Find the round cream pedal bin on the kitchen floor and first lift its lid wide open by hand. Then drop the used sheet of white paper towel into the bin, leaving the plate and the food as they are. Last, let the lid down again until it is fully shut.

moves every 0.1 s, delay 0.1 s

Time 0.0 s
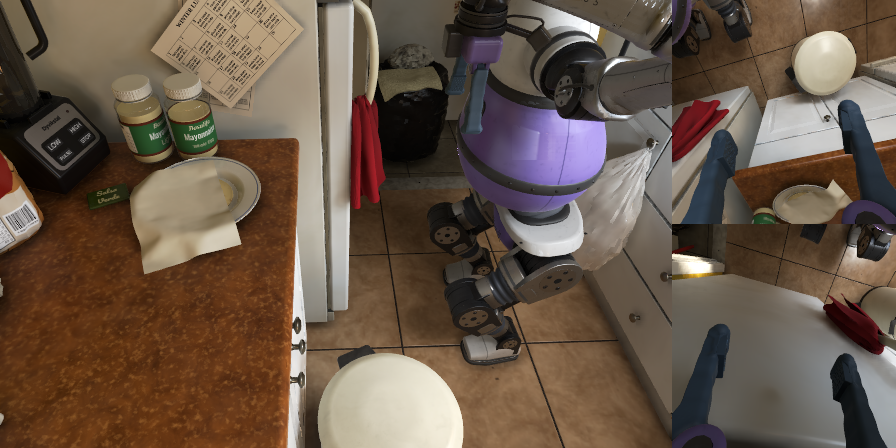C545 R519598573500600500503500400100e573558631 L546598412500600500503500400100e616562378

hold
L499503498500500501500
L499508494500500503496
L498516486500500506500
L496525478501501509496
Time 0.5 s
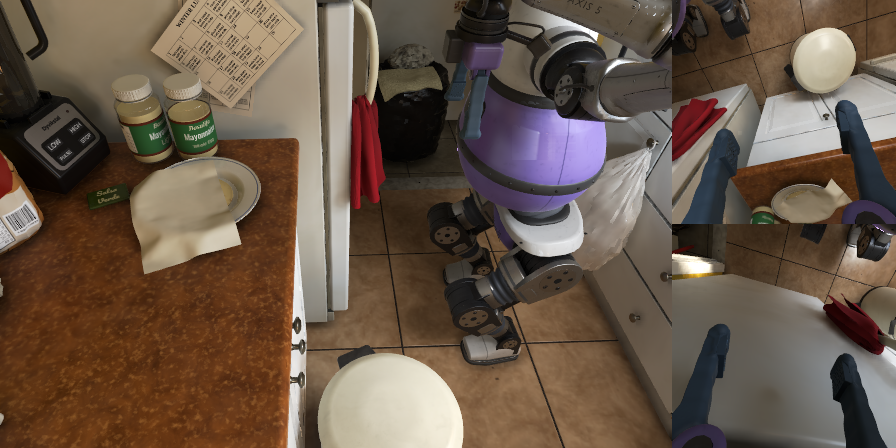C545 R519598574500600500503500400100e573558631 L545602409495600500503500400096e617567375

L496525479501501508500
L497519486500500506500
L498512491499500504500
L498510491499500504500
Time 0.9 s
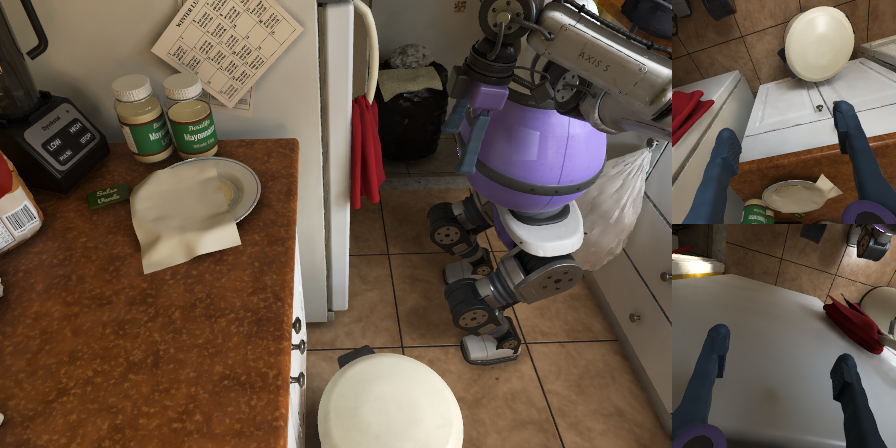C545 R519598574500600500503500400100e573558631 L543611402485599501502501400092e619584368

L498511491500500504500
L498512491500500503500e496533492
L499511491500500503500e501526495
L498514490500501505496e517505501
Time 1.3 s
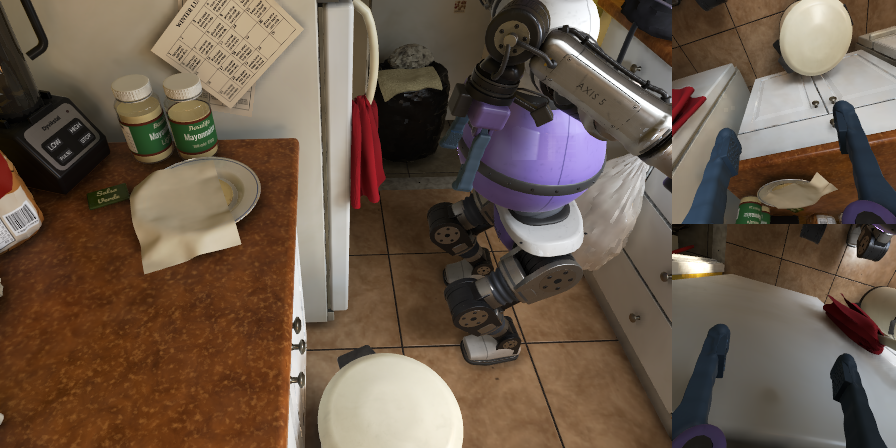C545 R519598573500600500503500400100e573558631 L543615398480598501502502400092e618595365

L496519487499501507500e535480508
L497523483500500508500
L496526481500500508496
L494532477500500511500
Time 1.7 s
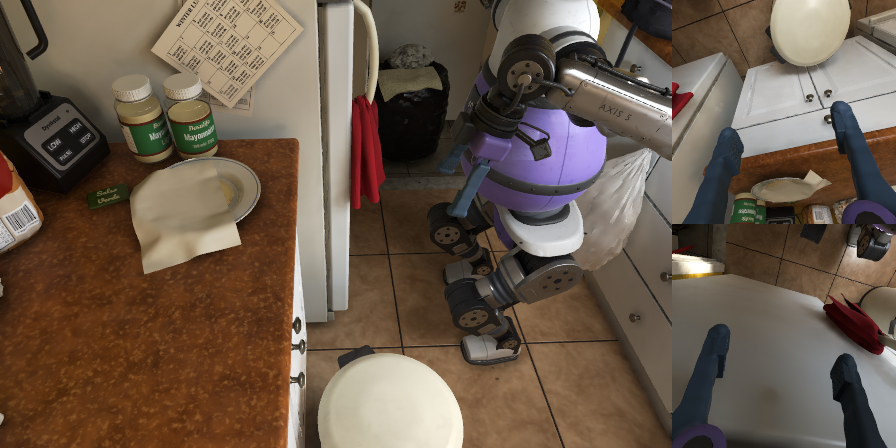C545 R519598574500600500503500400100e573558631 L541624392469595502501502400085e630591367

L493539474500500514495
L492542474500500515500
L490544477499500515494
L488546481498500515500
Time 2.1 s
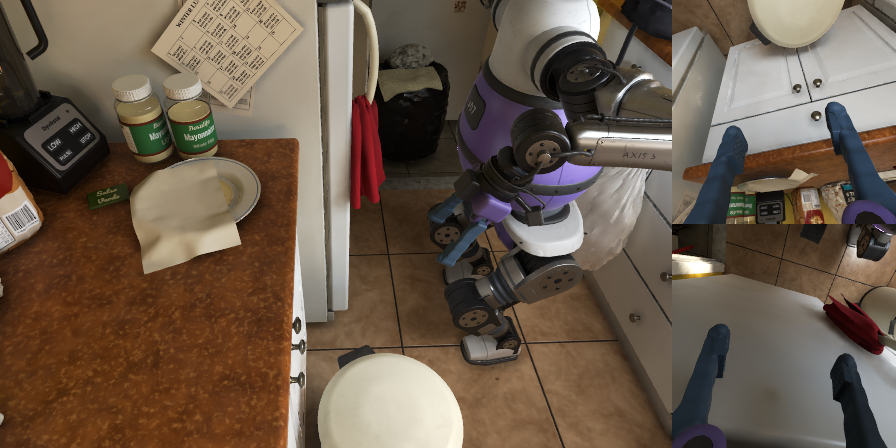C545 R520598574500600500503500400100e573558631 L537642381450587502500502400075e643588372

L487546486498500514493
L485547493497500514500
L484547499496501513494e486517490
L486542507496502510500e487530489
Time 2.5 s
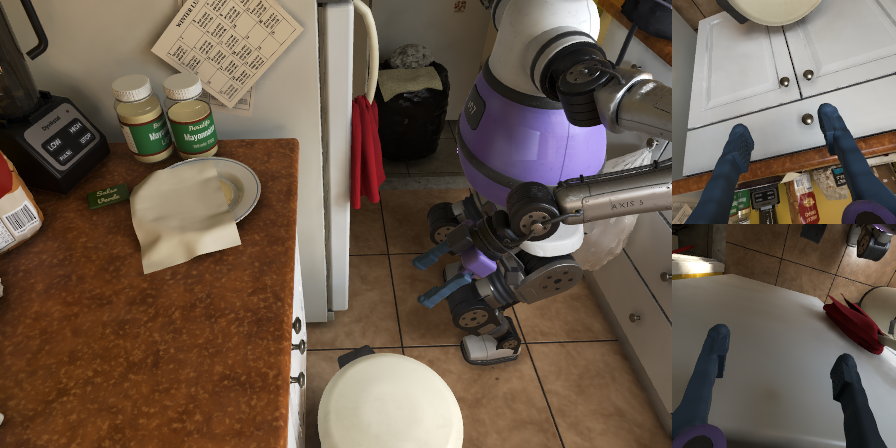C545 R519598574500600500503500400100e573558631 L530665376431572499499497400060e641592370

L487538512495501508493
L487536517494501507500
L486536521492501505500
L487536523490501503494
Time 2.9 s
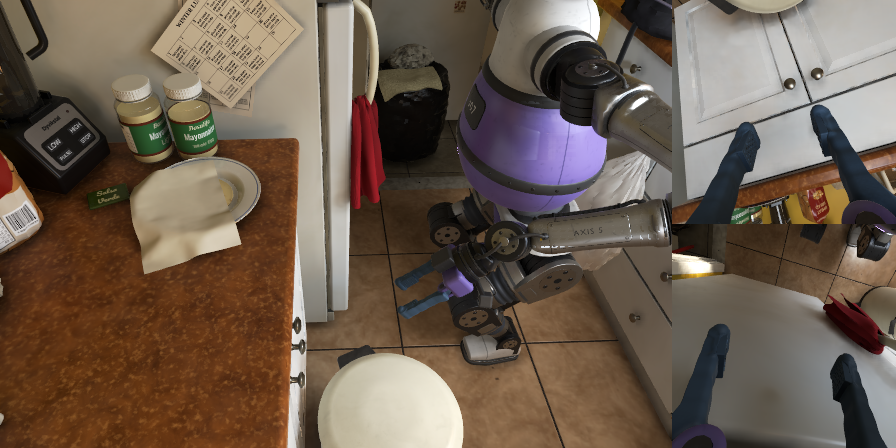C545 R519598574500600500503500400100e573558631 L525680382424565495498490401053e637604367

L488537525489501502500
L489539527487500501495
Re500501500 L490540528485499499500e428512499
L492540528485499498500e430522507
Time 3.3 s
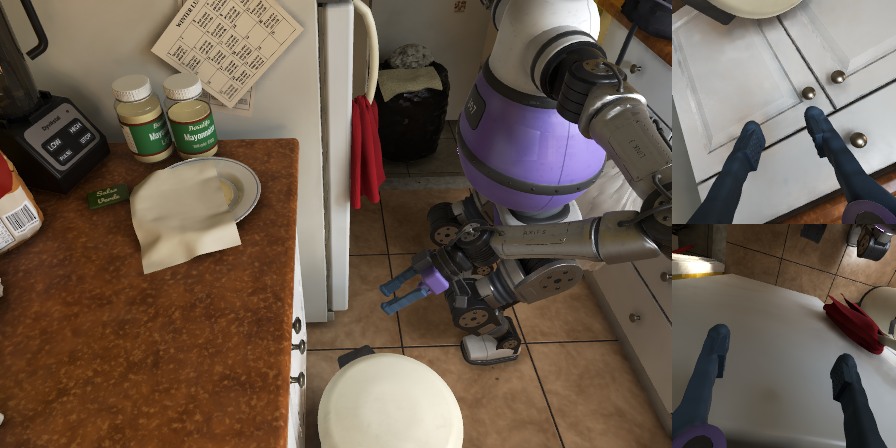C545 R519598573500600500503500400100e573558631 L519696394422561484497471404042e616612364

L495543529484499496500e433532515
L495539524483498495500e439533521
L498538521484497495500e446533526
L498537518483498494497e452534531
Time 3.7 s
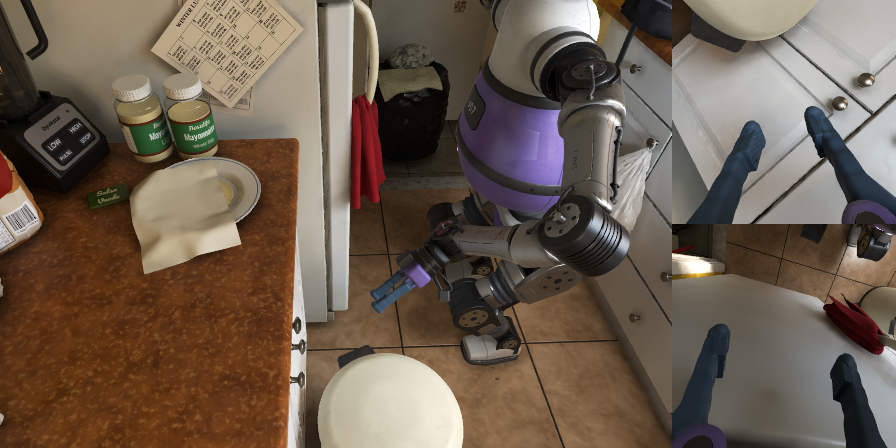C545 R519598573500600500503500400100e573558631 L517714405427560467497449414042e586624370

L499537516483498494497e459534534
L500536514484498494500e466534536
L501534513484497493500
L501533512484497493500
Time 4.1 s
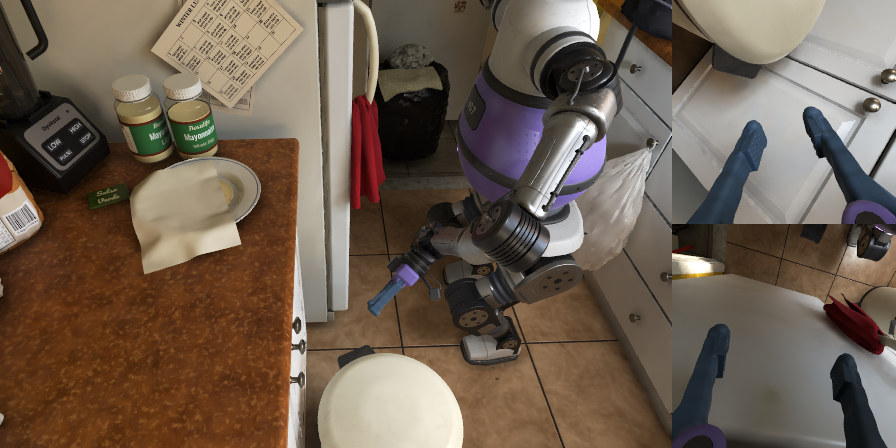C545 R519598574500600500503500400100e573558631 L517731412433555450494429430039e567640384

L502534511484498493500
L502534510484498493500
L502533510484498492500e492531543
L503532510485499492500e496529544
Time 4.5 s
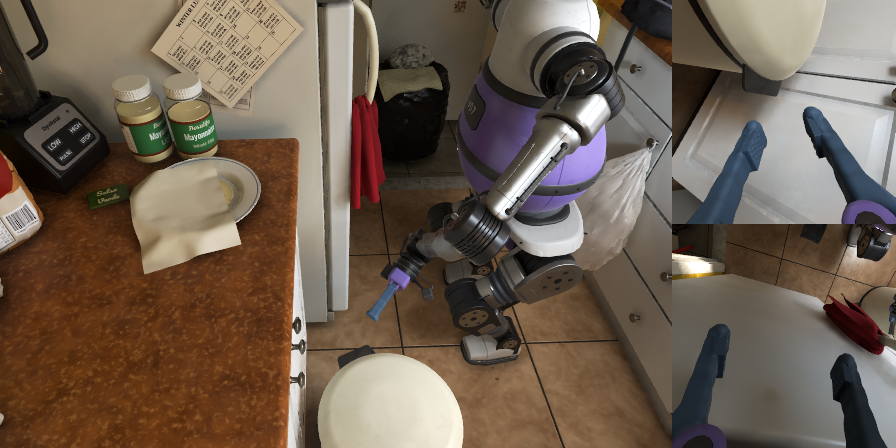C545 R519598573500600500503500400100e573558631 L517746417441547435488415449039e561655402

L503529508486499493500e502528541
L502525506489499494500e505524536
L501517504493499496500
L501509502496500498500
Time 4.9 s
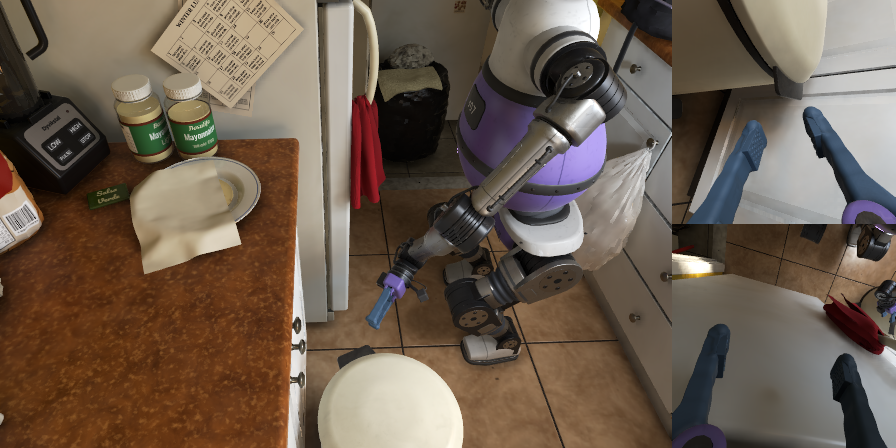C545 R519598573500600500503500400100e573558631 L518758420446539425480408467039e561667421

L501504501498500499500
hold
hold
L497501494
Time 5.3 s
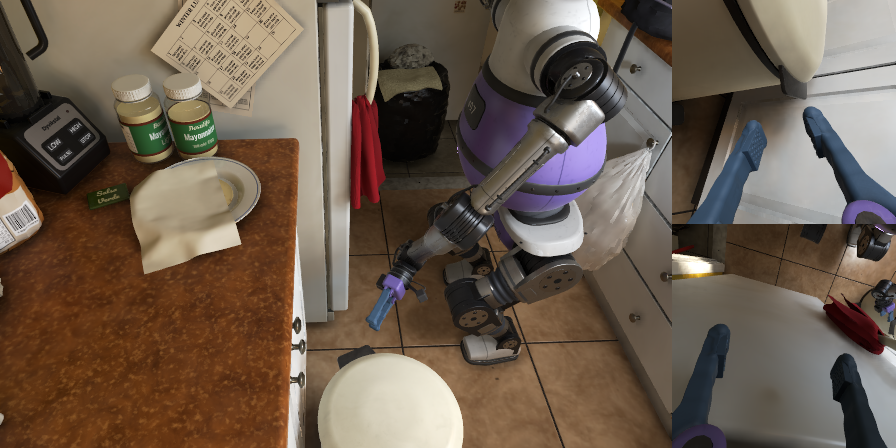C545 R519598574500600500503500400100e573558631 L519760421447537424479407470039e562670425

L495502486
L492504479
L490505474500500500489
L490506476
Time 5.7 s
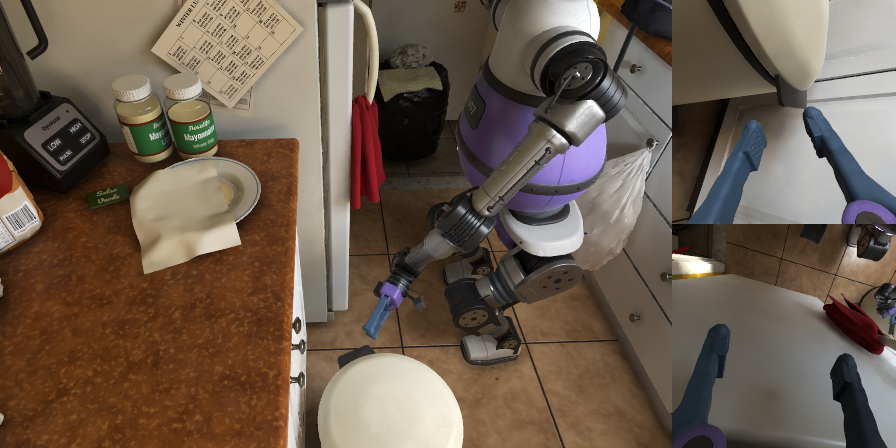C545 R519598574500600500503500400100e573558631 L516761413447537424479407469039e562670423

L491506481500500500482
L493505486
L495503490501500500493
L497496494502500501500
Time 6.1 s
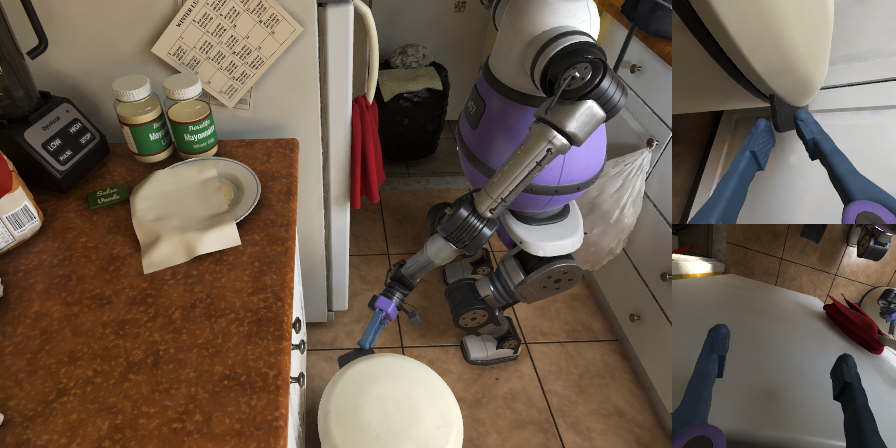C545 R519598573500600500503500400100e573558631 L512764405447537424479407469015e564670422

L499487497502499503500
L500474497504498506500
L501462495506497509500
L503454491508496510500
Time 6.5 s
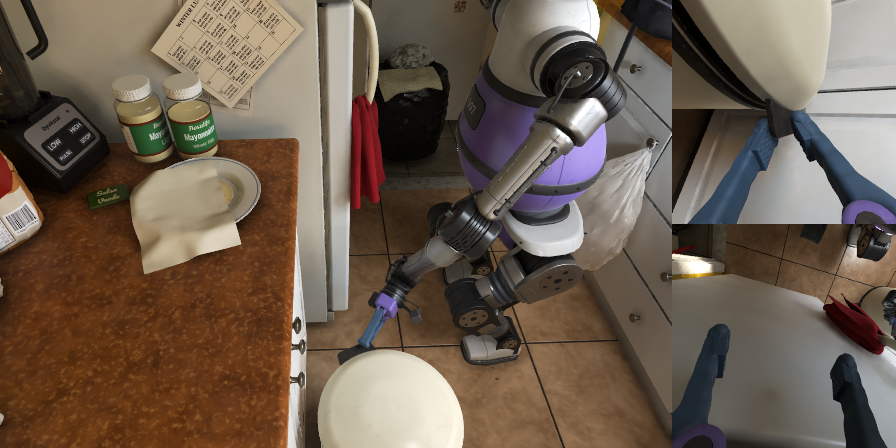C545 R519598573500600500503500400100e573558631 L512756404446538425485408464015e562666415

L504451489508495511500e500466458
L506450485508494511500e505466460
L507450483509494511500e511466461
L508452479508493510500e516466463
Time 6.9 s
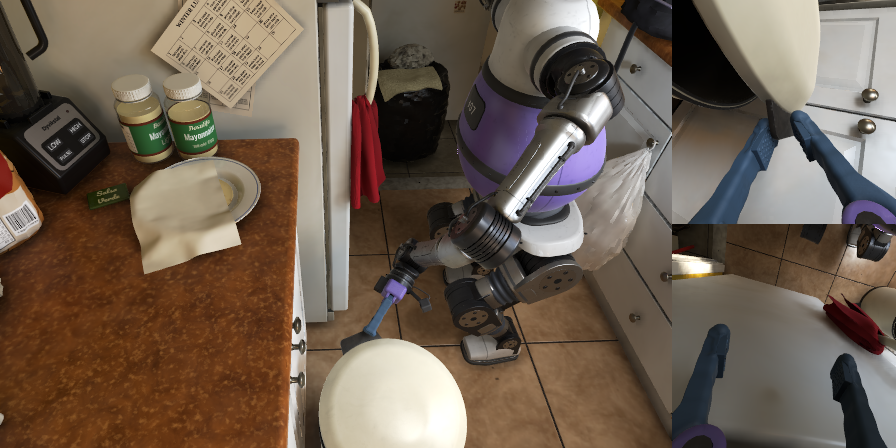C545 R519598574500600500503500400100e573558631 L514734399446540426503413451015e563651396

L509454477508493509500e520467465
L510456474509493509500e526467465
L511458471509493509500e532468467
L513460468509493508500e537468470
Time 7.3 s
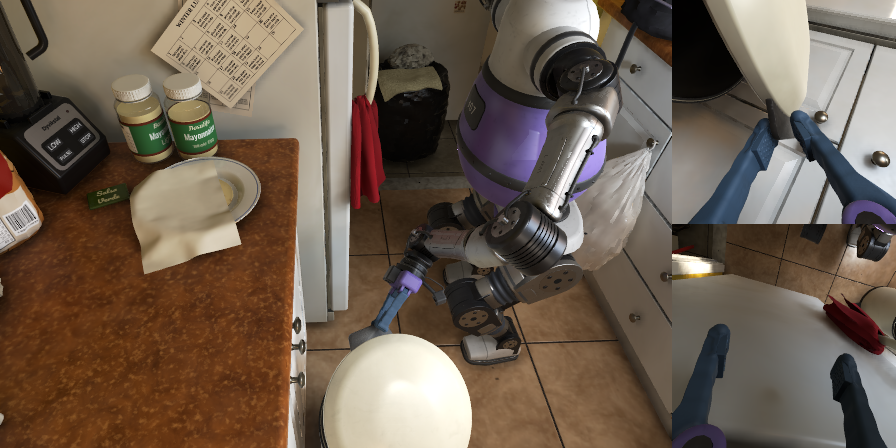C545 R519598574500600500503500400100e573558631 L519712387448544427521424439015e576633376

L514462466509492508500
L515465464509492507500
L515467463509493506500
L517469461510493506500
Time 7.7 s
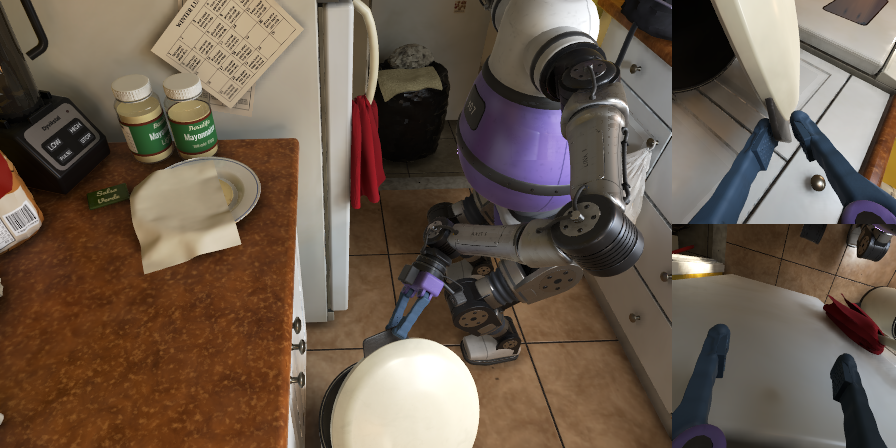C545 R519598574500600500503500400100e573558631 L525698374451549428534435432015e590623368

L517472459510492506500
L518475458510492505500
L519478457510493504500
L519482456510494503500
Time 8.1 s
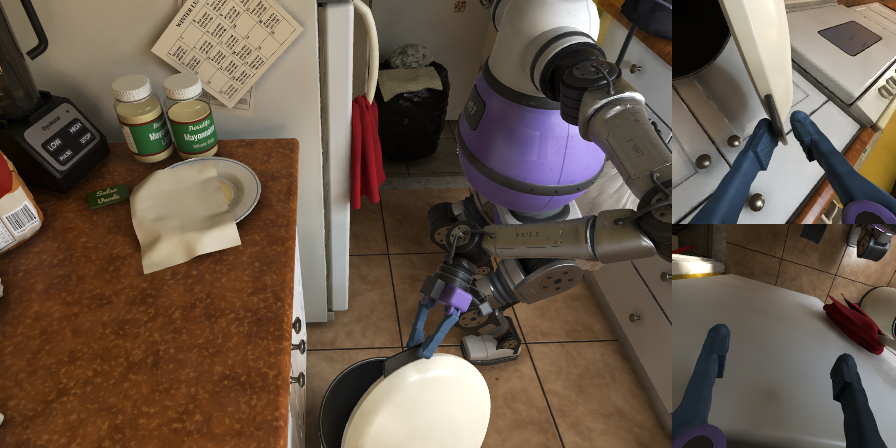C545 R519598574500600500503500400100e573558631 L533686356454556431547449428015e614612364

L519485455511494503500
L520488455511493503500e538492507
L520491455510494503500
L519495458510495502500
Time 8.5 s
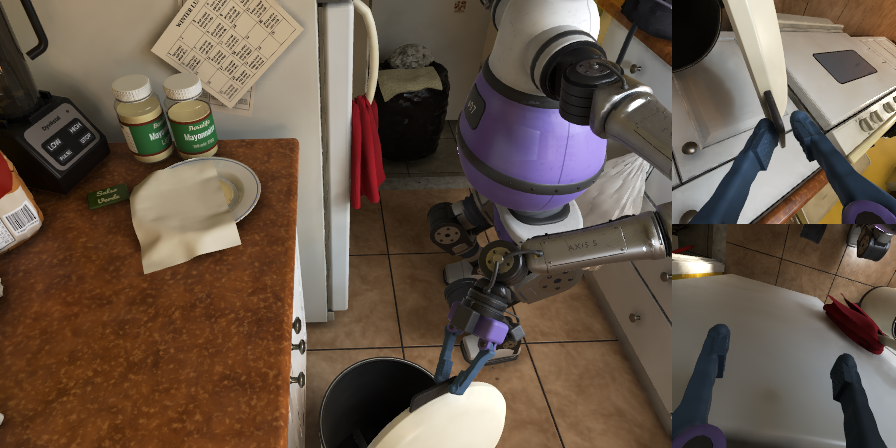C545 R519598574500600500503500400100e573558631 L542680337458566437556464425015e633606366

L517498462509495501500
L512499473506496501500
L507499484503498500500
L504499493
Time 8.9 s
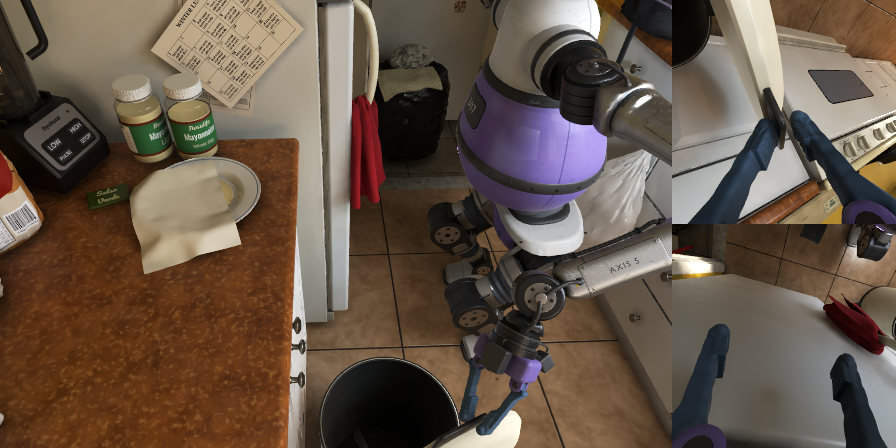C545 R519598573500600500503500400100e573558631 L548679322460572443561474425015e640603368

L501500498500500500500
hold
hold
L501494501500500500518
L501486502500500500525
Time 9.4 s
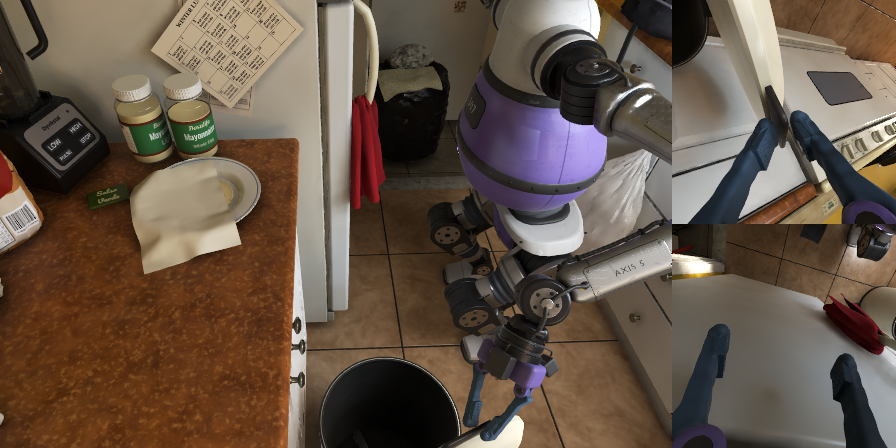C545 R519598573500600500503500400100e573558631 L549679321461572443561474425015e640603368

L502473504
L502463505499501499500
L500460504496506496500e512494506
L498462503492510493500e509495505
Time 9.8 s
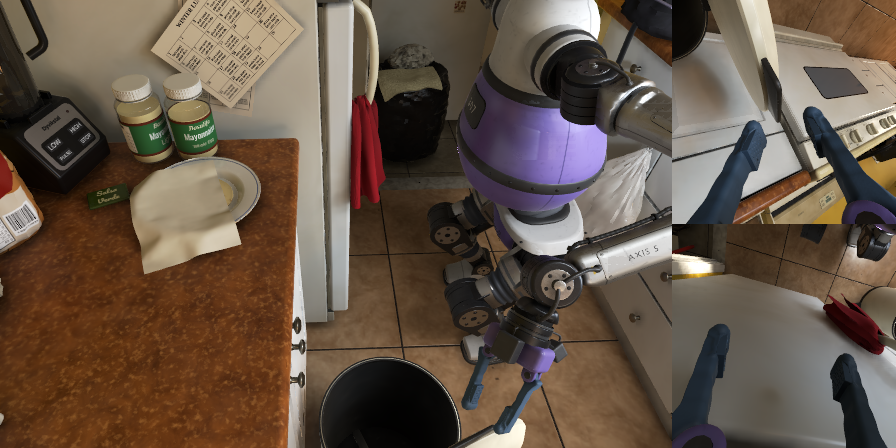C545 R519598573500600500503500400100e573558631 L549668322461572443561474425040e645600370

L496463503490512492500e507494504
L495462504490512491500e505493503
L495463504490512491500
L494464504490513492500
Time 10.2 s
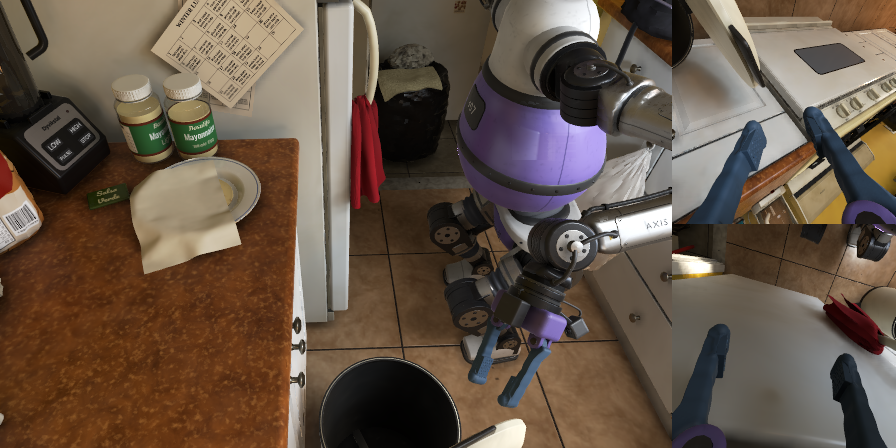C545 R519598573500600500503500400100e573558631 L548651324459569440543457421040e648598372

L492466505490512492500
L489470507490512492500
L486474510490513492500
L485477512490512491500
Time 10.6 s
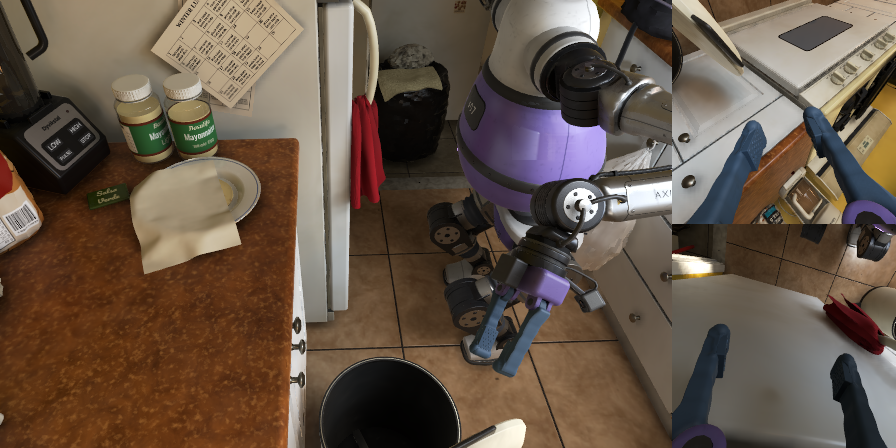C545 R519598574500600500503500400100e573558631 L544634327456564438518438423040e647594372

L483481514490512491500
L479485516491512492503
L476489518491512492500e484505492
L475493520490512492504e480509491
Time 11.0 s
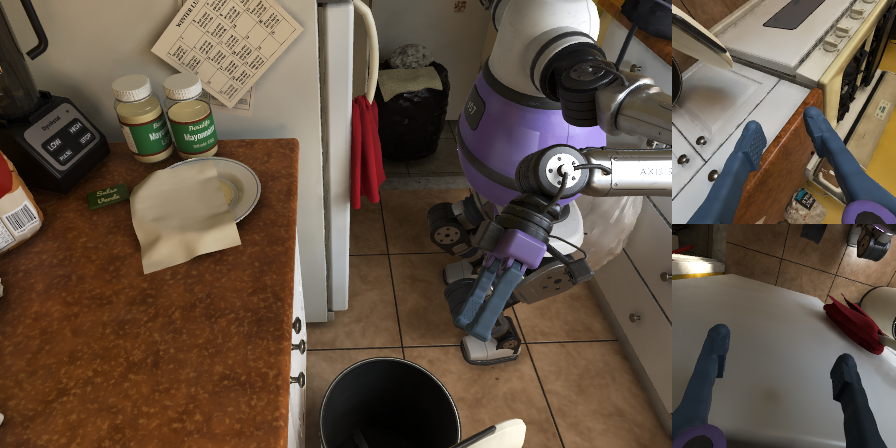C545 R519598574500600500503500400100e573558631 L537627333453562437498428431040e643594371

L473496522490512492500e477508491
L471499524490512492500e473509491
L470500524490513492500
L470500524490513492503
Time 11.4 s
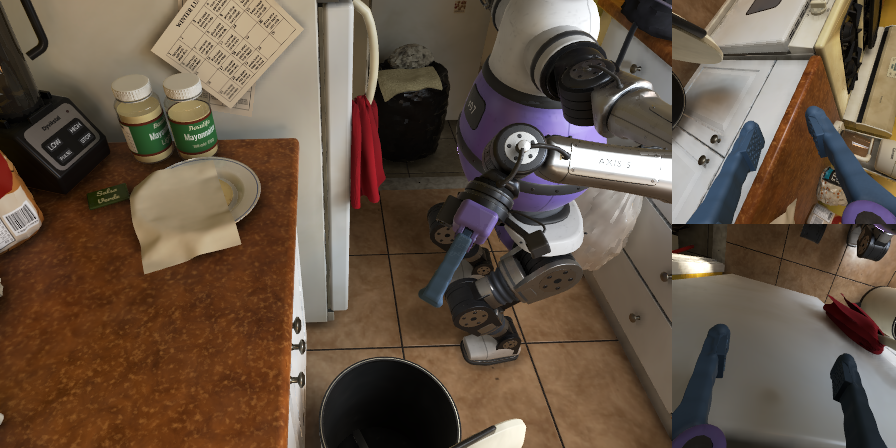C545 R519598574500600500503500400100e573558631 L524624343449559437476420445044e632598367

L470500524490512492500
L470500524490512492500
L470500524491512491500
L470500525491512491500
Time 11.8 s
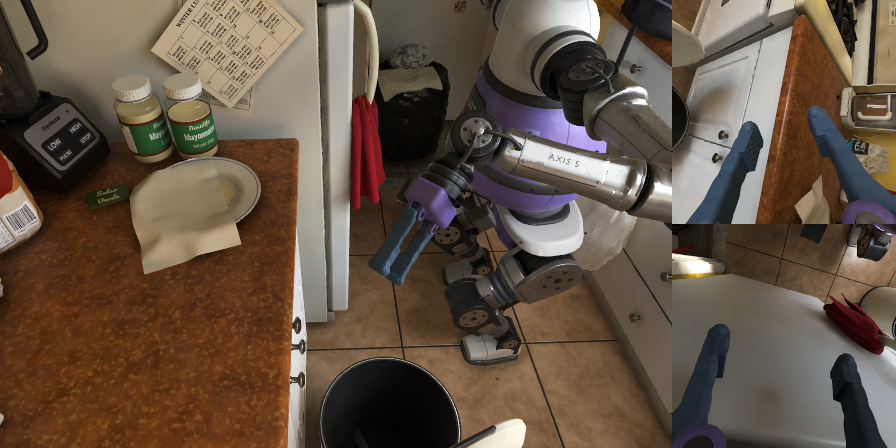C545 R519598574500600500503500400100e573558631 L511624353444556439456417464047e618604364

L470499525490512492500
L470499524490512492504
L470500524490512492500
L470500525490513492505
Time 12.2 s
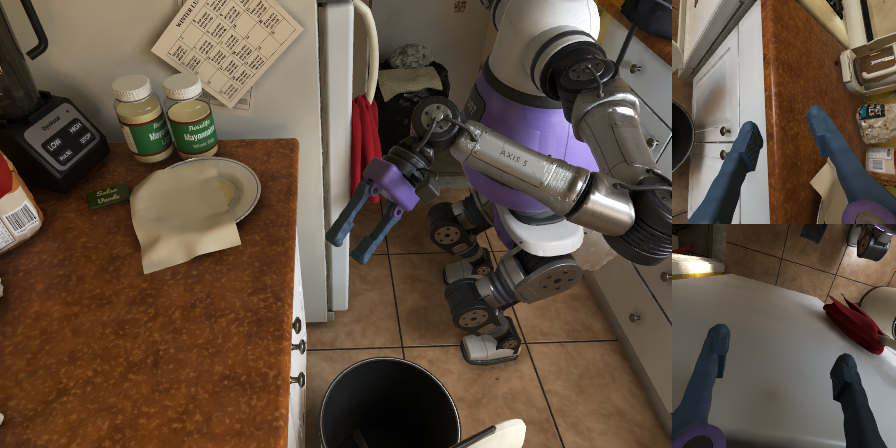C545 R519598574500600500503500400100e573558631 L497624364441555441440421486047e601613365

L470500525490513492500
L471500524490512492500
L470500524490512492500
L470500525491513492500
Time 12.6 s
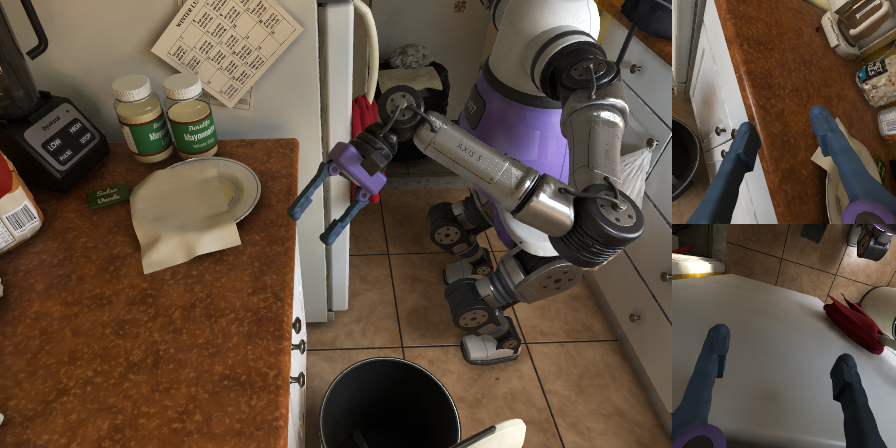C545 R519598574500600500503500400100e573558631 L484624375437555445430429510052e586618369

L471502525491513492500
L471503524490512492503
L471504524490512492500
L471506525490513492500
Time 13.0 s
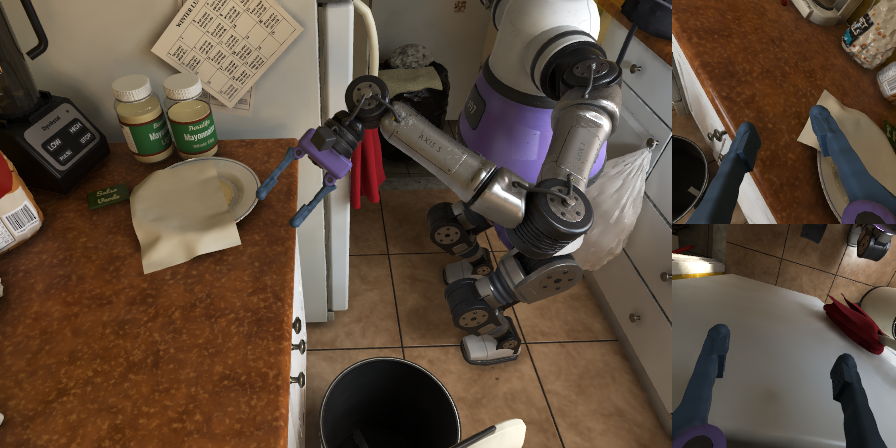C545 R519598573500600500503500400100e573558631 L469625388434555450425444537052e569621377

L472507524490513492500
L472507524491512492500
L471508524491512493500
L471510524490513492500
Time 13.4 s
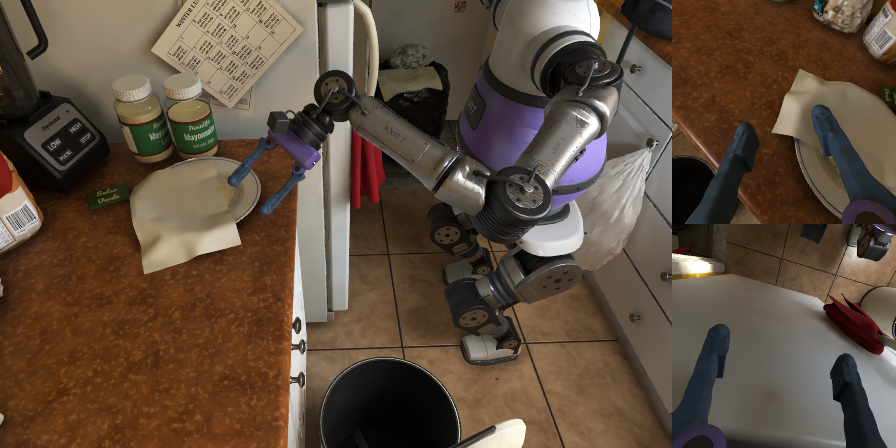C545 R519598573500600500503500400100e573558631 L458628397432557454428459556055e561621384

L472511523490513492500
L473512523490512492500
L473512524490512492500
L473512523491512492500
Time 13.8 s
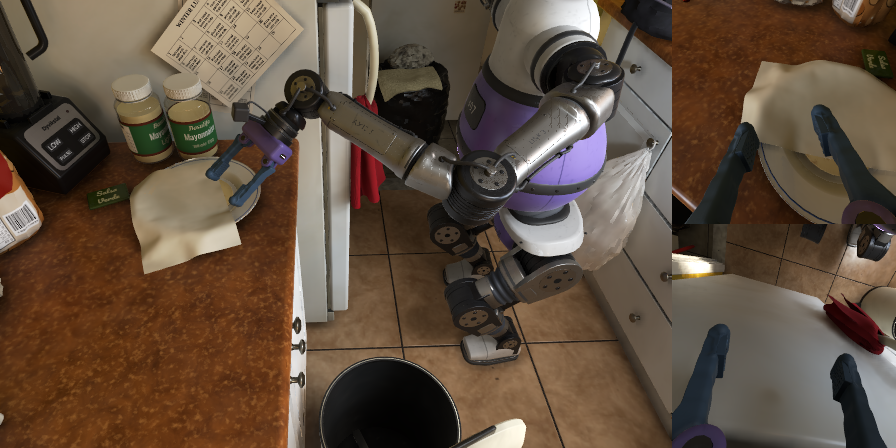C545 R519598573500600500503500400100e573558631 L445633408431559458436478574055e551620393

L474511521492512493500
L477510519492510494500
L484507514494507495500
L491504509497505497500
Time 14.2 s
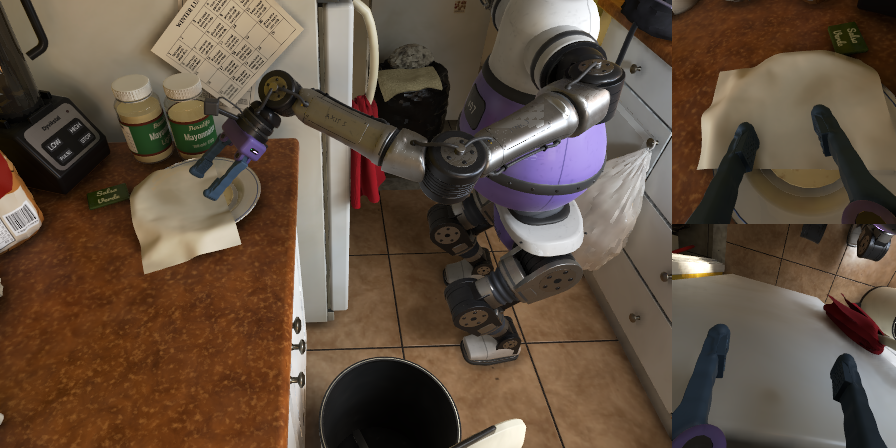C545 R519598573500600500503500400100e573558631 L433638417431561461448496586055e542618405

L496502504
hold
L500500500500500500500
hold
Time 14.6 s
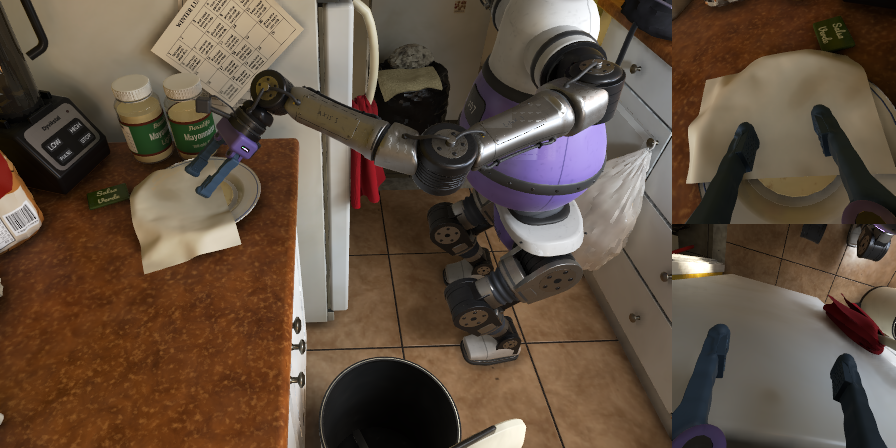C545 R519598574500600500503500400100e573558631 L430639420431562463452500588055e541618408

hold
L499501499
L497503499
L496503500
L496503500
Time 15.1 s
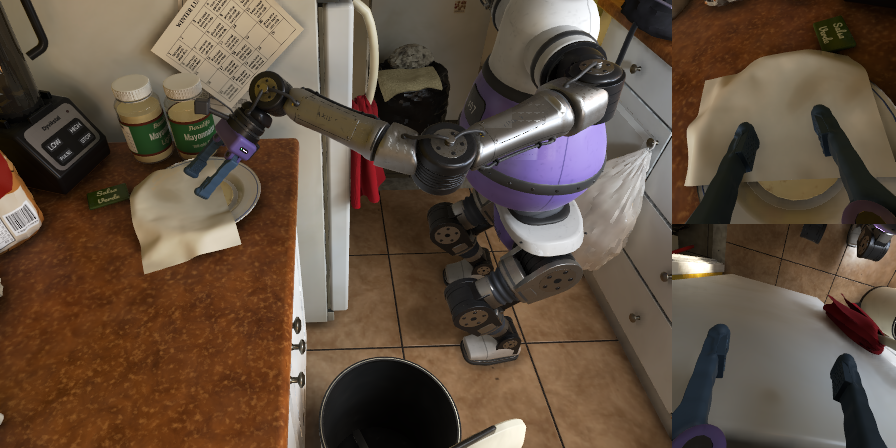C545 R519598573500600500503500400100e573558631 L430640419431562463452500588055e540618408

L496503499
L496503499
L496503499
L497503499
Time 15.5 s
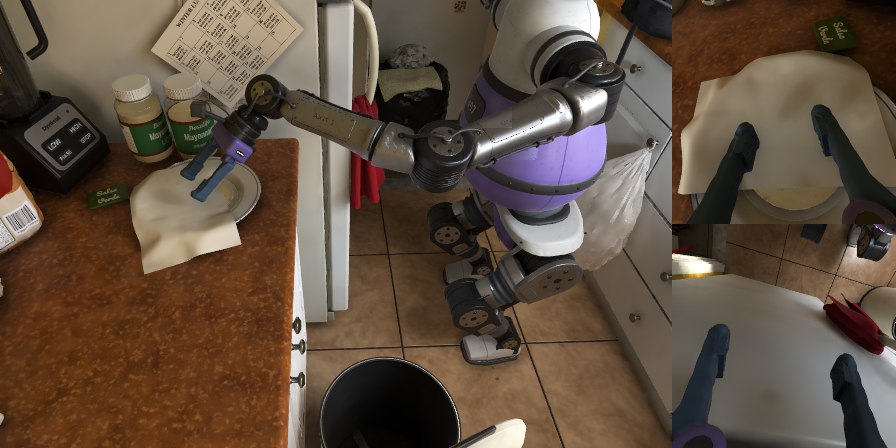C545 R519598573500600500503500400100e573558631 L428641419431562463452500588055e539618410

L497503499
L496503500
L497504500
L500504499
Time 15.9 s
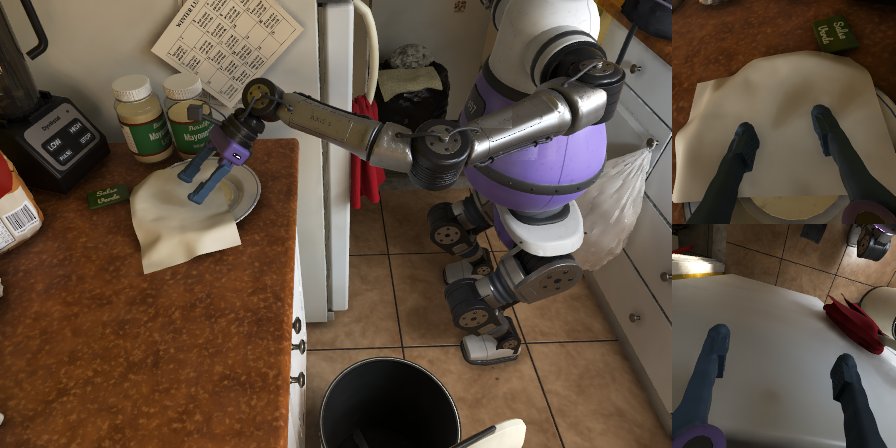C545 R519598574500600500503500400100e573558631 L426643419431562463452500588055e539618412

L501504499
L500504500
L500504500
L500503500
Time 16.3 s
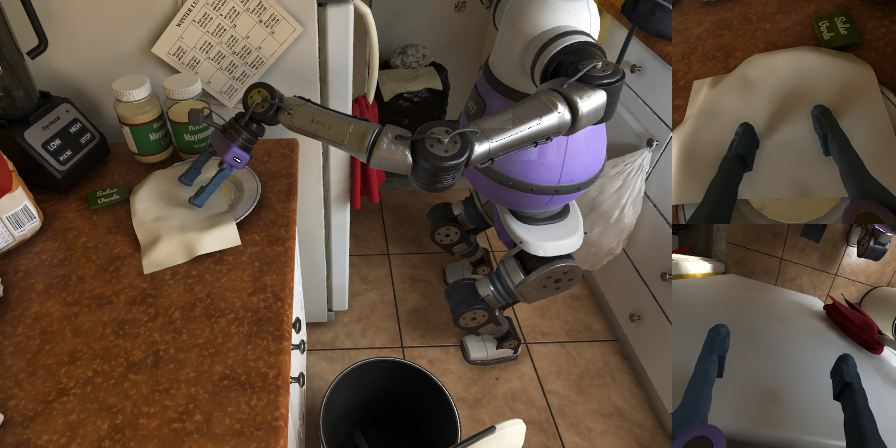C545 R519598574500600500503500400100e573558631 L426645419431562463452500588055e539619412

L500503500
L500503500
L500503500
L500504500
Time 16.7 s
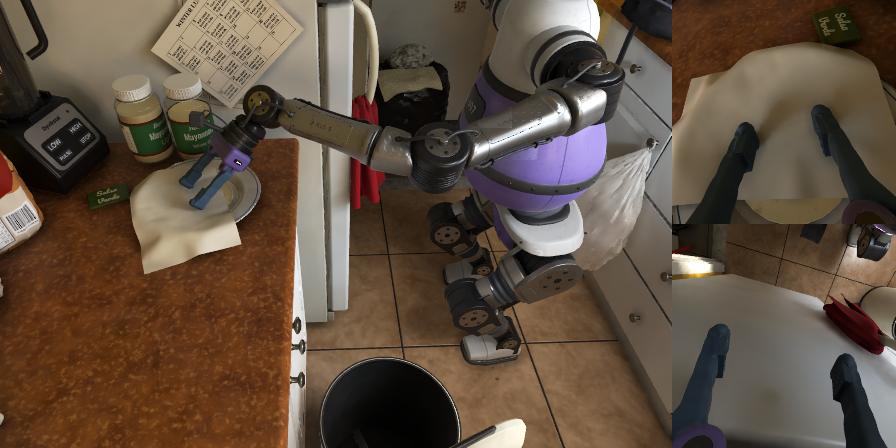C545 R519598574500600500503500400100e573558631 L426646419431562463452500588055e539620411

L500505500
L500500500
hold
hold
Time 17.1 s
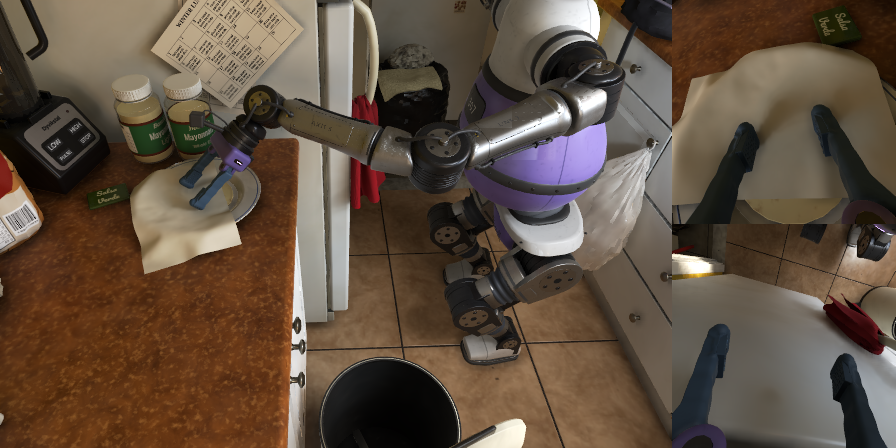C545 R519598574500600500503500400100e573558631 L426646419431562463452500588055e539620411

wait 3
L500501500
L500501500500500500490
L500501500500500500490
L499501500500500500490
L499501500500500500490
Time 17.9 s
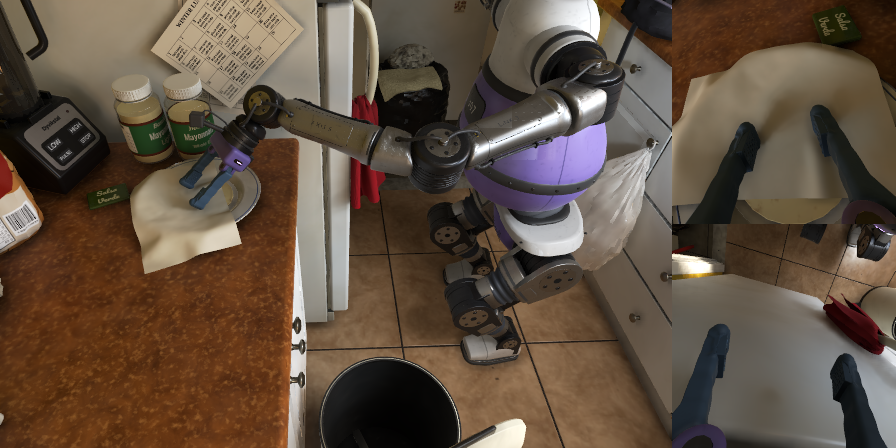C545 R519598574500600500503500400100e573558631 L426646419431562463452500588046e539620411

L500501500500500500490
L500501500500500500490
L500501499500500500490
L500501500500500500490
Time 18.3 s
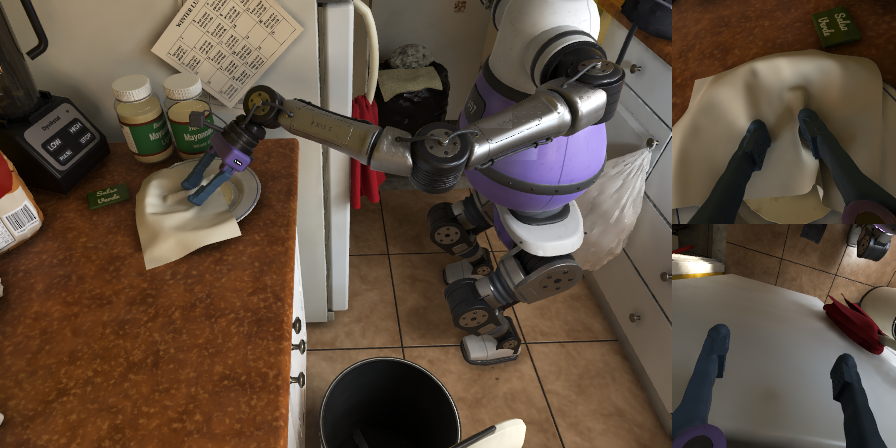C545 R519598574500600500503500400100e573558631 L426646419431562463452500588026e539620412

L500501500500500500490
L500500500500500500492
L500500500500500500493
hold
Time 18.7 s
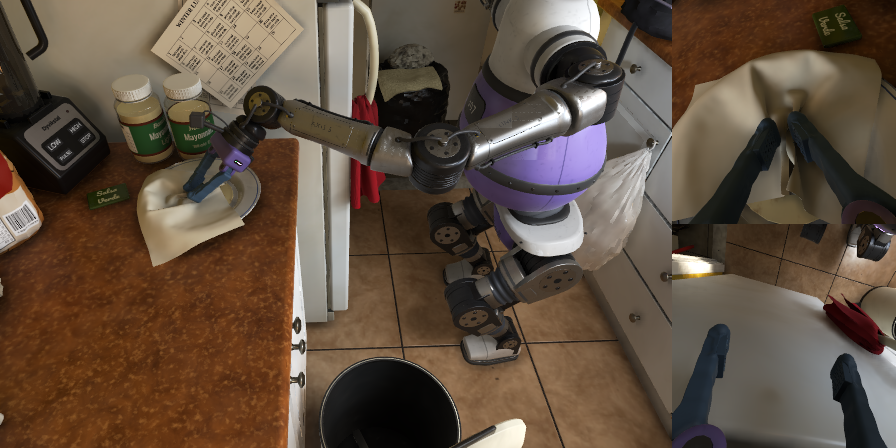C545 R519598574500600500503500400100e573558631 L426646419431562463452500588007e539620411

L500500500500500500495
hold
hold
hold
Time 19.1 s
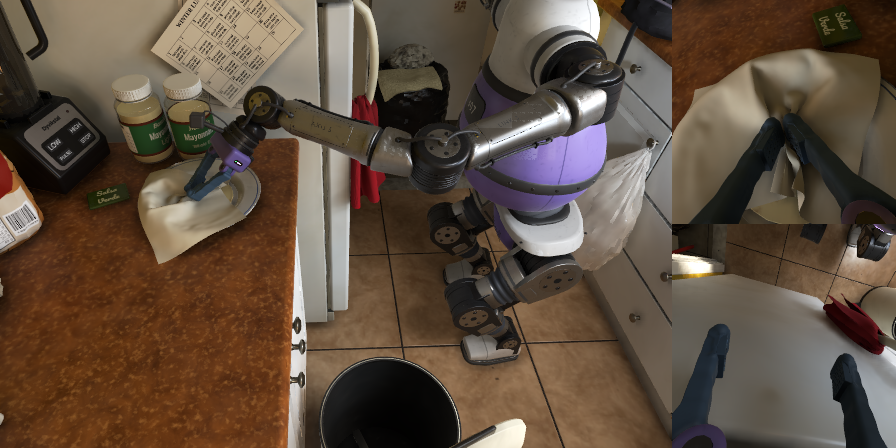C545 R519598574500600500503500400100e573558631 L426646419431562463452500588001e539620411

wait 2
L501493499
L503485498
L505472496
L507461495
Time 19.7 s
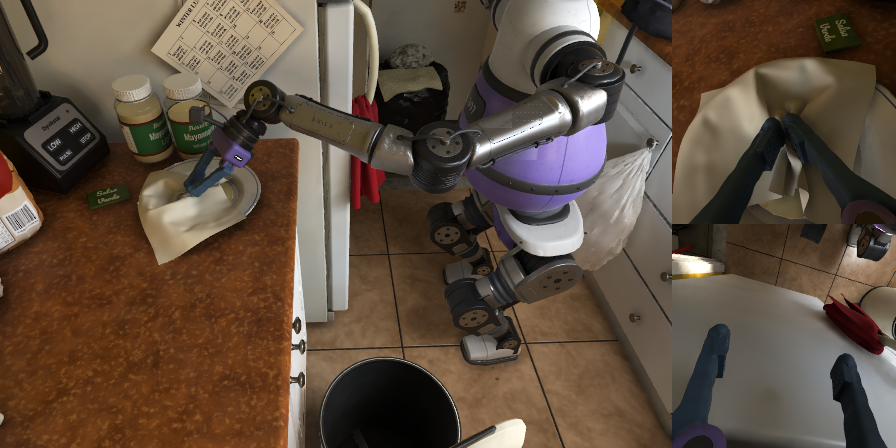C545 R519598573500600500503500400100e573558631 L427642418431562463452500588001e539619411

L509453495
L510450494
L510453494
L509458495
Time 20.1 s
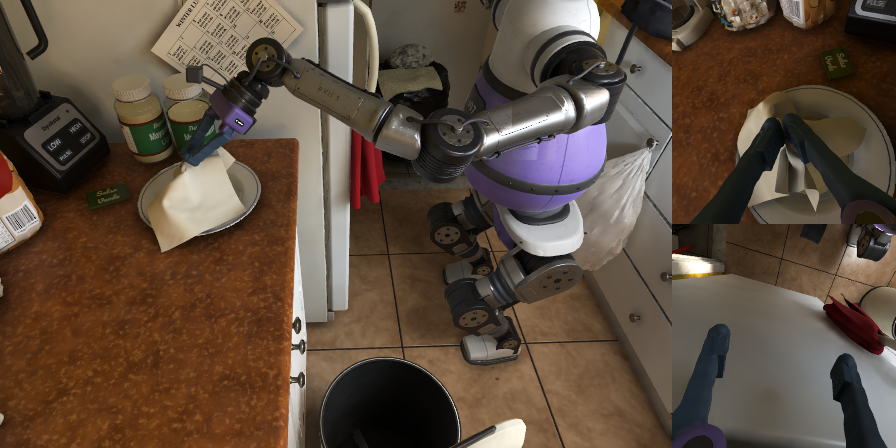C545 R519598574500600500503500400100e573558631 L432618415431562463452500588001e540609407

L506469496
L503481497
L501492499
hold
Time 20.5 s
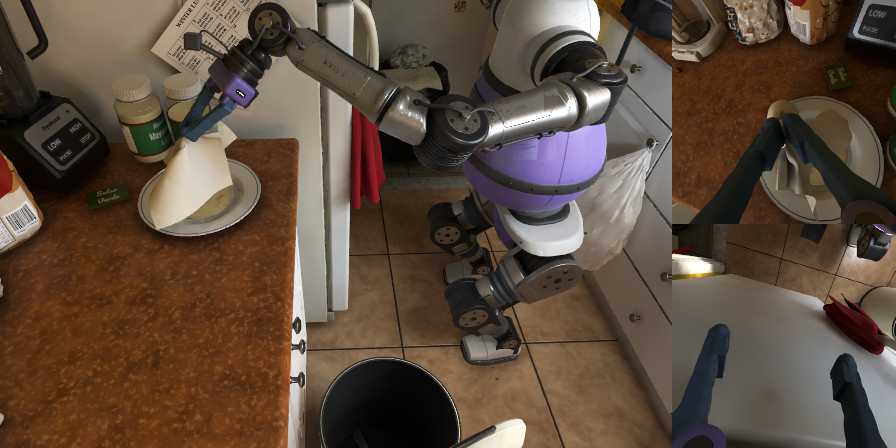C545 R519598574500600500503500400100e573558631 L434609414431562463452500588001e541605407

hold
hold
hold
hold
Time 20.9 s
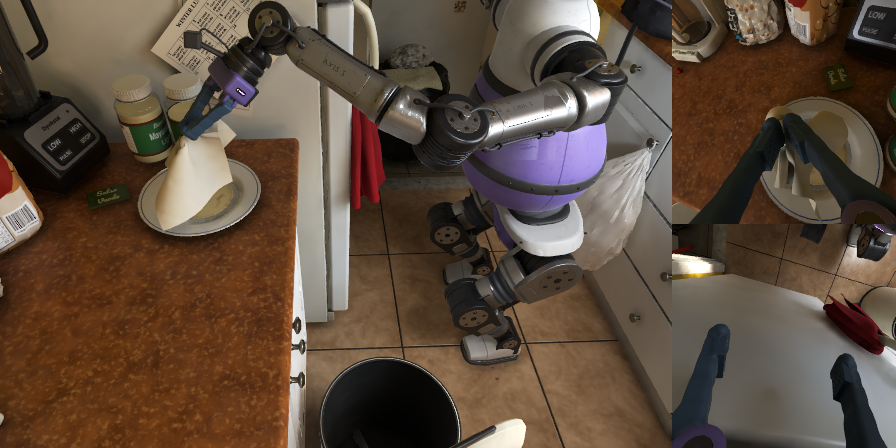C545 R519598573500600500503500400100e573558631 L434608414431562463452500588001e541604407

hold
hold
hold
hold
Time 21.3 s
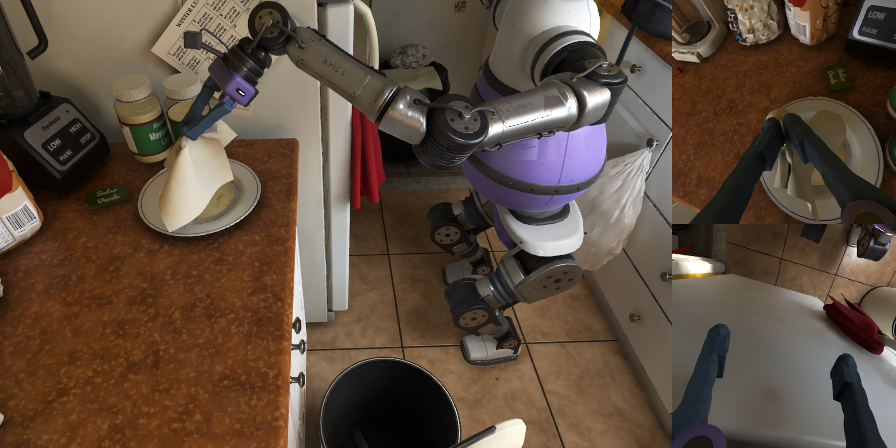C545 R519598573500600500503500400100e573558631 L434609414431562463452500588001e541604407

hold
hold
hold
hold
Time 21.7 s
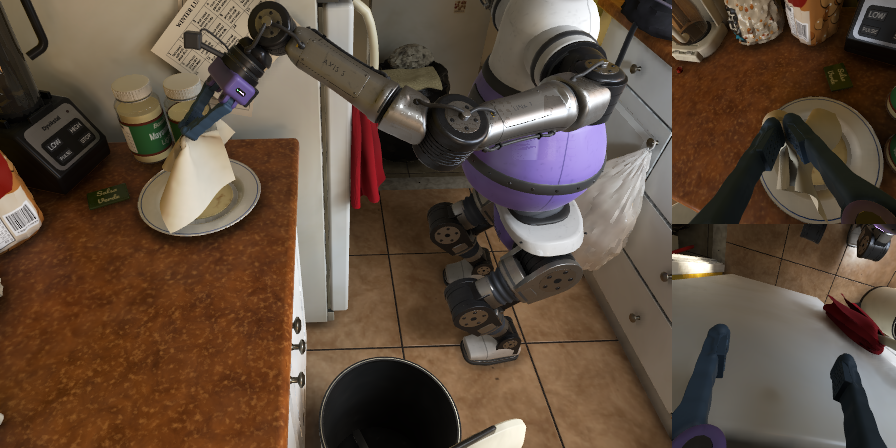C545 R519598573500600500503500400100e573558631 L434609414431562463452500588001e541604407

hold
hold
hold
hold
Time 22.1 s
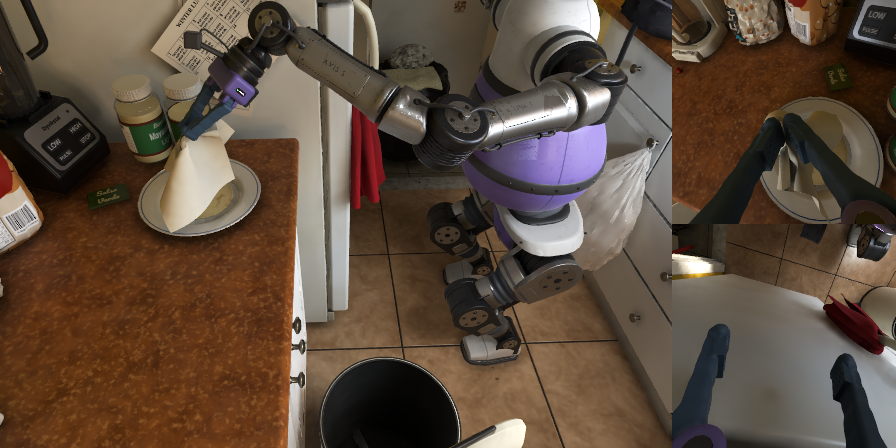C545 R519598574500600500503500400100e573558631 L434609414431562463452500588001e541604407

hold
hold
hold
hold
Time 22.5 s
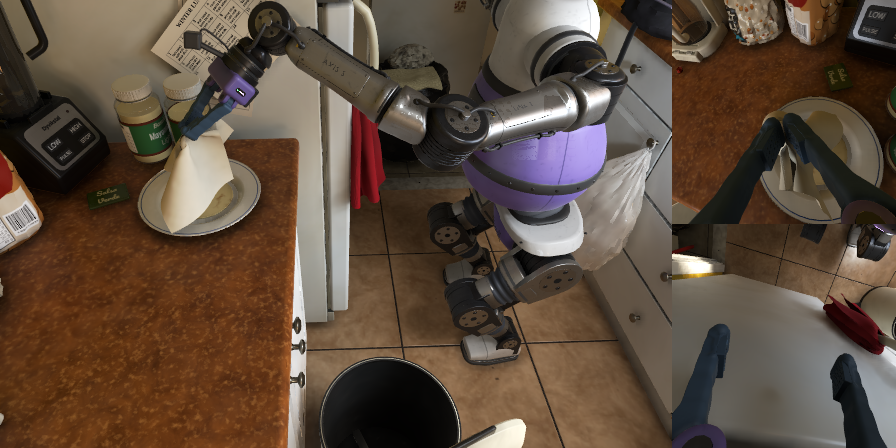C545 R519598573500600500503500400100e573558631 L434609414431562463452500588001e541604407

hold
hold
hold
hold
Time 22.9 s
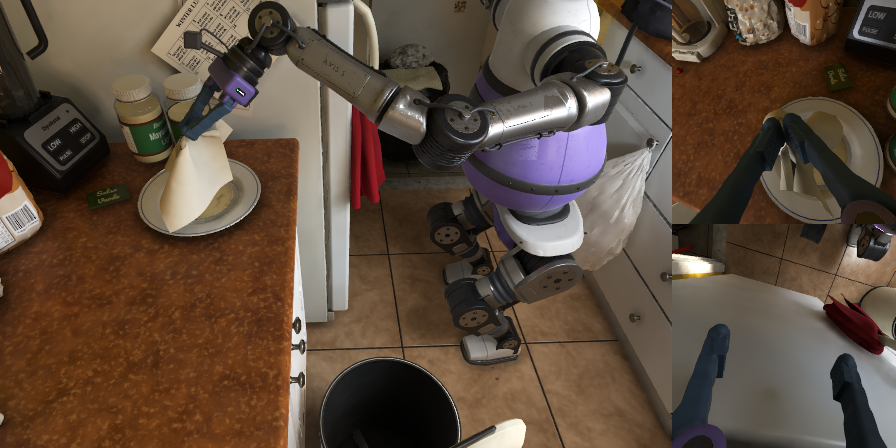C545 R519598573500600500503500400100e573558631 L434609414431562463452500588001e541604407

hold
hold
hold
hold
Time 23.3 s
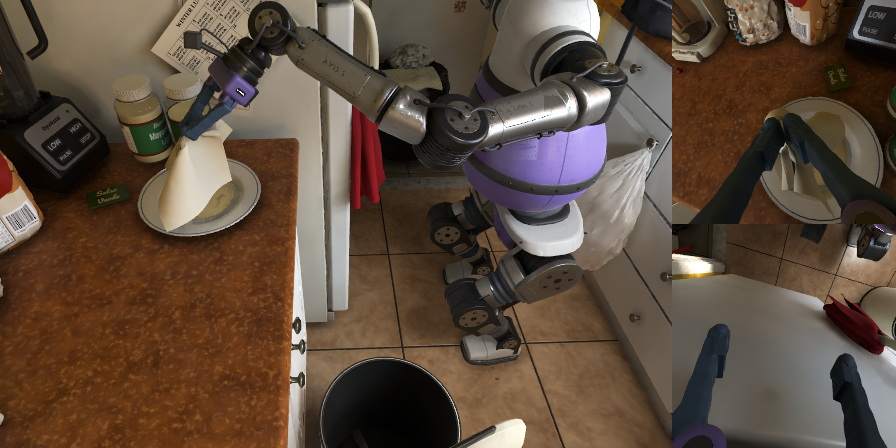C545 R519598573500600500503500400100e573558631 L434609414431562463452500588001e541604407

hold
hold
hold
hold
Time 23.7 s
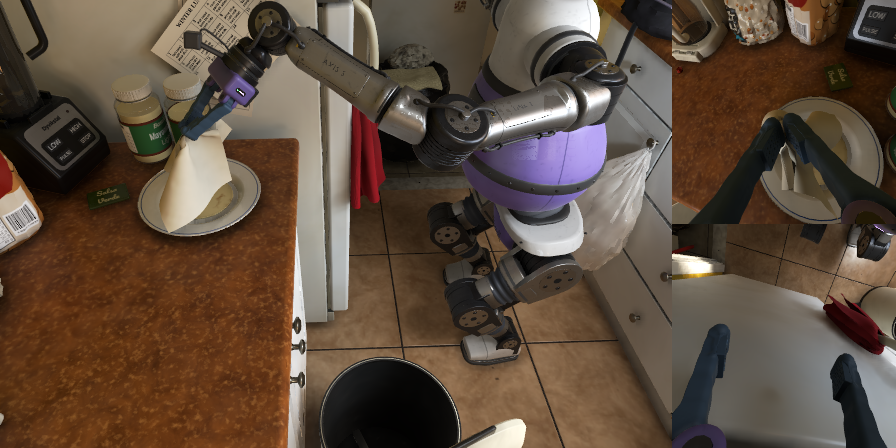C545 R519598573500600500503500400100e573558631 L434609414431562463452500588001e541604407

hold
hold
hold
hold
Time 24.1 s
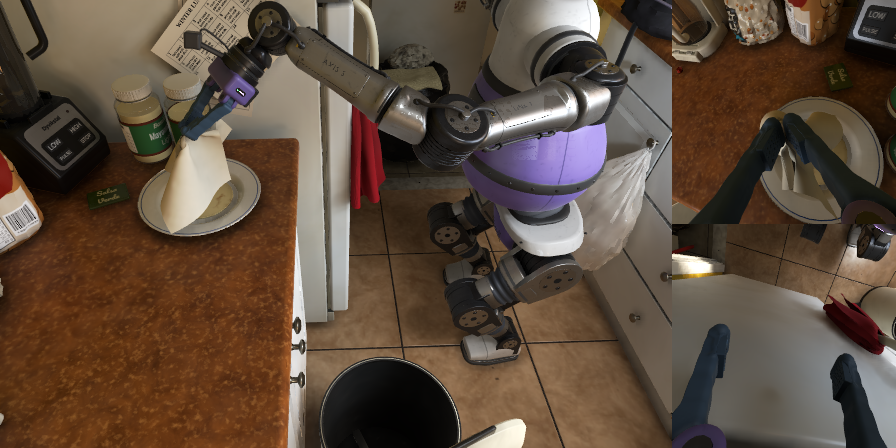C545 R519598573500600500503500400100e573558631 L434609414431562463452500588001e541604407

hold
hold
L506499497
L514499493
L525499486
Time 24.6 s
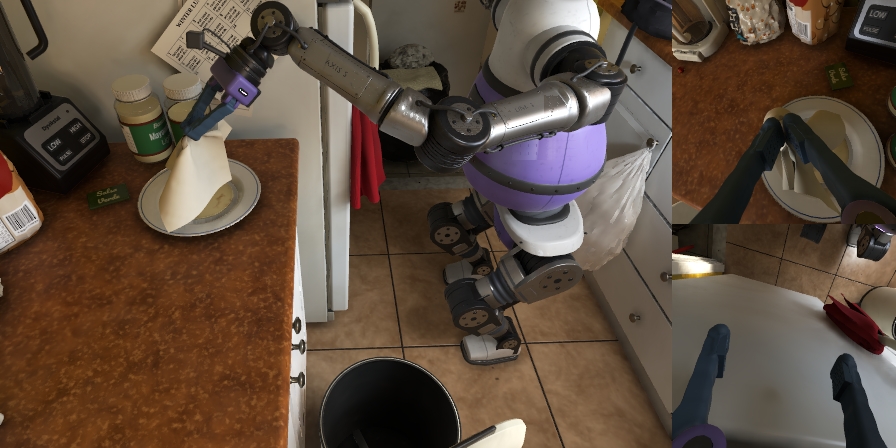C545 R519598574500600500503500400100e573558631 L437608413431562462452500588001e542605404

L535498481501500499500
L542498478
L546498476
L547498476e537501464
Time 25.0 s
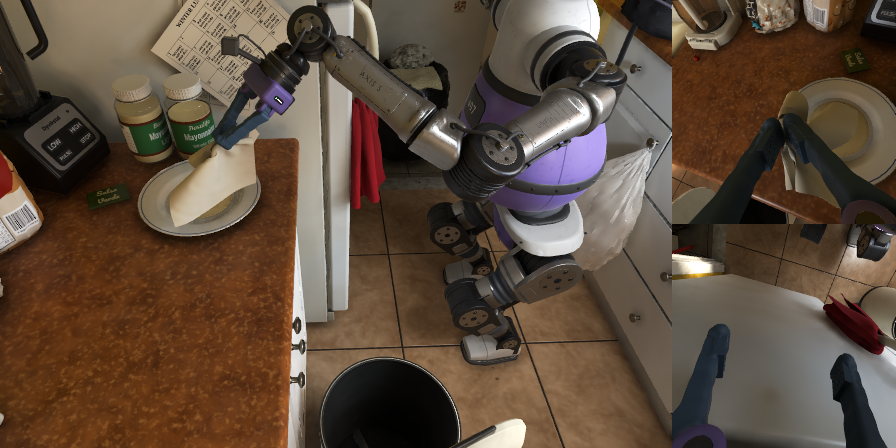C545 R519598574500600500503500400100e573558631 L452607405431562463452499588001e551608392

L547498476500500498500
L548497476
L548498476501500498500
L547498475
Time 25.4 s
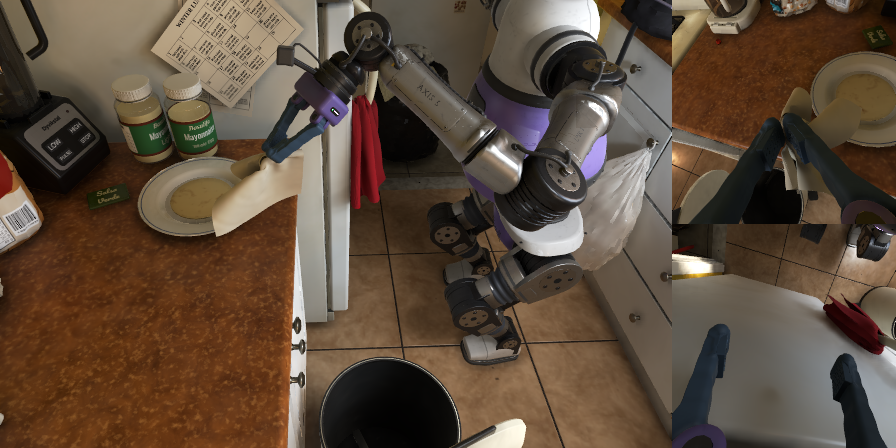C545 R519598574500600500503500400100e573558631 L473606394432563463453500588001e568608377

L547498475
L547498476
L547500476501499498500
L547505475
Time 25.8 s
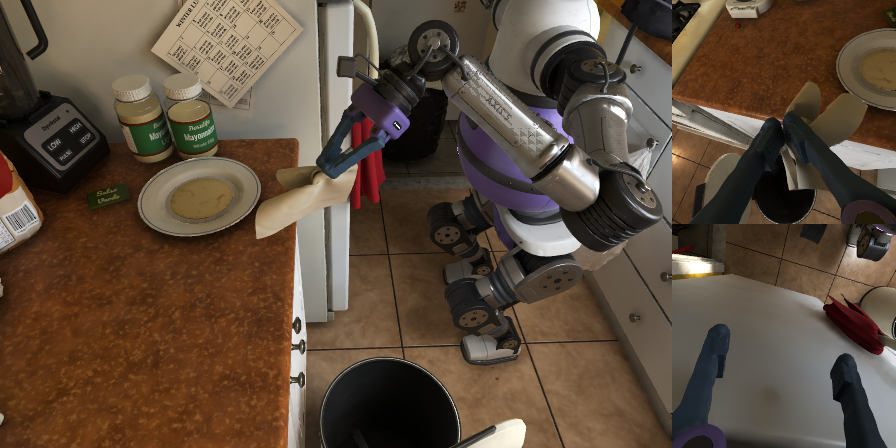C545 R519598574500600500503500400100e573558631 L497606382433564463452500588001e594608366

L546510476
L543518477501500499500
L539526479
L533535482501500499500e557493507
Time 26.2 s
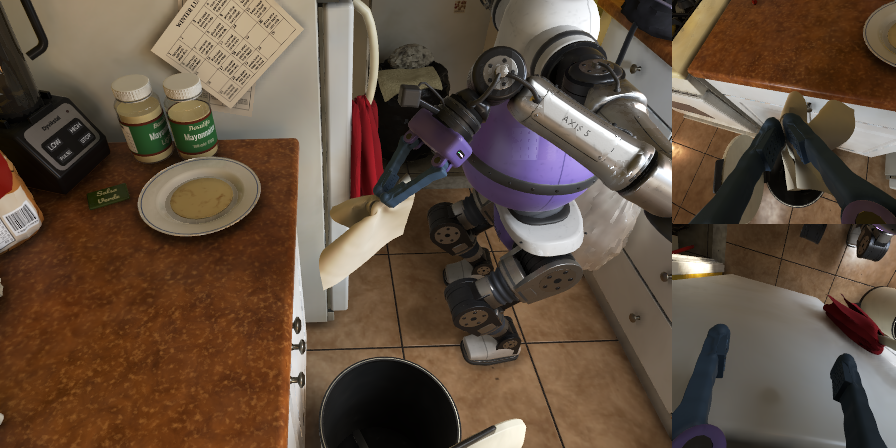C545 R519598574500600500503500400100e573558631 L514612373433565463452500588001e616606364

L527541485501500498500
L520545488
L514549491
L509551494
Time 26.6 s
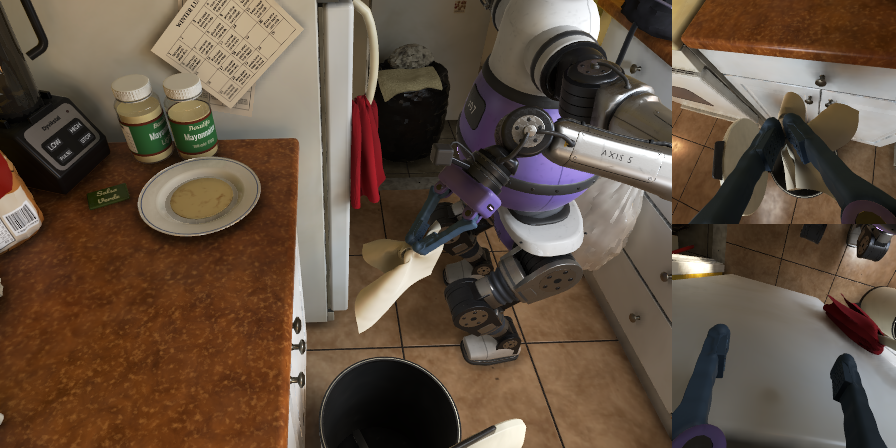C545 R519598574500600500503500400100e573558631 L525631367434566464452500588001e637602368

L505552496500500499500e505501501
L502552497
L501552497501500499500
L501553498
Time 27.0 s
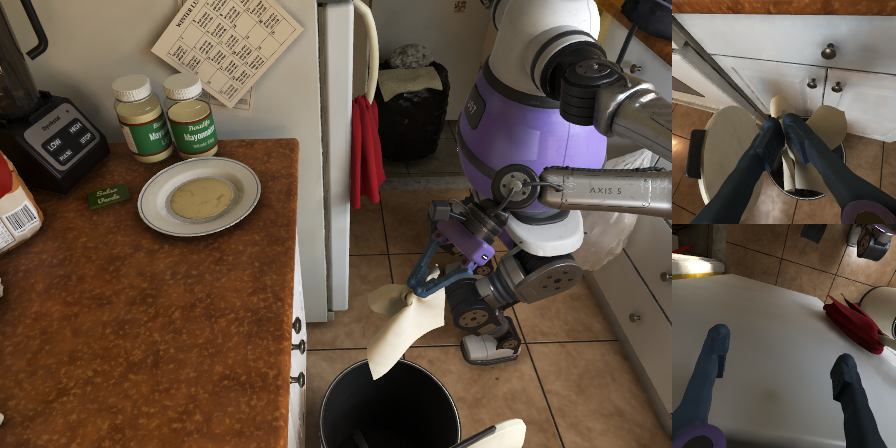C545 R519598573500600500503500400100e573558631 L527654365435567464452500588001e640601369

L501553498
L501552498e484509494
L501552498500500499500e480512494
L501552498
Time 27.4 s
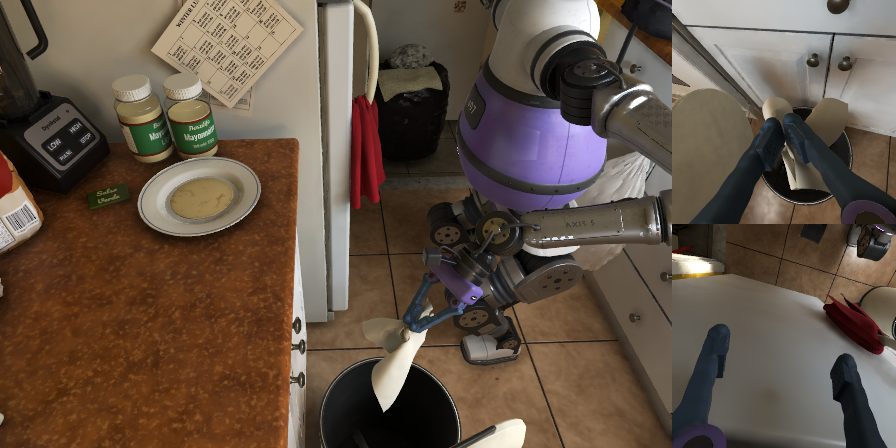C545 R519598574500600500503500400100e573558631 L528678364435568465452500588001e634604366

L502552498
L502552497
L501552497501500499500
L501552498
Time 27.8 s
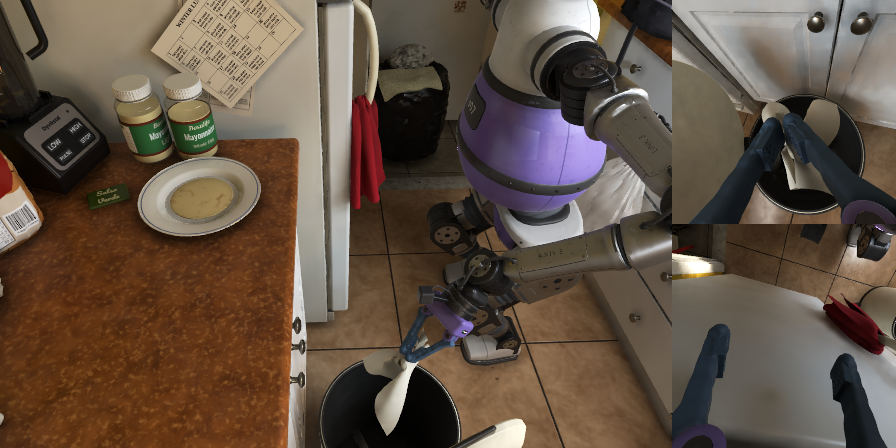C545 R519598573500600500503500400100e573558631 L528702363436568465452500588001e621609364

L501551498
L501548498
L501543498500499499500e466521506
L501531499e476514505
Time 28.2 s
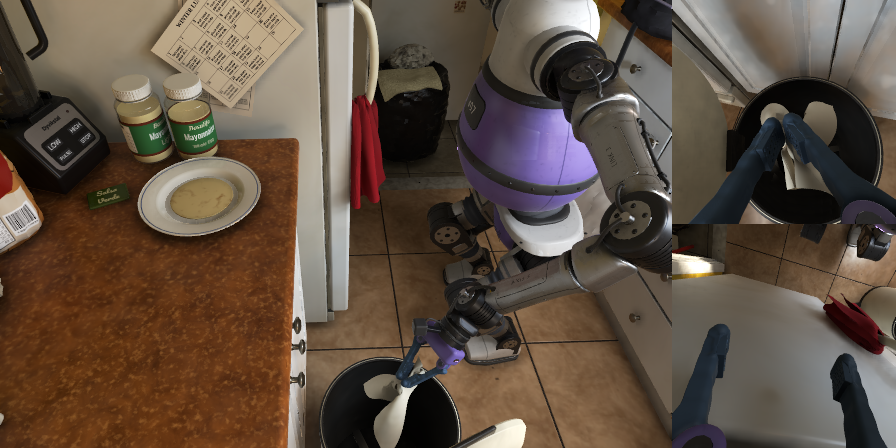C545 R519598573500600500503500400100e573558631 L529724362436569465452500588001e605617364

L500518500
L501508500
hold
L500500500
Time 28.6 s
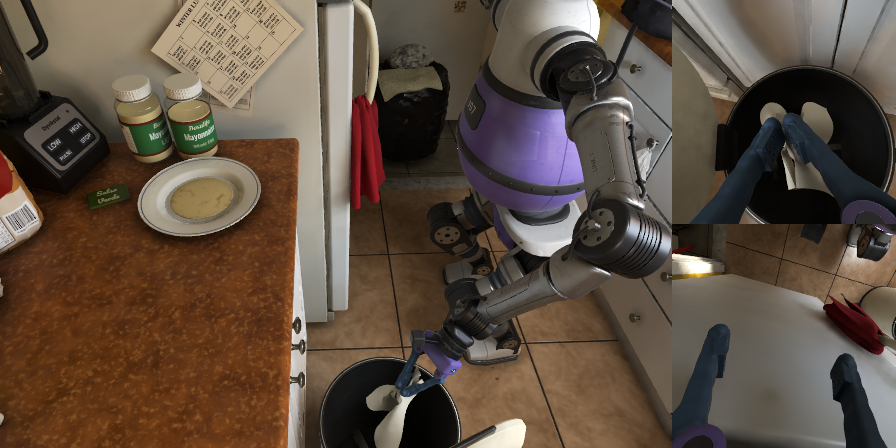C545 R519598574500600500503500400100e573558631 L529732362437569465451500587001e598622366

hold
hold
hold
hold
hold
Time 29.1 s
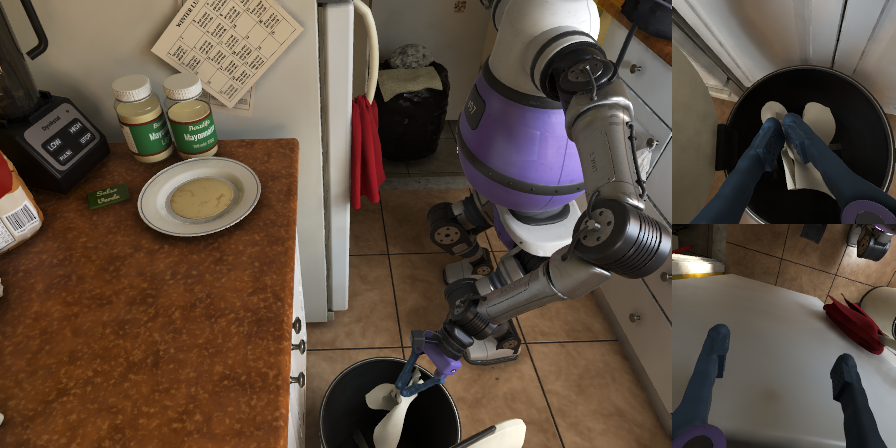C545 R519598574500600500503500400100e573558631 L529732362437569465451500587001e598622366

hold
hold
hold
hold
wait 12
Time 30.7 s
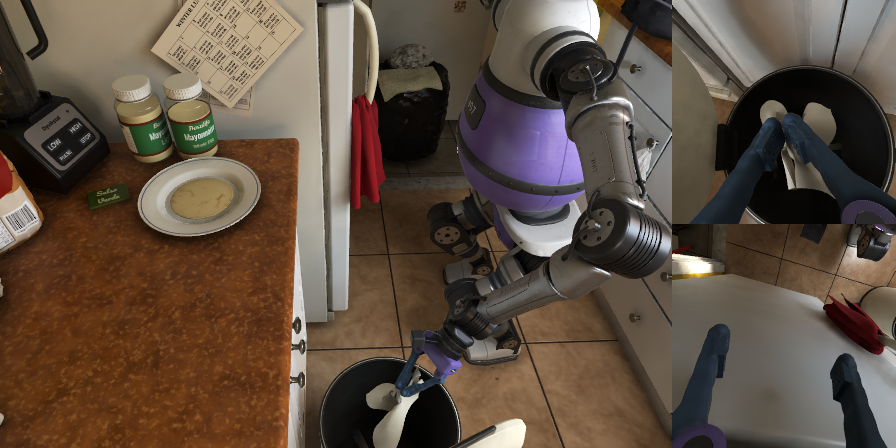C545 R519598574500600500503500400100e573558631 L529731362437569465451500587001e598622366

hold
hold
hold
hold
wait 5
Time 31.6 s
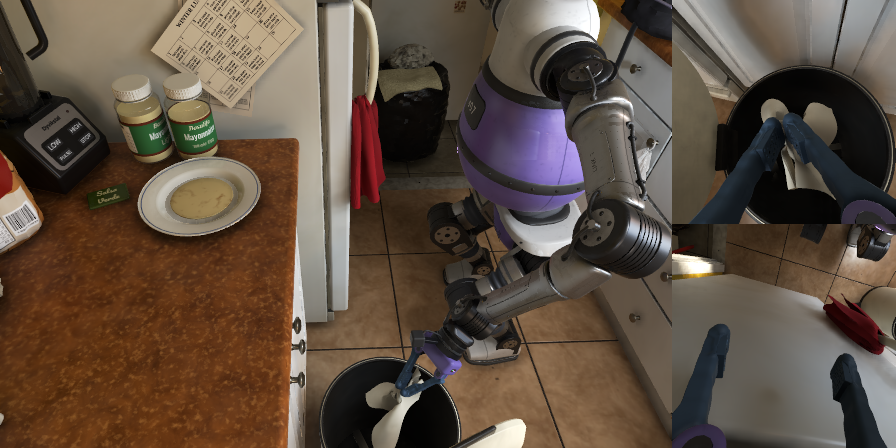C545 R519598574500600500503500400100e573558631 L529731362437569465451500587001e598622366

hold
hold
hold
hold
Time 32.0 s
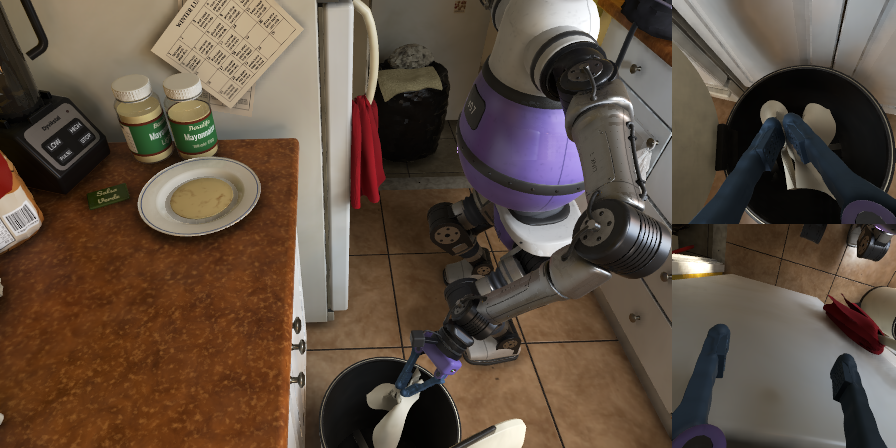C545 R519598574500600500503500400100e573558631 L529731362437569465451500587001e598622366

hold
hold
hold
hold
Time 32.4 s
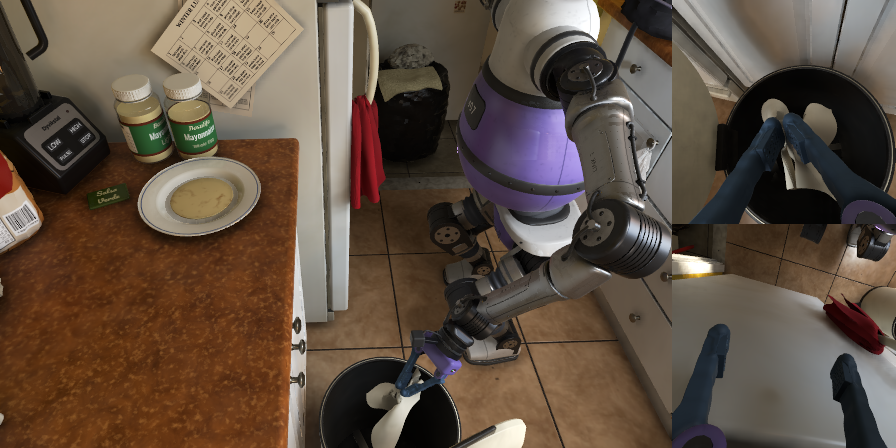C545 R519598574500600500503500400100e573558631 L529731362437569465451500587001e598622366

L500500500500500500540
L500500500500500500540
L500500500500500500540
L500500500500500500540
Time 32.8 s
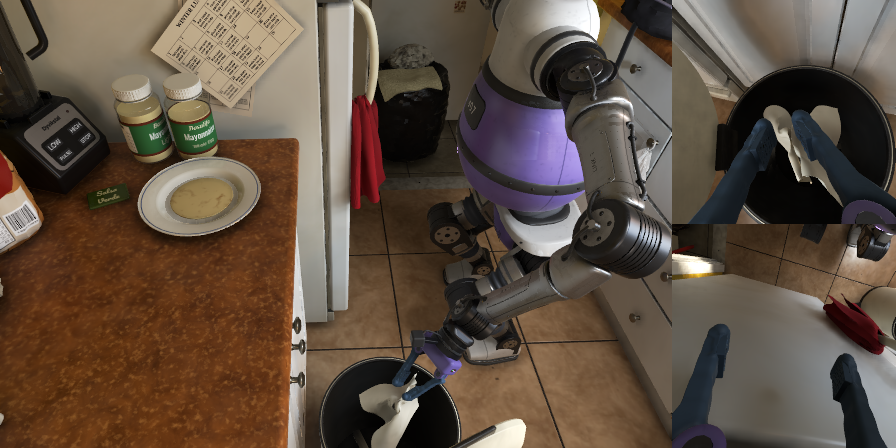C545 R519598574500600500503500400100e573558631 L529731362437569465451500587041e598622366

L500500500500500500519
hold
L500499499
L501494498
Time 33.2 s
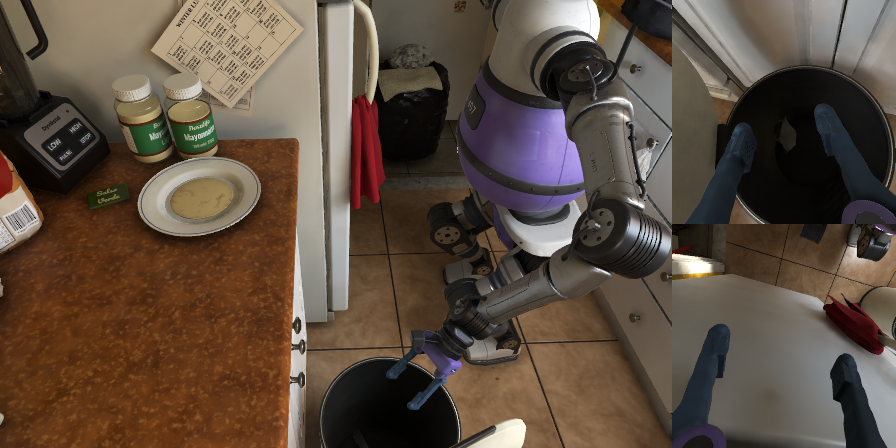C545 R519598574500600500503500400100e573558631 L529731362437569465451500587060e598622366

L501486497500499499500
L503475495499498498500
L505465493498498498496
L506458491498498498500
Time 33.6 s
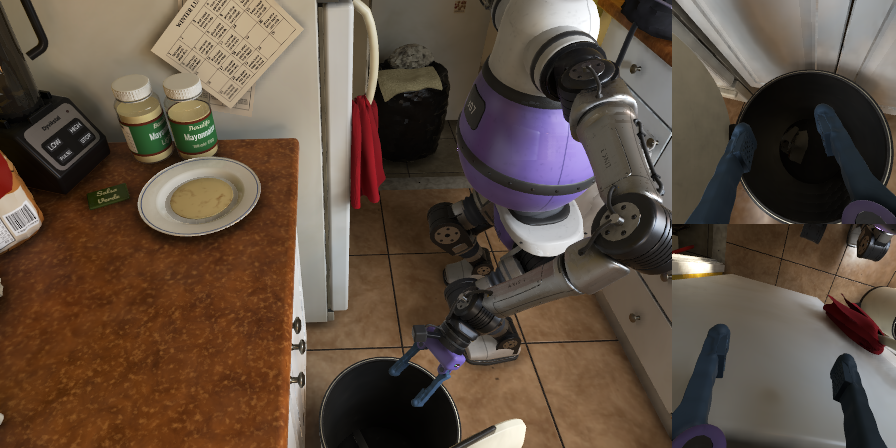C545 R519598573500600500503500400100e573558631 L530721360440570462449503586060e606616364

L506454490498498497495
L506452489497497497500
L506452489497497497500
L506453490497498497500
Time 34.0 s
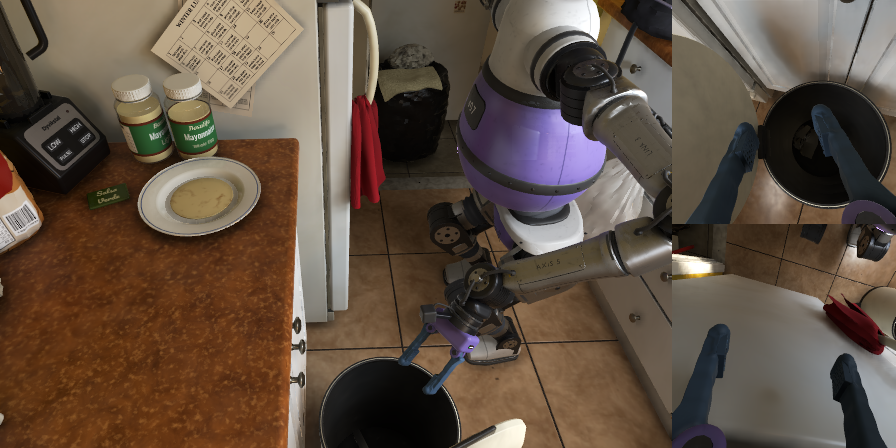C545 R519598574500600500503500400100e573558631 L533702356444571458446508584055e619610364

L507453489497498497496
L508454487497497497500e529491506
L509456484497497496500e525495507
L511460478497497496500
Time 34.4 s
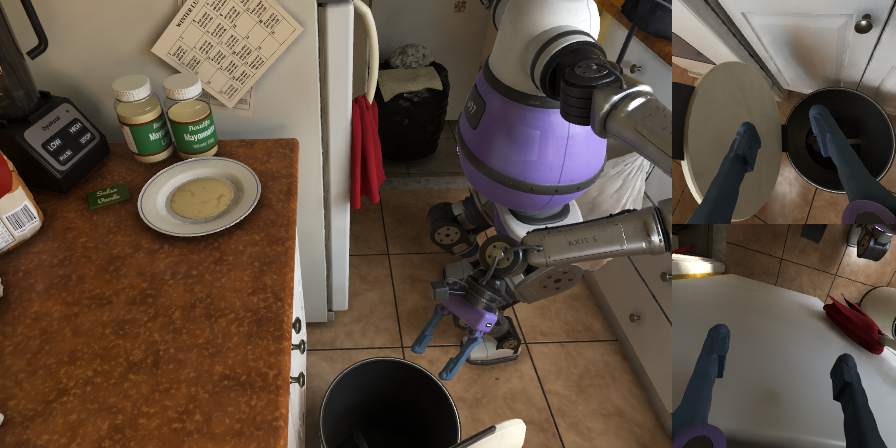C545 R519598574500600500503500400100e573558631 L537678349450572452443515581051e636604367

L515465471497496496493
L517472464497496497500
L519481461497497497497
L519490461497497497500e509497504
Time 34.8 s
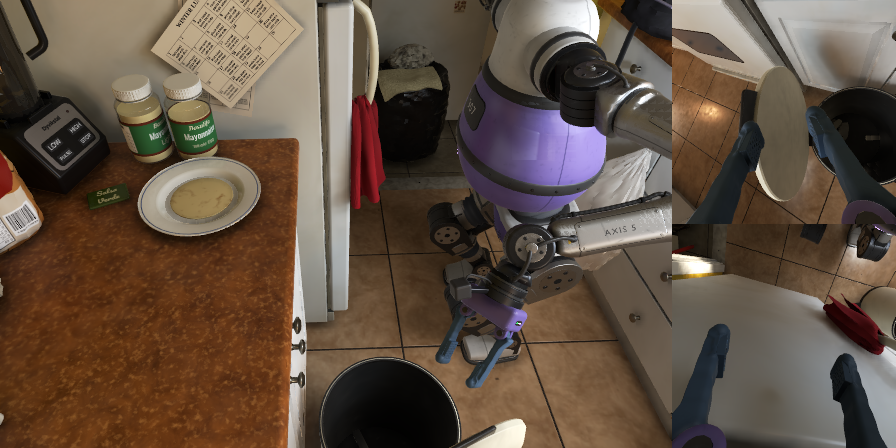C545 R519598574500600500503500400100e573558631 L543667336456573447440520578041e642601369

L516496465497497497500e505498502
L511499475e502499501
L507500486499499499500
L503499494
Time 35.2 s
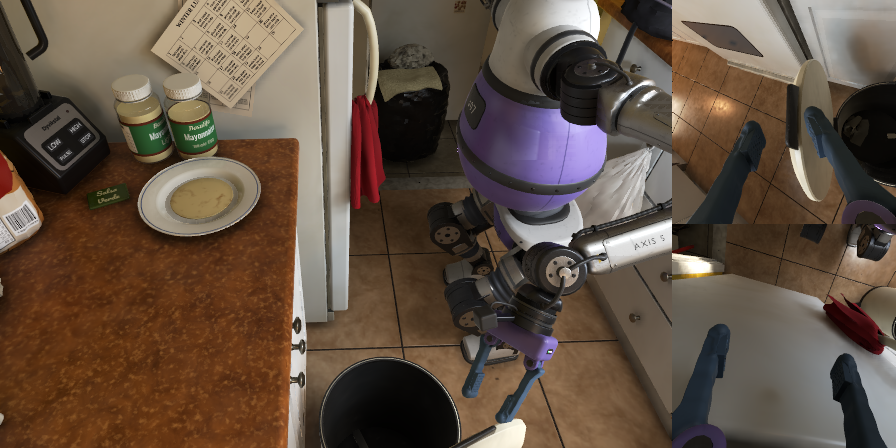C545 R519598573500600500503500400100e573558631 L549665323460572444439525575041e645599371

L501500498
hold
hold
L500505499500500500495
L500511498501500500489
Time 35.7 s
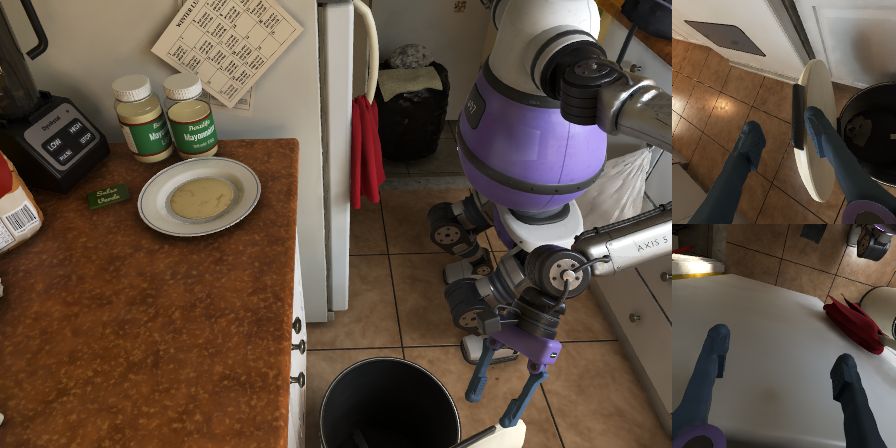C545 R519598574500600500503500400100e573558631 L550665322461572443438525575041e645599371

L499516496
L499519495501500500491
L500521495501500501500
L500520495501500501497
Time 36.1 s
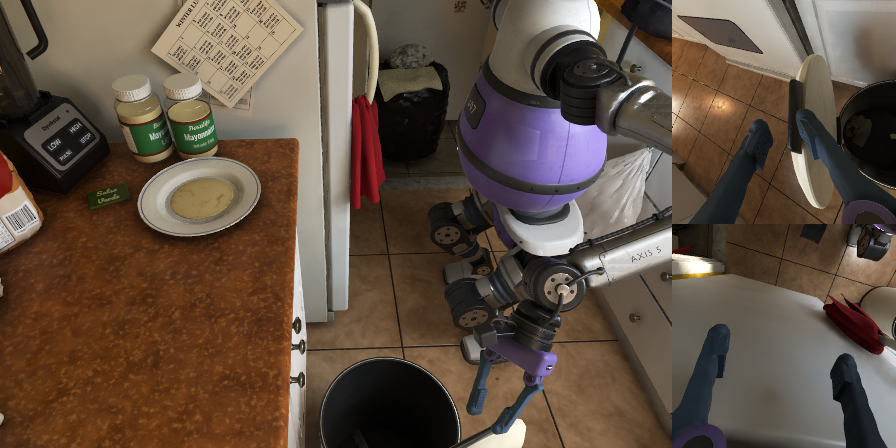C545 R519598574500600500503500400100e573558631 L550671321461573444438524575024e643600370

L500516496
L499512498500500500494e496506498
L497506505499501500500
L495501512497501499500
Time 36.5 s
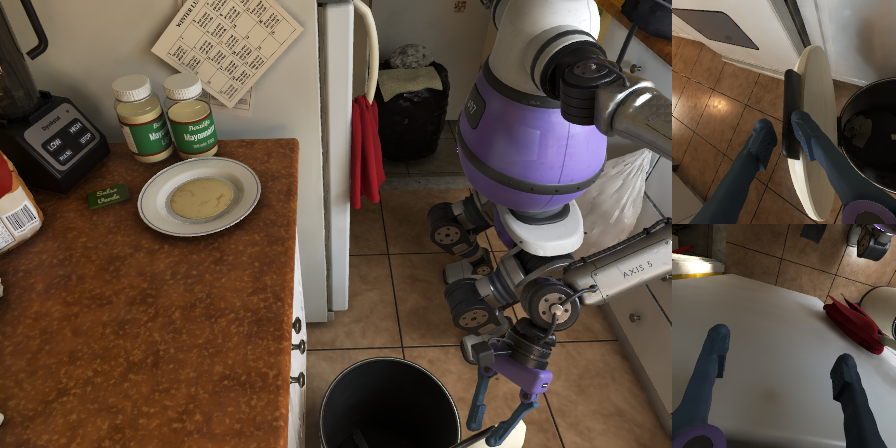C545 R519598574500600500503500400100e573558631 L549679319460573445438523575015e640602368

L490500523494502498500
L485501533492503498500
L482503540490505499500
L480506544489506499500
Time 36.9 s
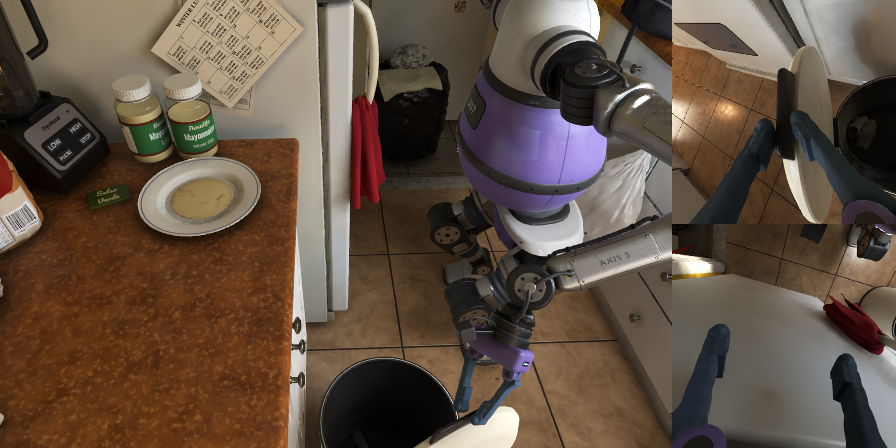C545 R519598574500600500503500400100e573558631 L544679331459568439442532575016e636604367

L480510545489506498500
L480513544490506497500
L480516543490506497500
L481518542490506496500
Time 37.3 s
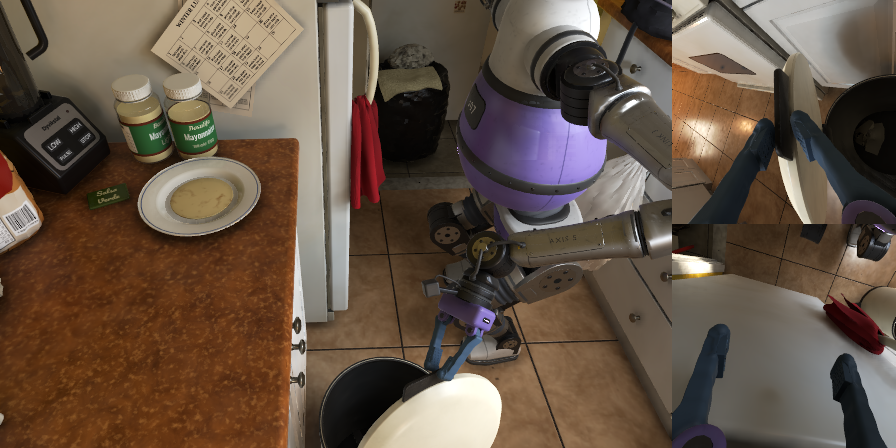C545 R519598574500600500503500400100e573558631 L536683348456560433449545574015e625607364

L482521541490507496500
L482524540490507496500
L483528538490507495500e446523509
L484530536490507494500e448525514
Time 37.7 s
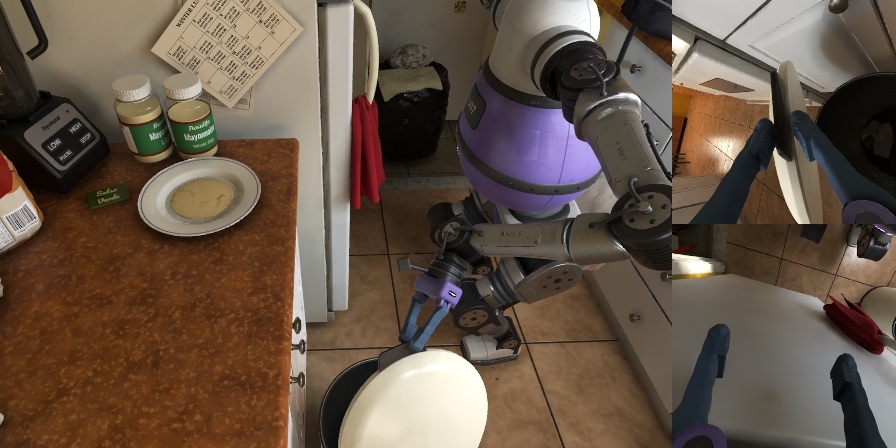C545 R519598574500600500503500400100e573558631 L528692367452551429460559570015e604616364

L484531534490507494500e451528519
L487535533491506493500
L487536531491506493500
L488538529491507492500
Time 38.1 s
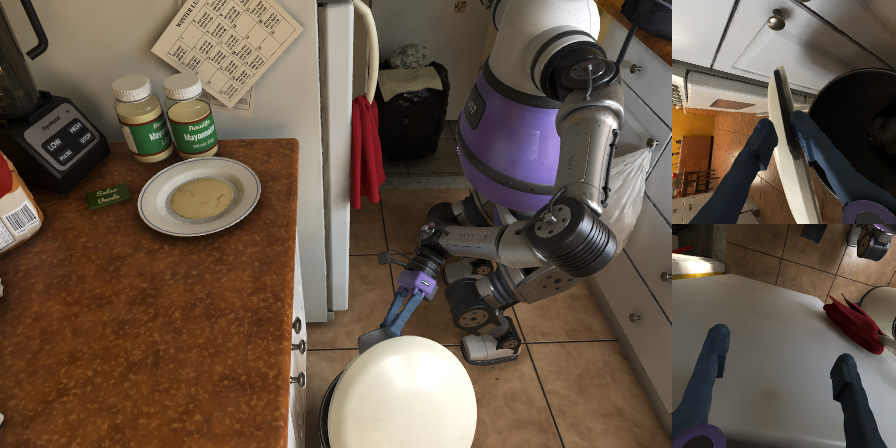C545 R519598573500600500503500400100e573558631 L521707382449545427473573563015e581628373

L489540527491507492500
L490542525491507492500
L491544522491506491500
L492545519491506490500
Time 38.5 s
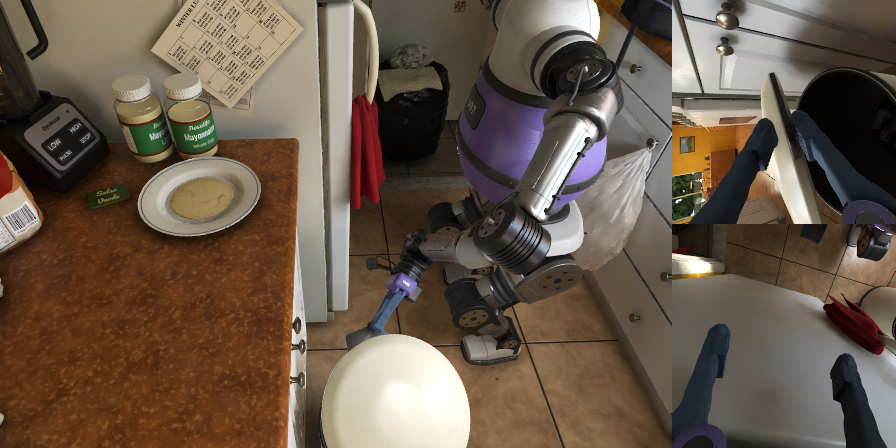C545 R519598573500600500503500400100e573558631 L516725395446540426489584553016e567643387

L493546516492506490500
L494546514492505490500
L496542510493505490500
L497537507494504492500e499523533
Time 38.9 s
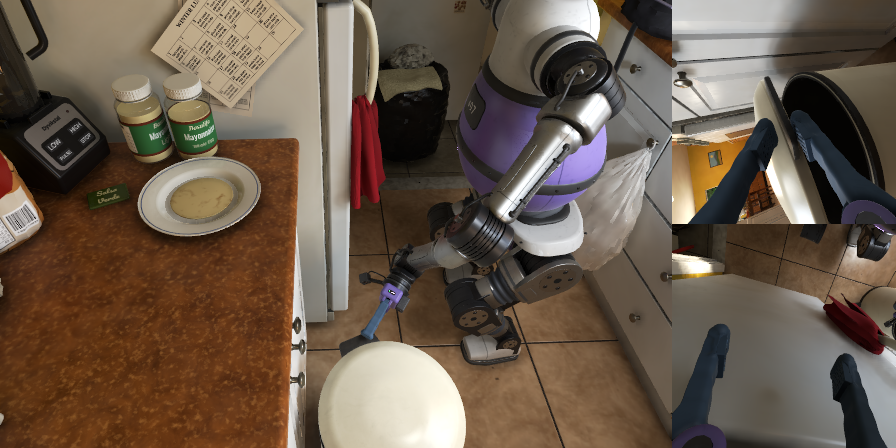C545 R519598573500600500503500400100e573558631 L512746402446537425506591541016e562658404

L498528504496503494500e500517527
L499519503498502495500
L500511501498501497500
L500508501499500498500
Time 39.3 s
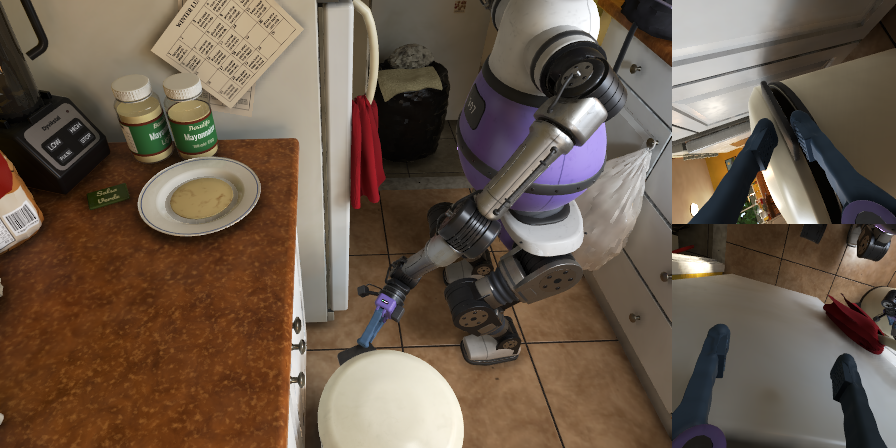C545 R519598573500600500503500400100e573558631 L511759404446537425517593534016e563667417

L500505500500500498500
L499504500500501499500
L500504500499501499500
L500503500
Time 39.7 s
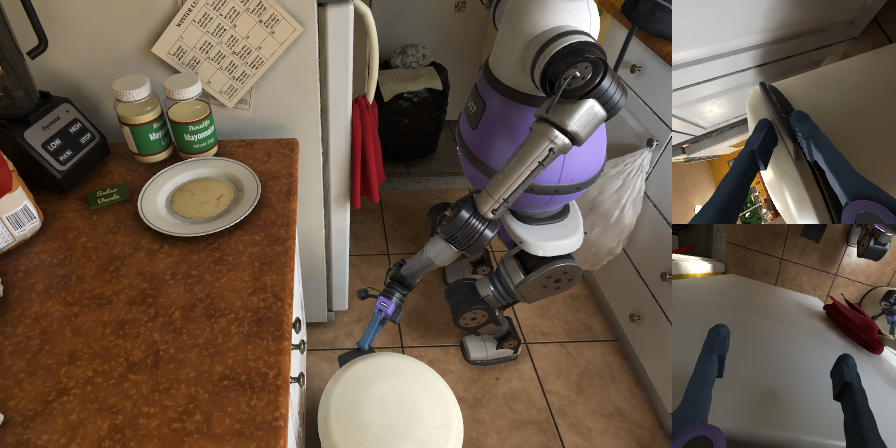C545 R519598573500600500503500400100e573558631 L511762405446538424520593532016e564669420

L500503500
L500503500499500499500
L500502500
hold
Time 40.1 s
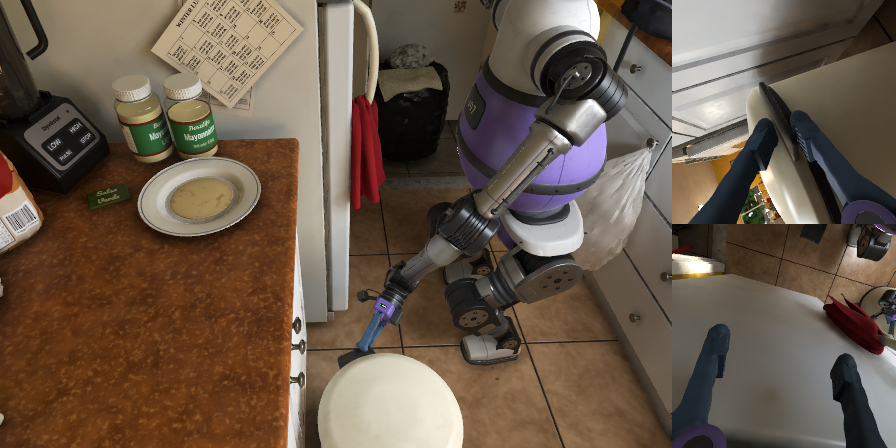C545 R519598573500600500503500400100e573558631 L511763404447537424521593531015e564670421

hold
L502499504500500500518
L505497509500500500530
L508491517
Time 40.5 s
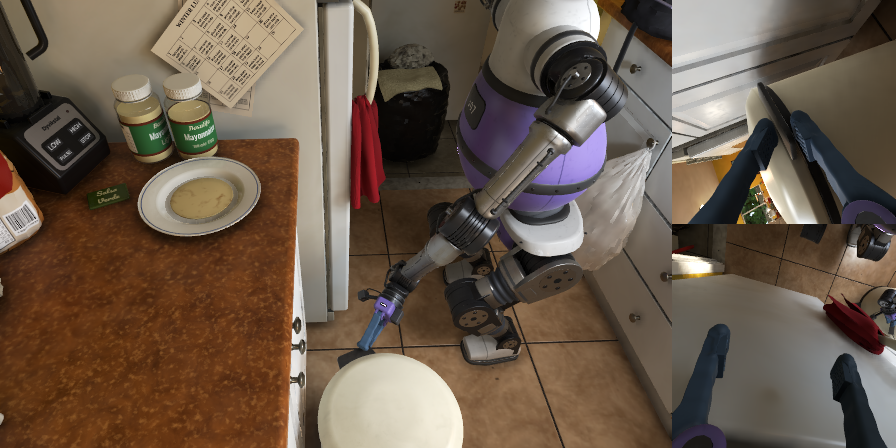C545 R519598573500600500503500400100e573558631 L512763406447537424521593531015e564670422

L510484524500500500539
L509477529
L507471530500500500509
L505471527
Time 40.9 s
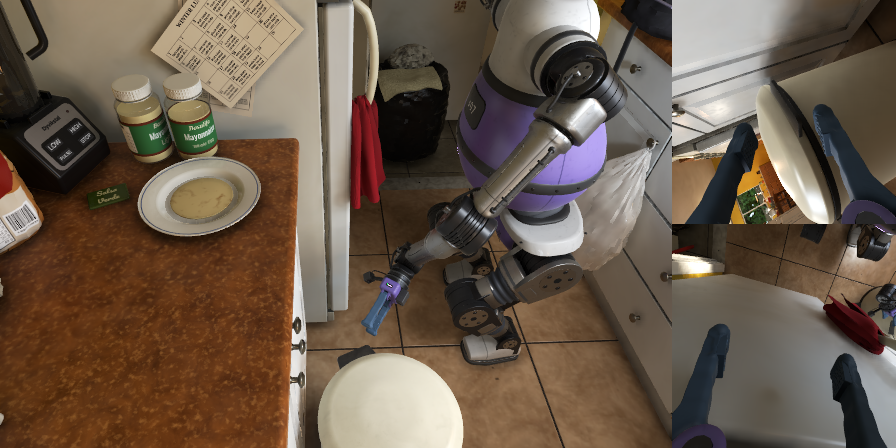C545 R519598574500600500503500400100e573558631 L516753419446538424521593531066e561666418

L504475523499500500504
L502482516
L501489510
hold
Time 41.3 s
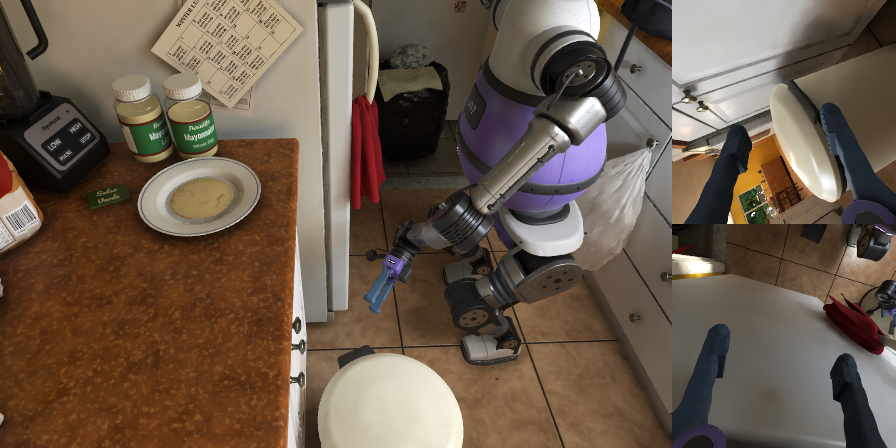C545 R519598574500600500503500400100e573558631 L518745426446537424522593531070e558663417

L500499501
hold
hold
hold
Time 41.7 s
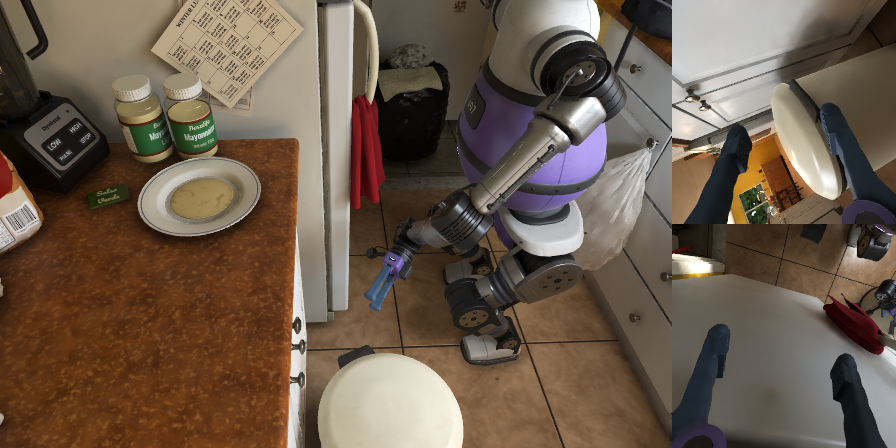C545 R519598573500600500503500400100e573558631 L518744427446537424521593530070e558663417

hold
hold
hold
hold
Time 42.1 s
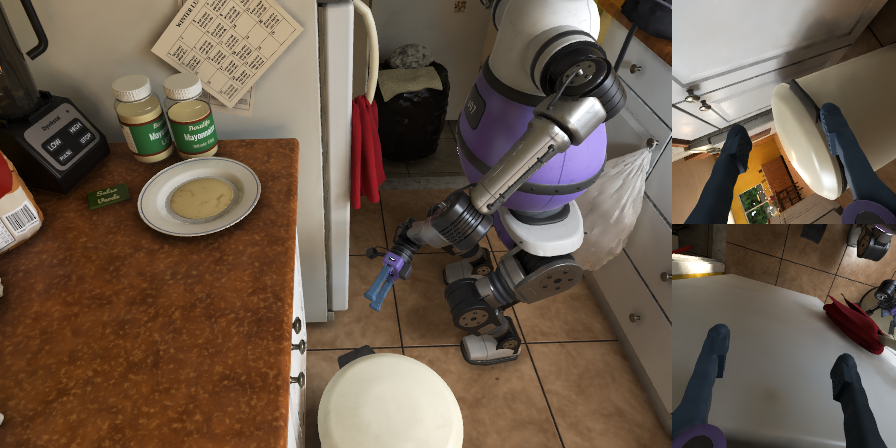C545 R519598574500600500503500400100e573558631 L518744427446537424521593530070e558663418

done
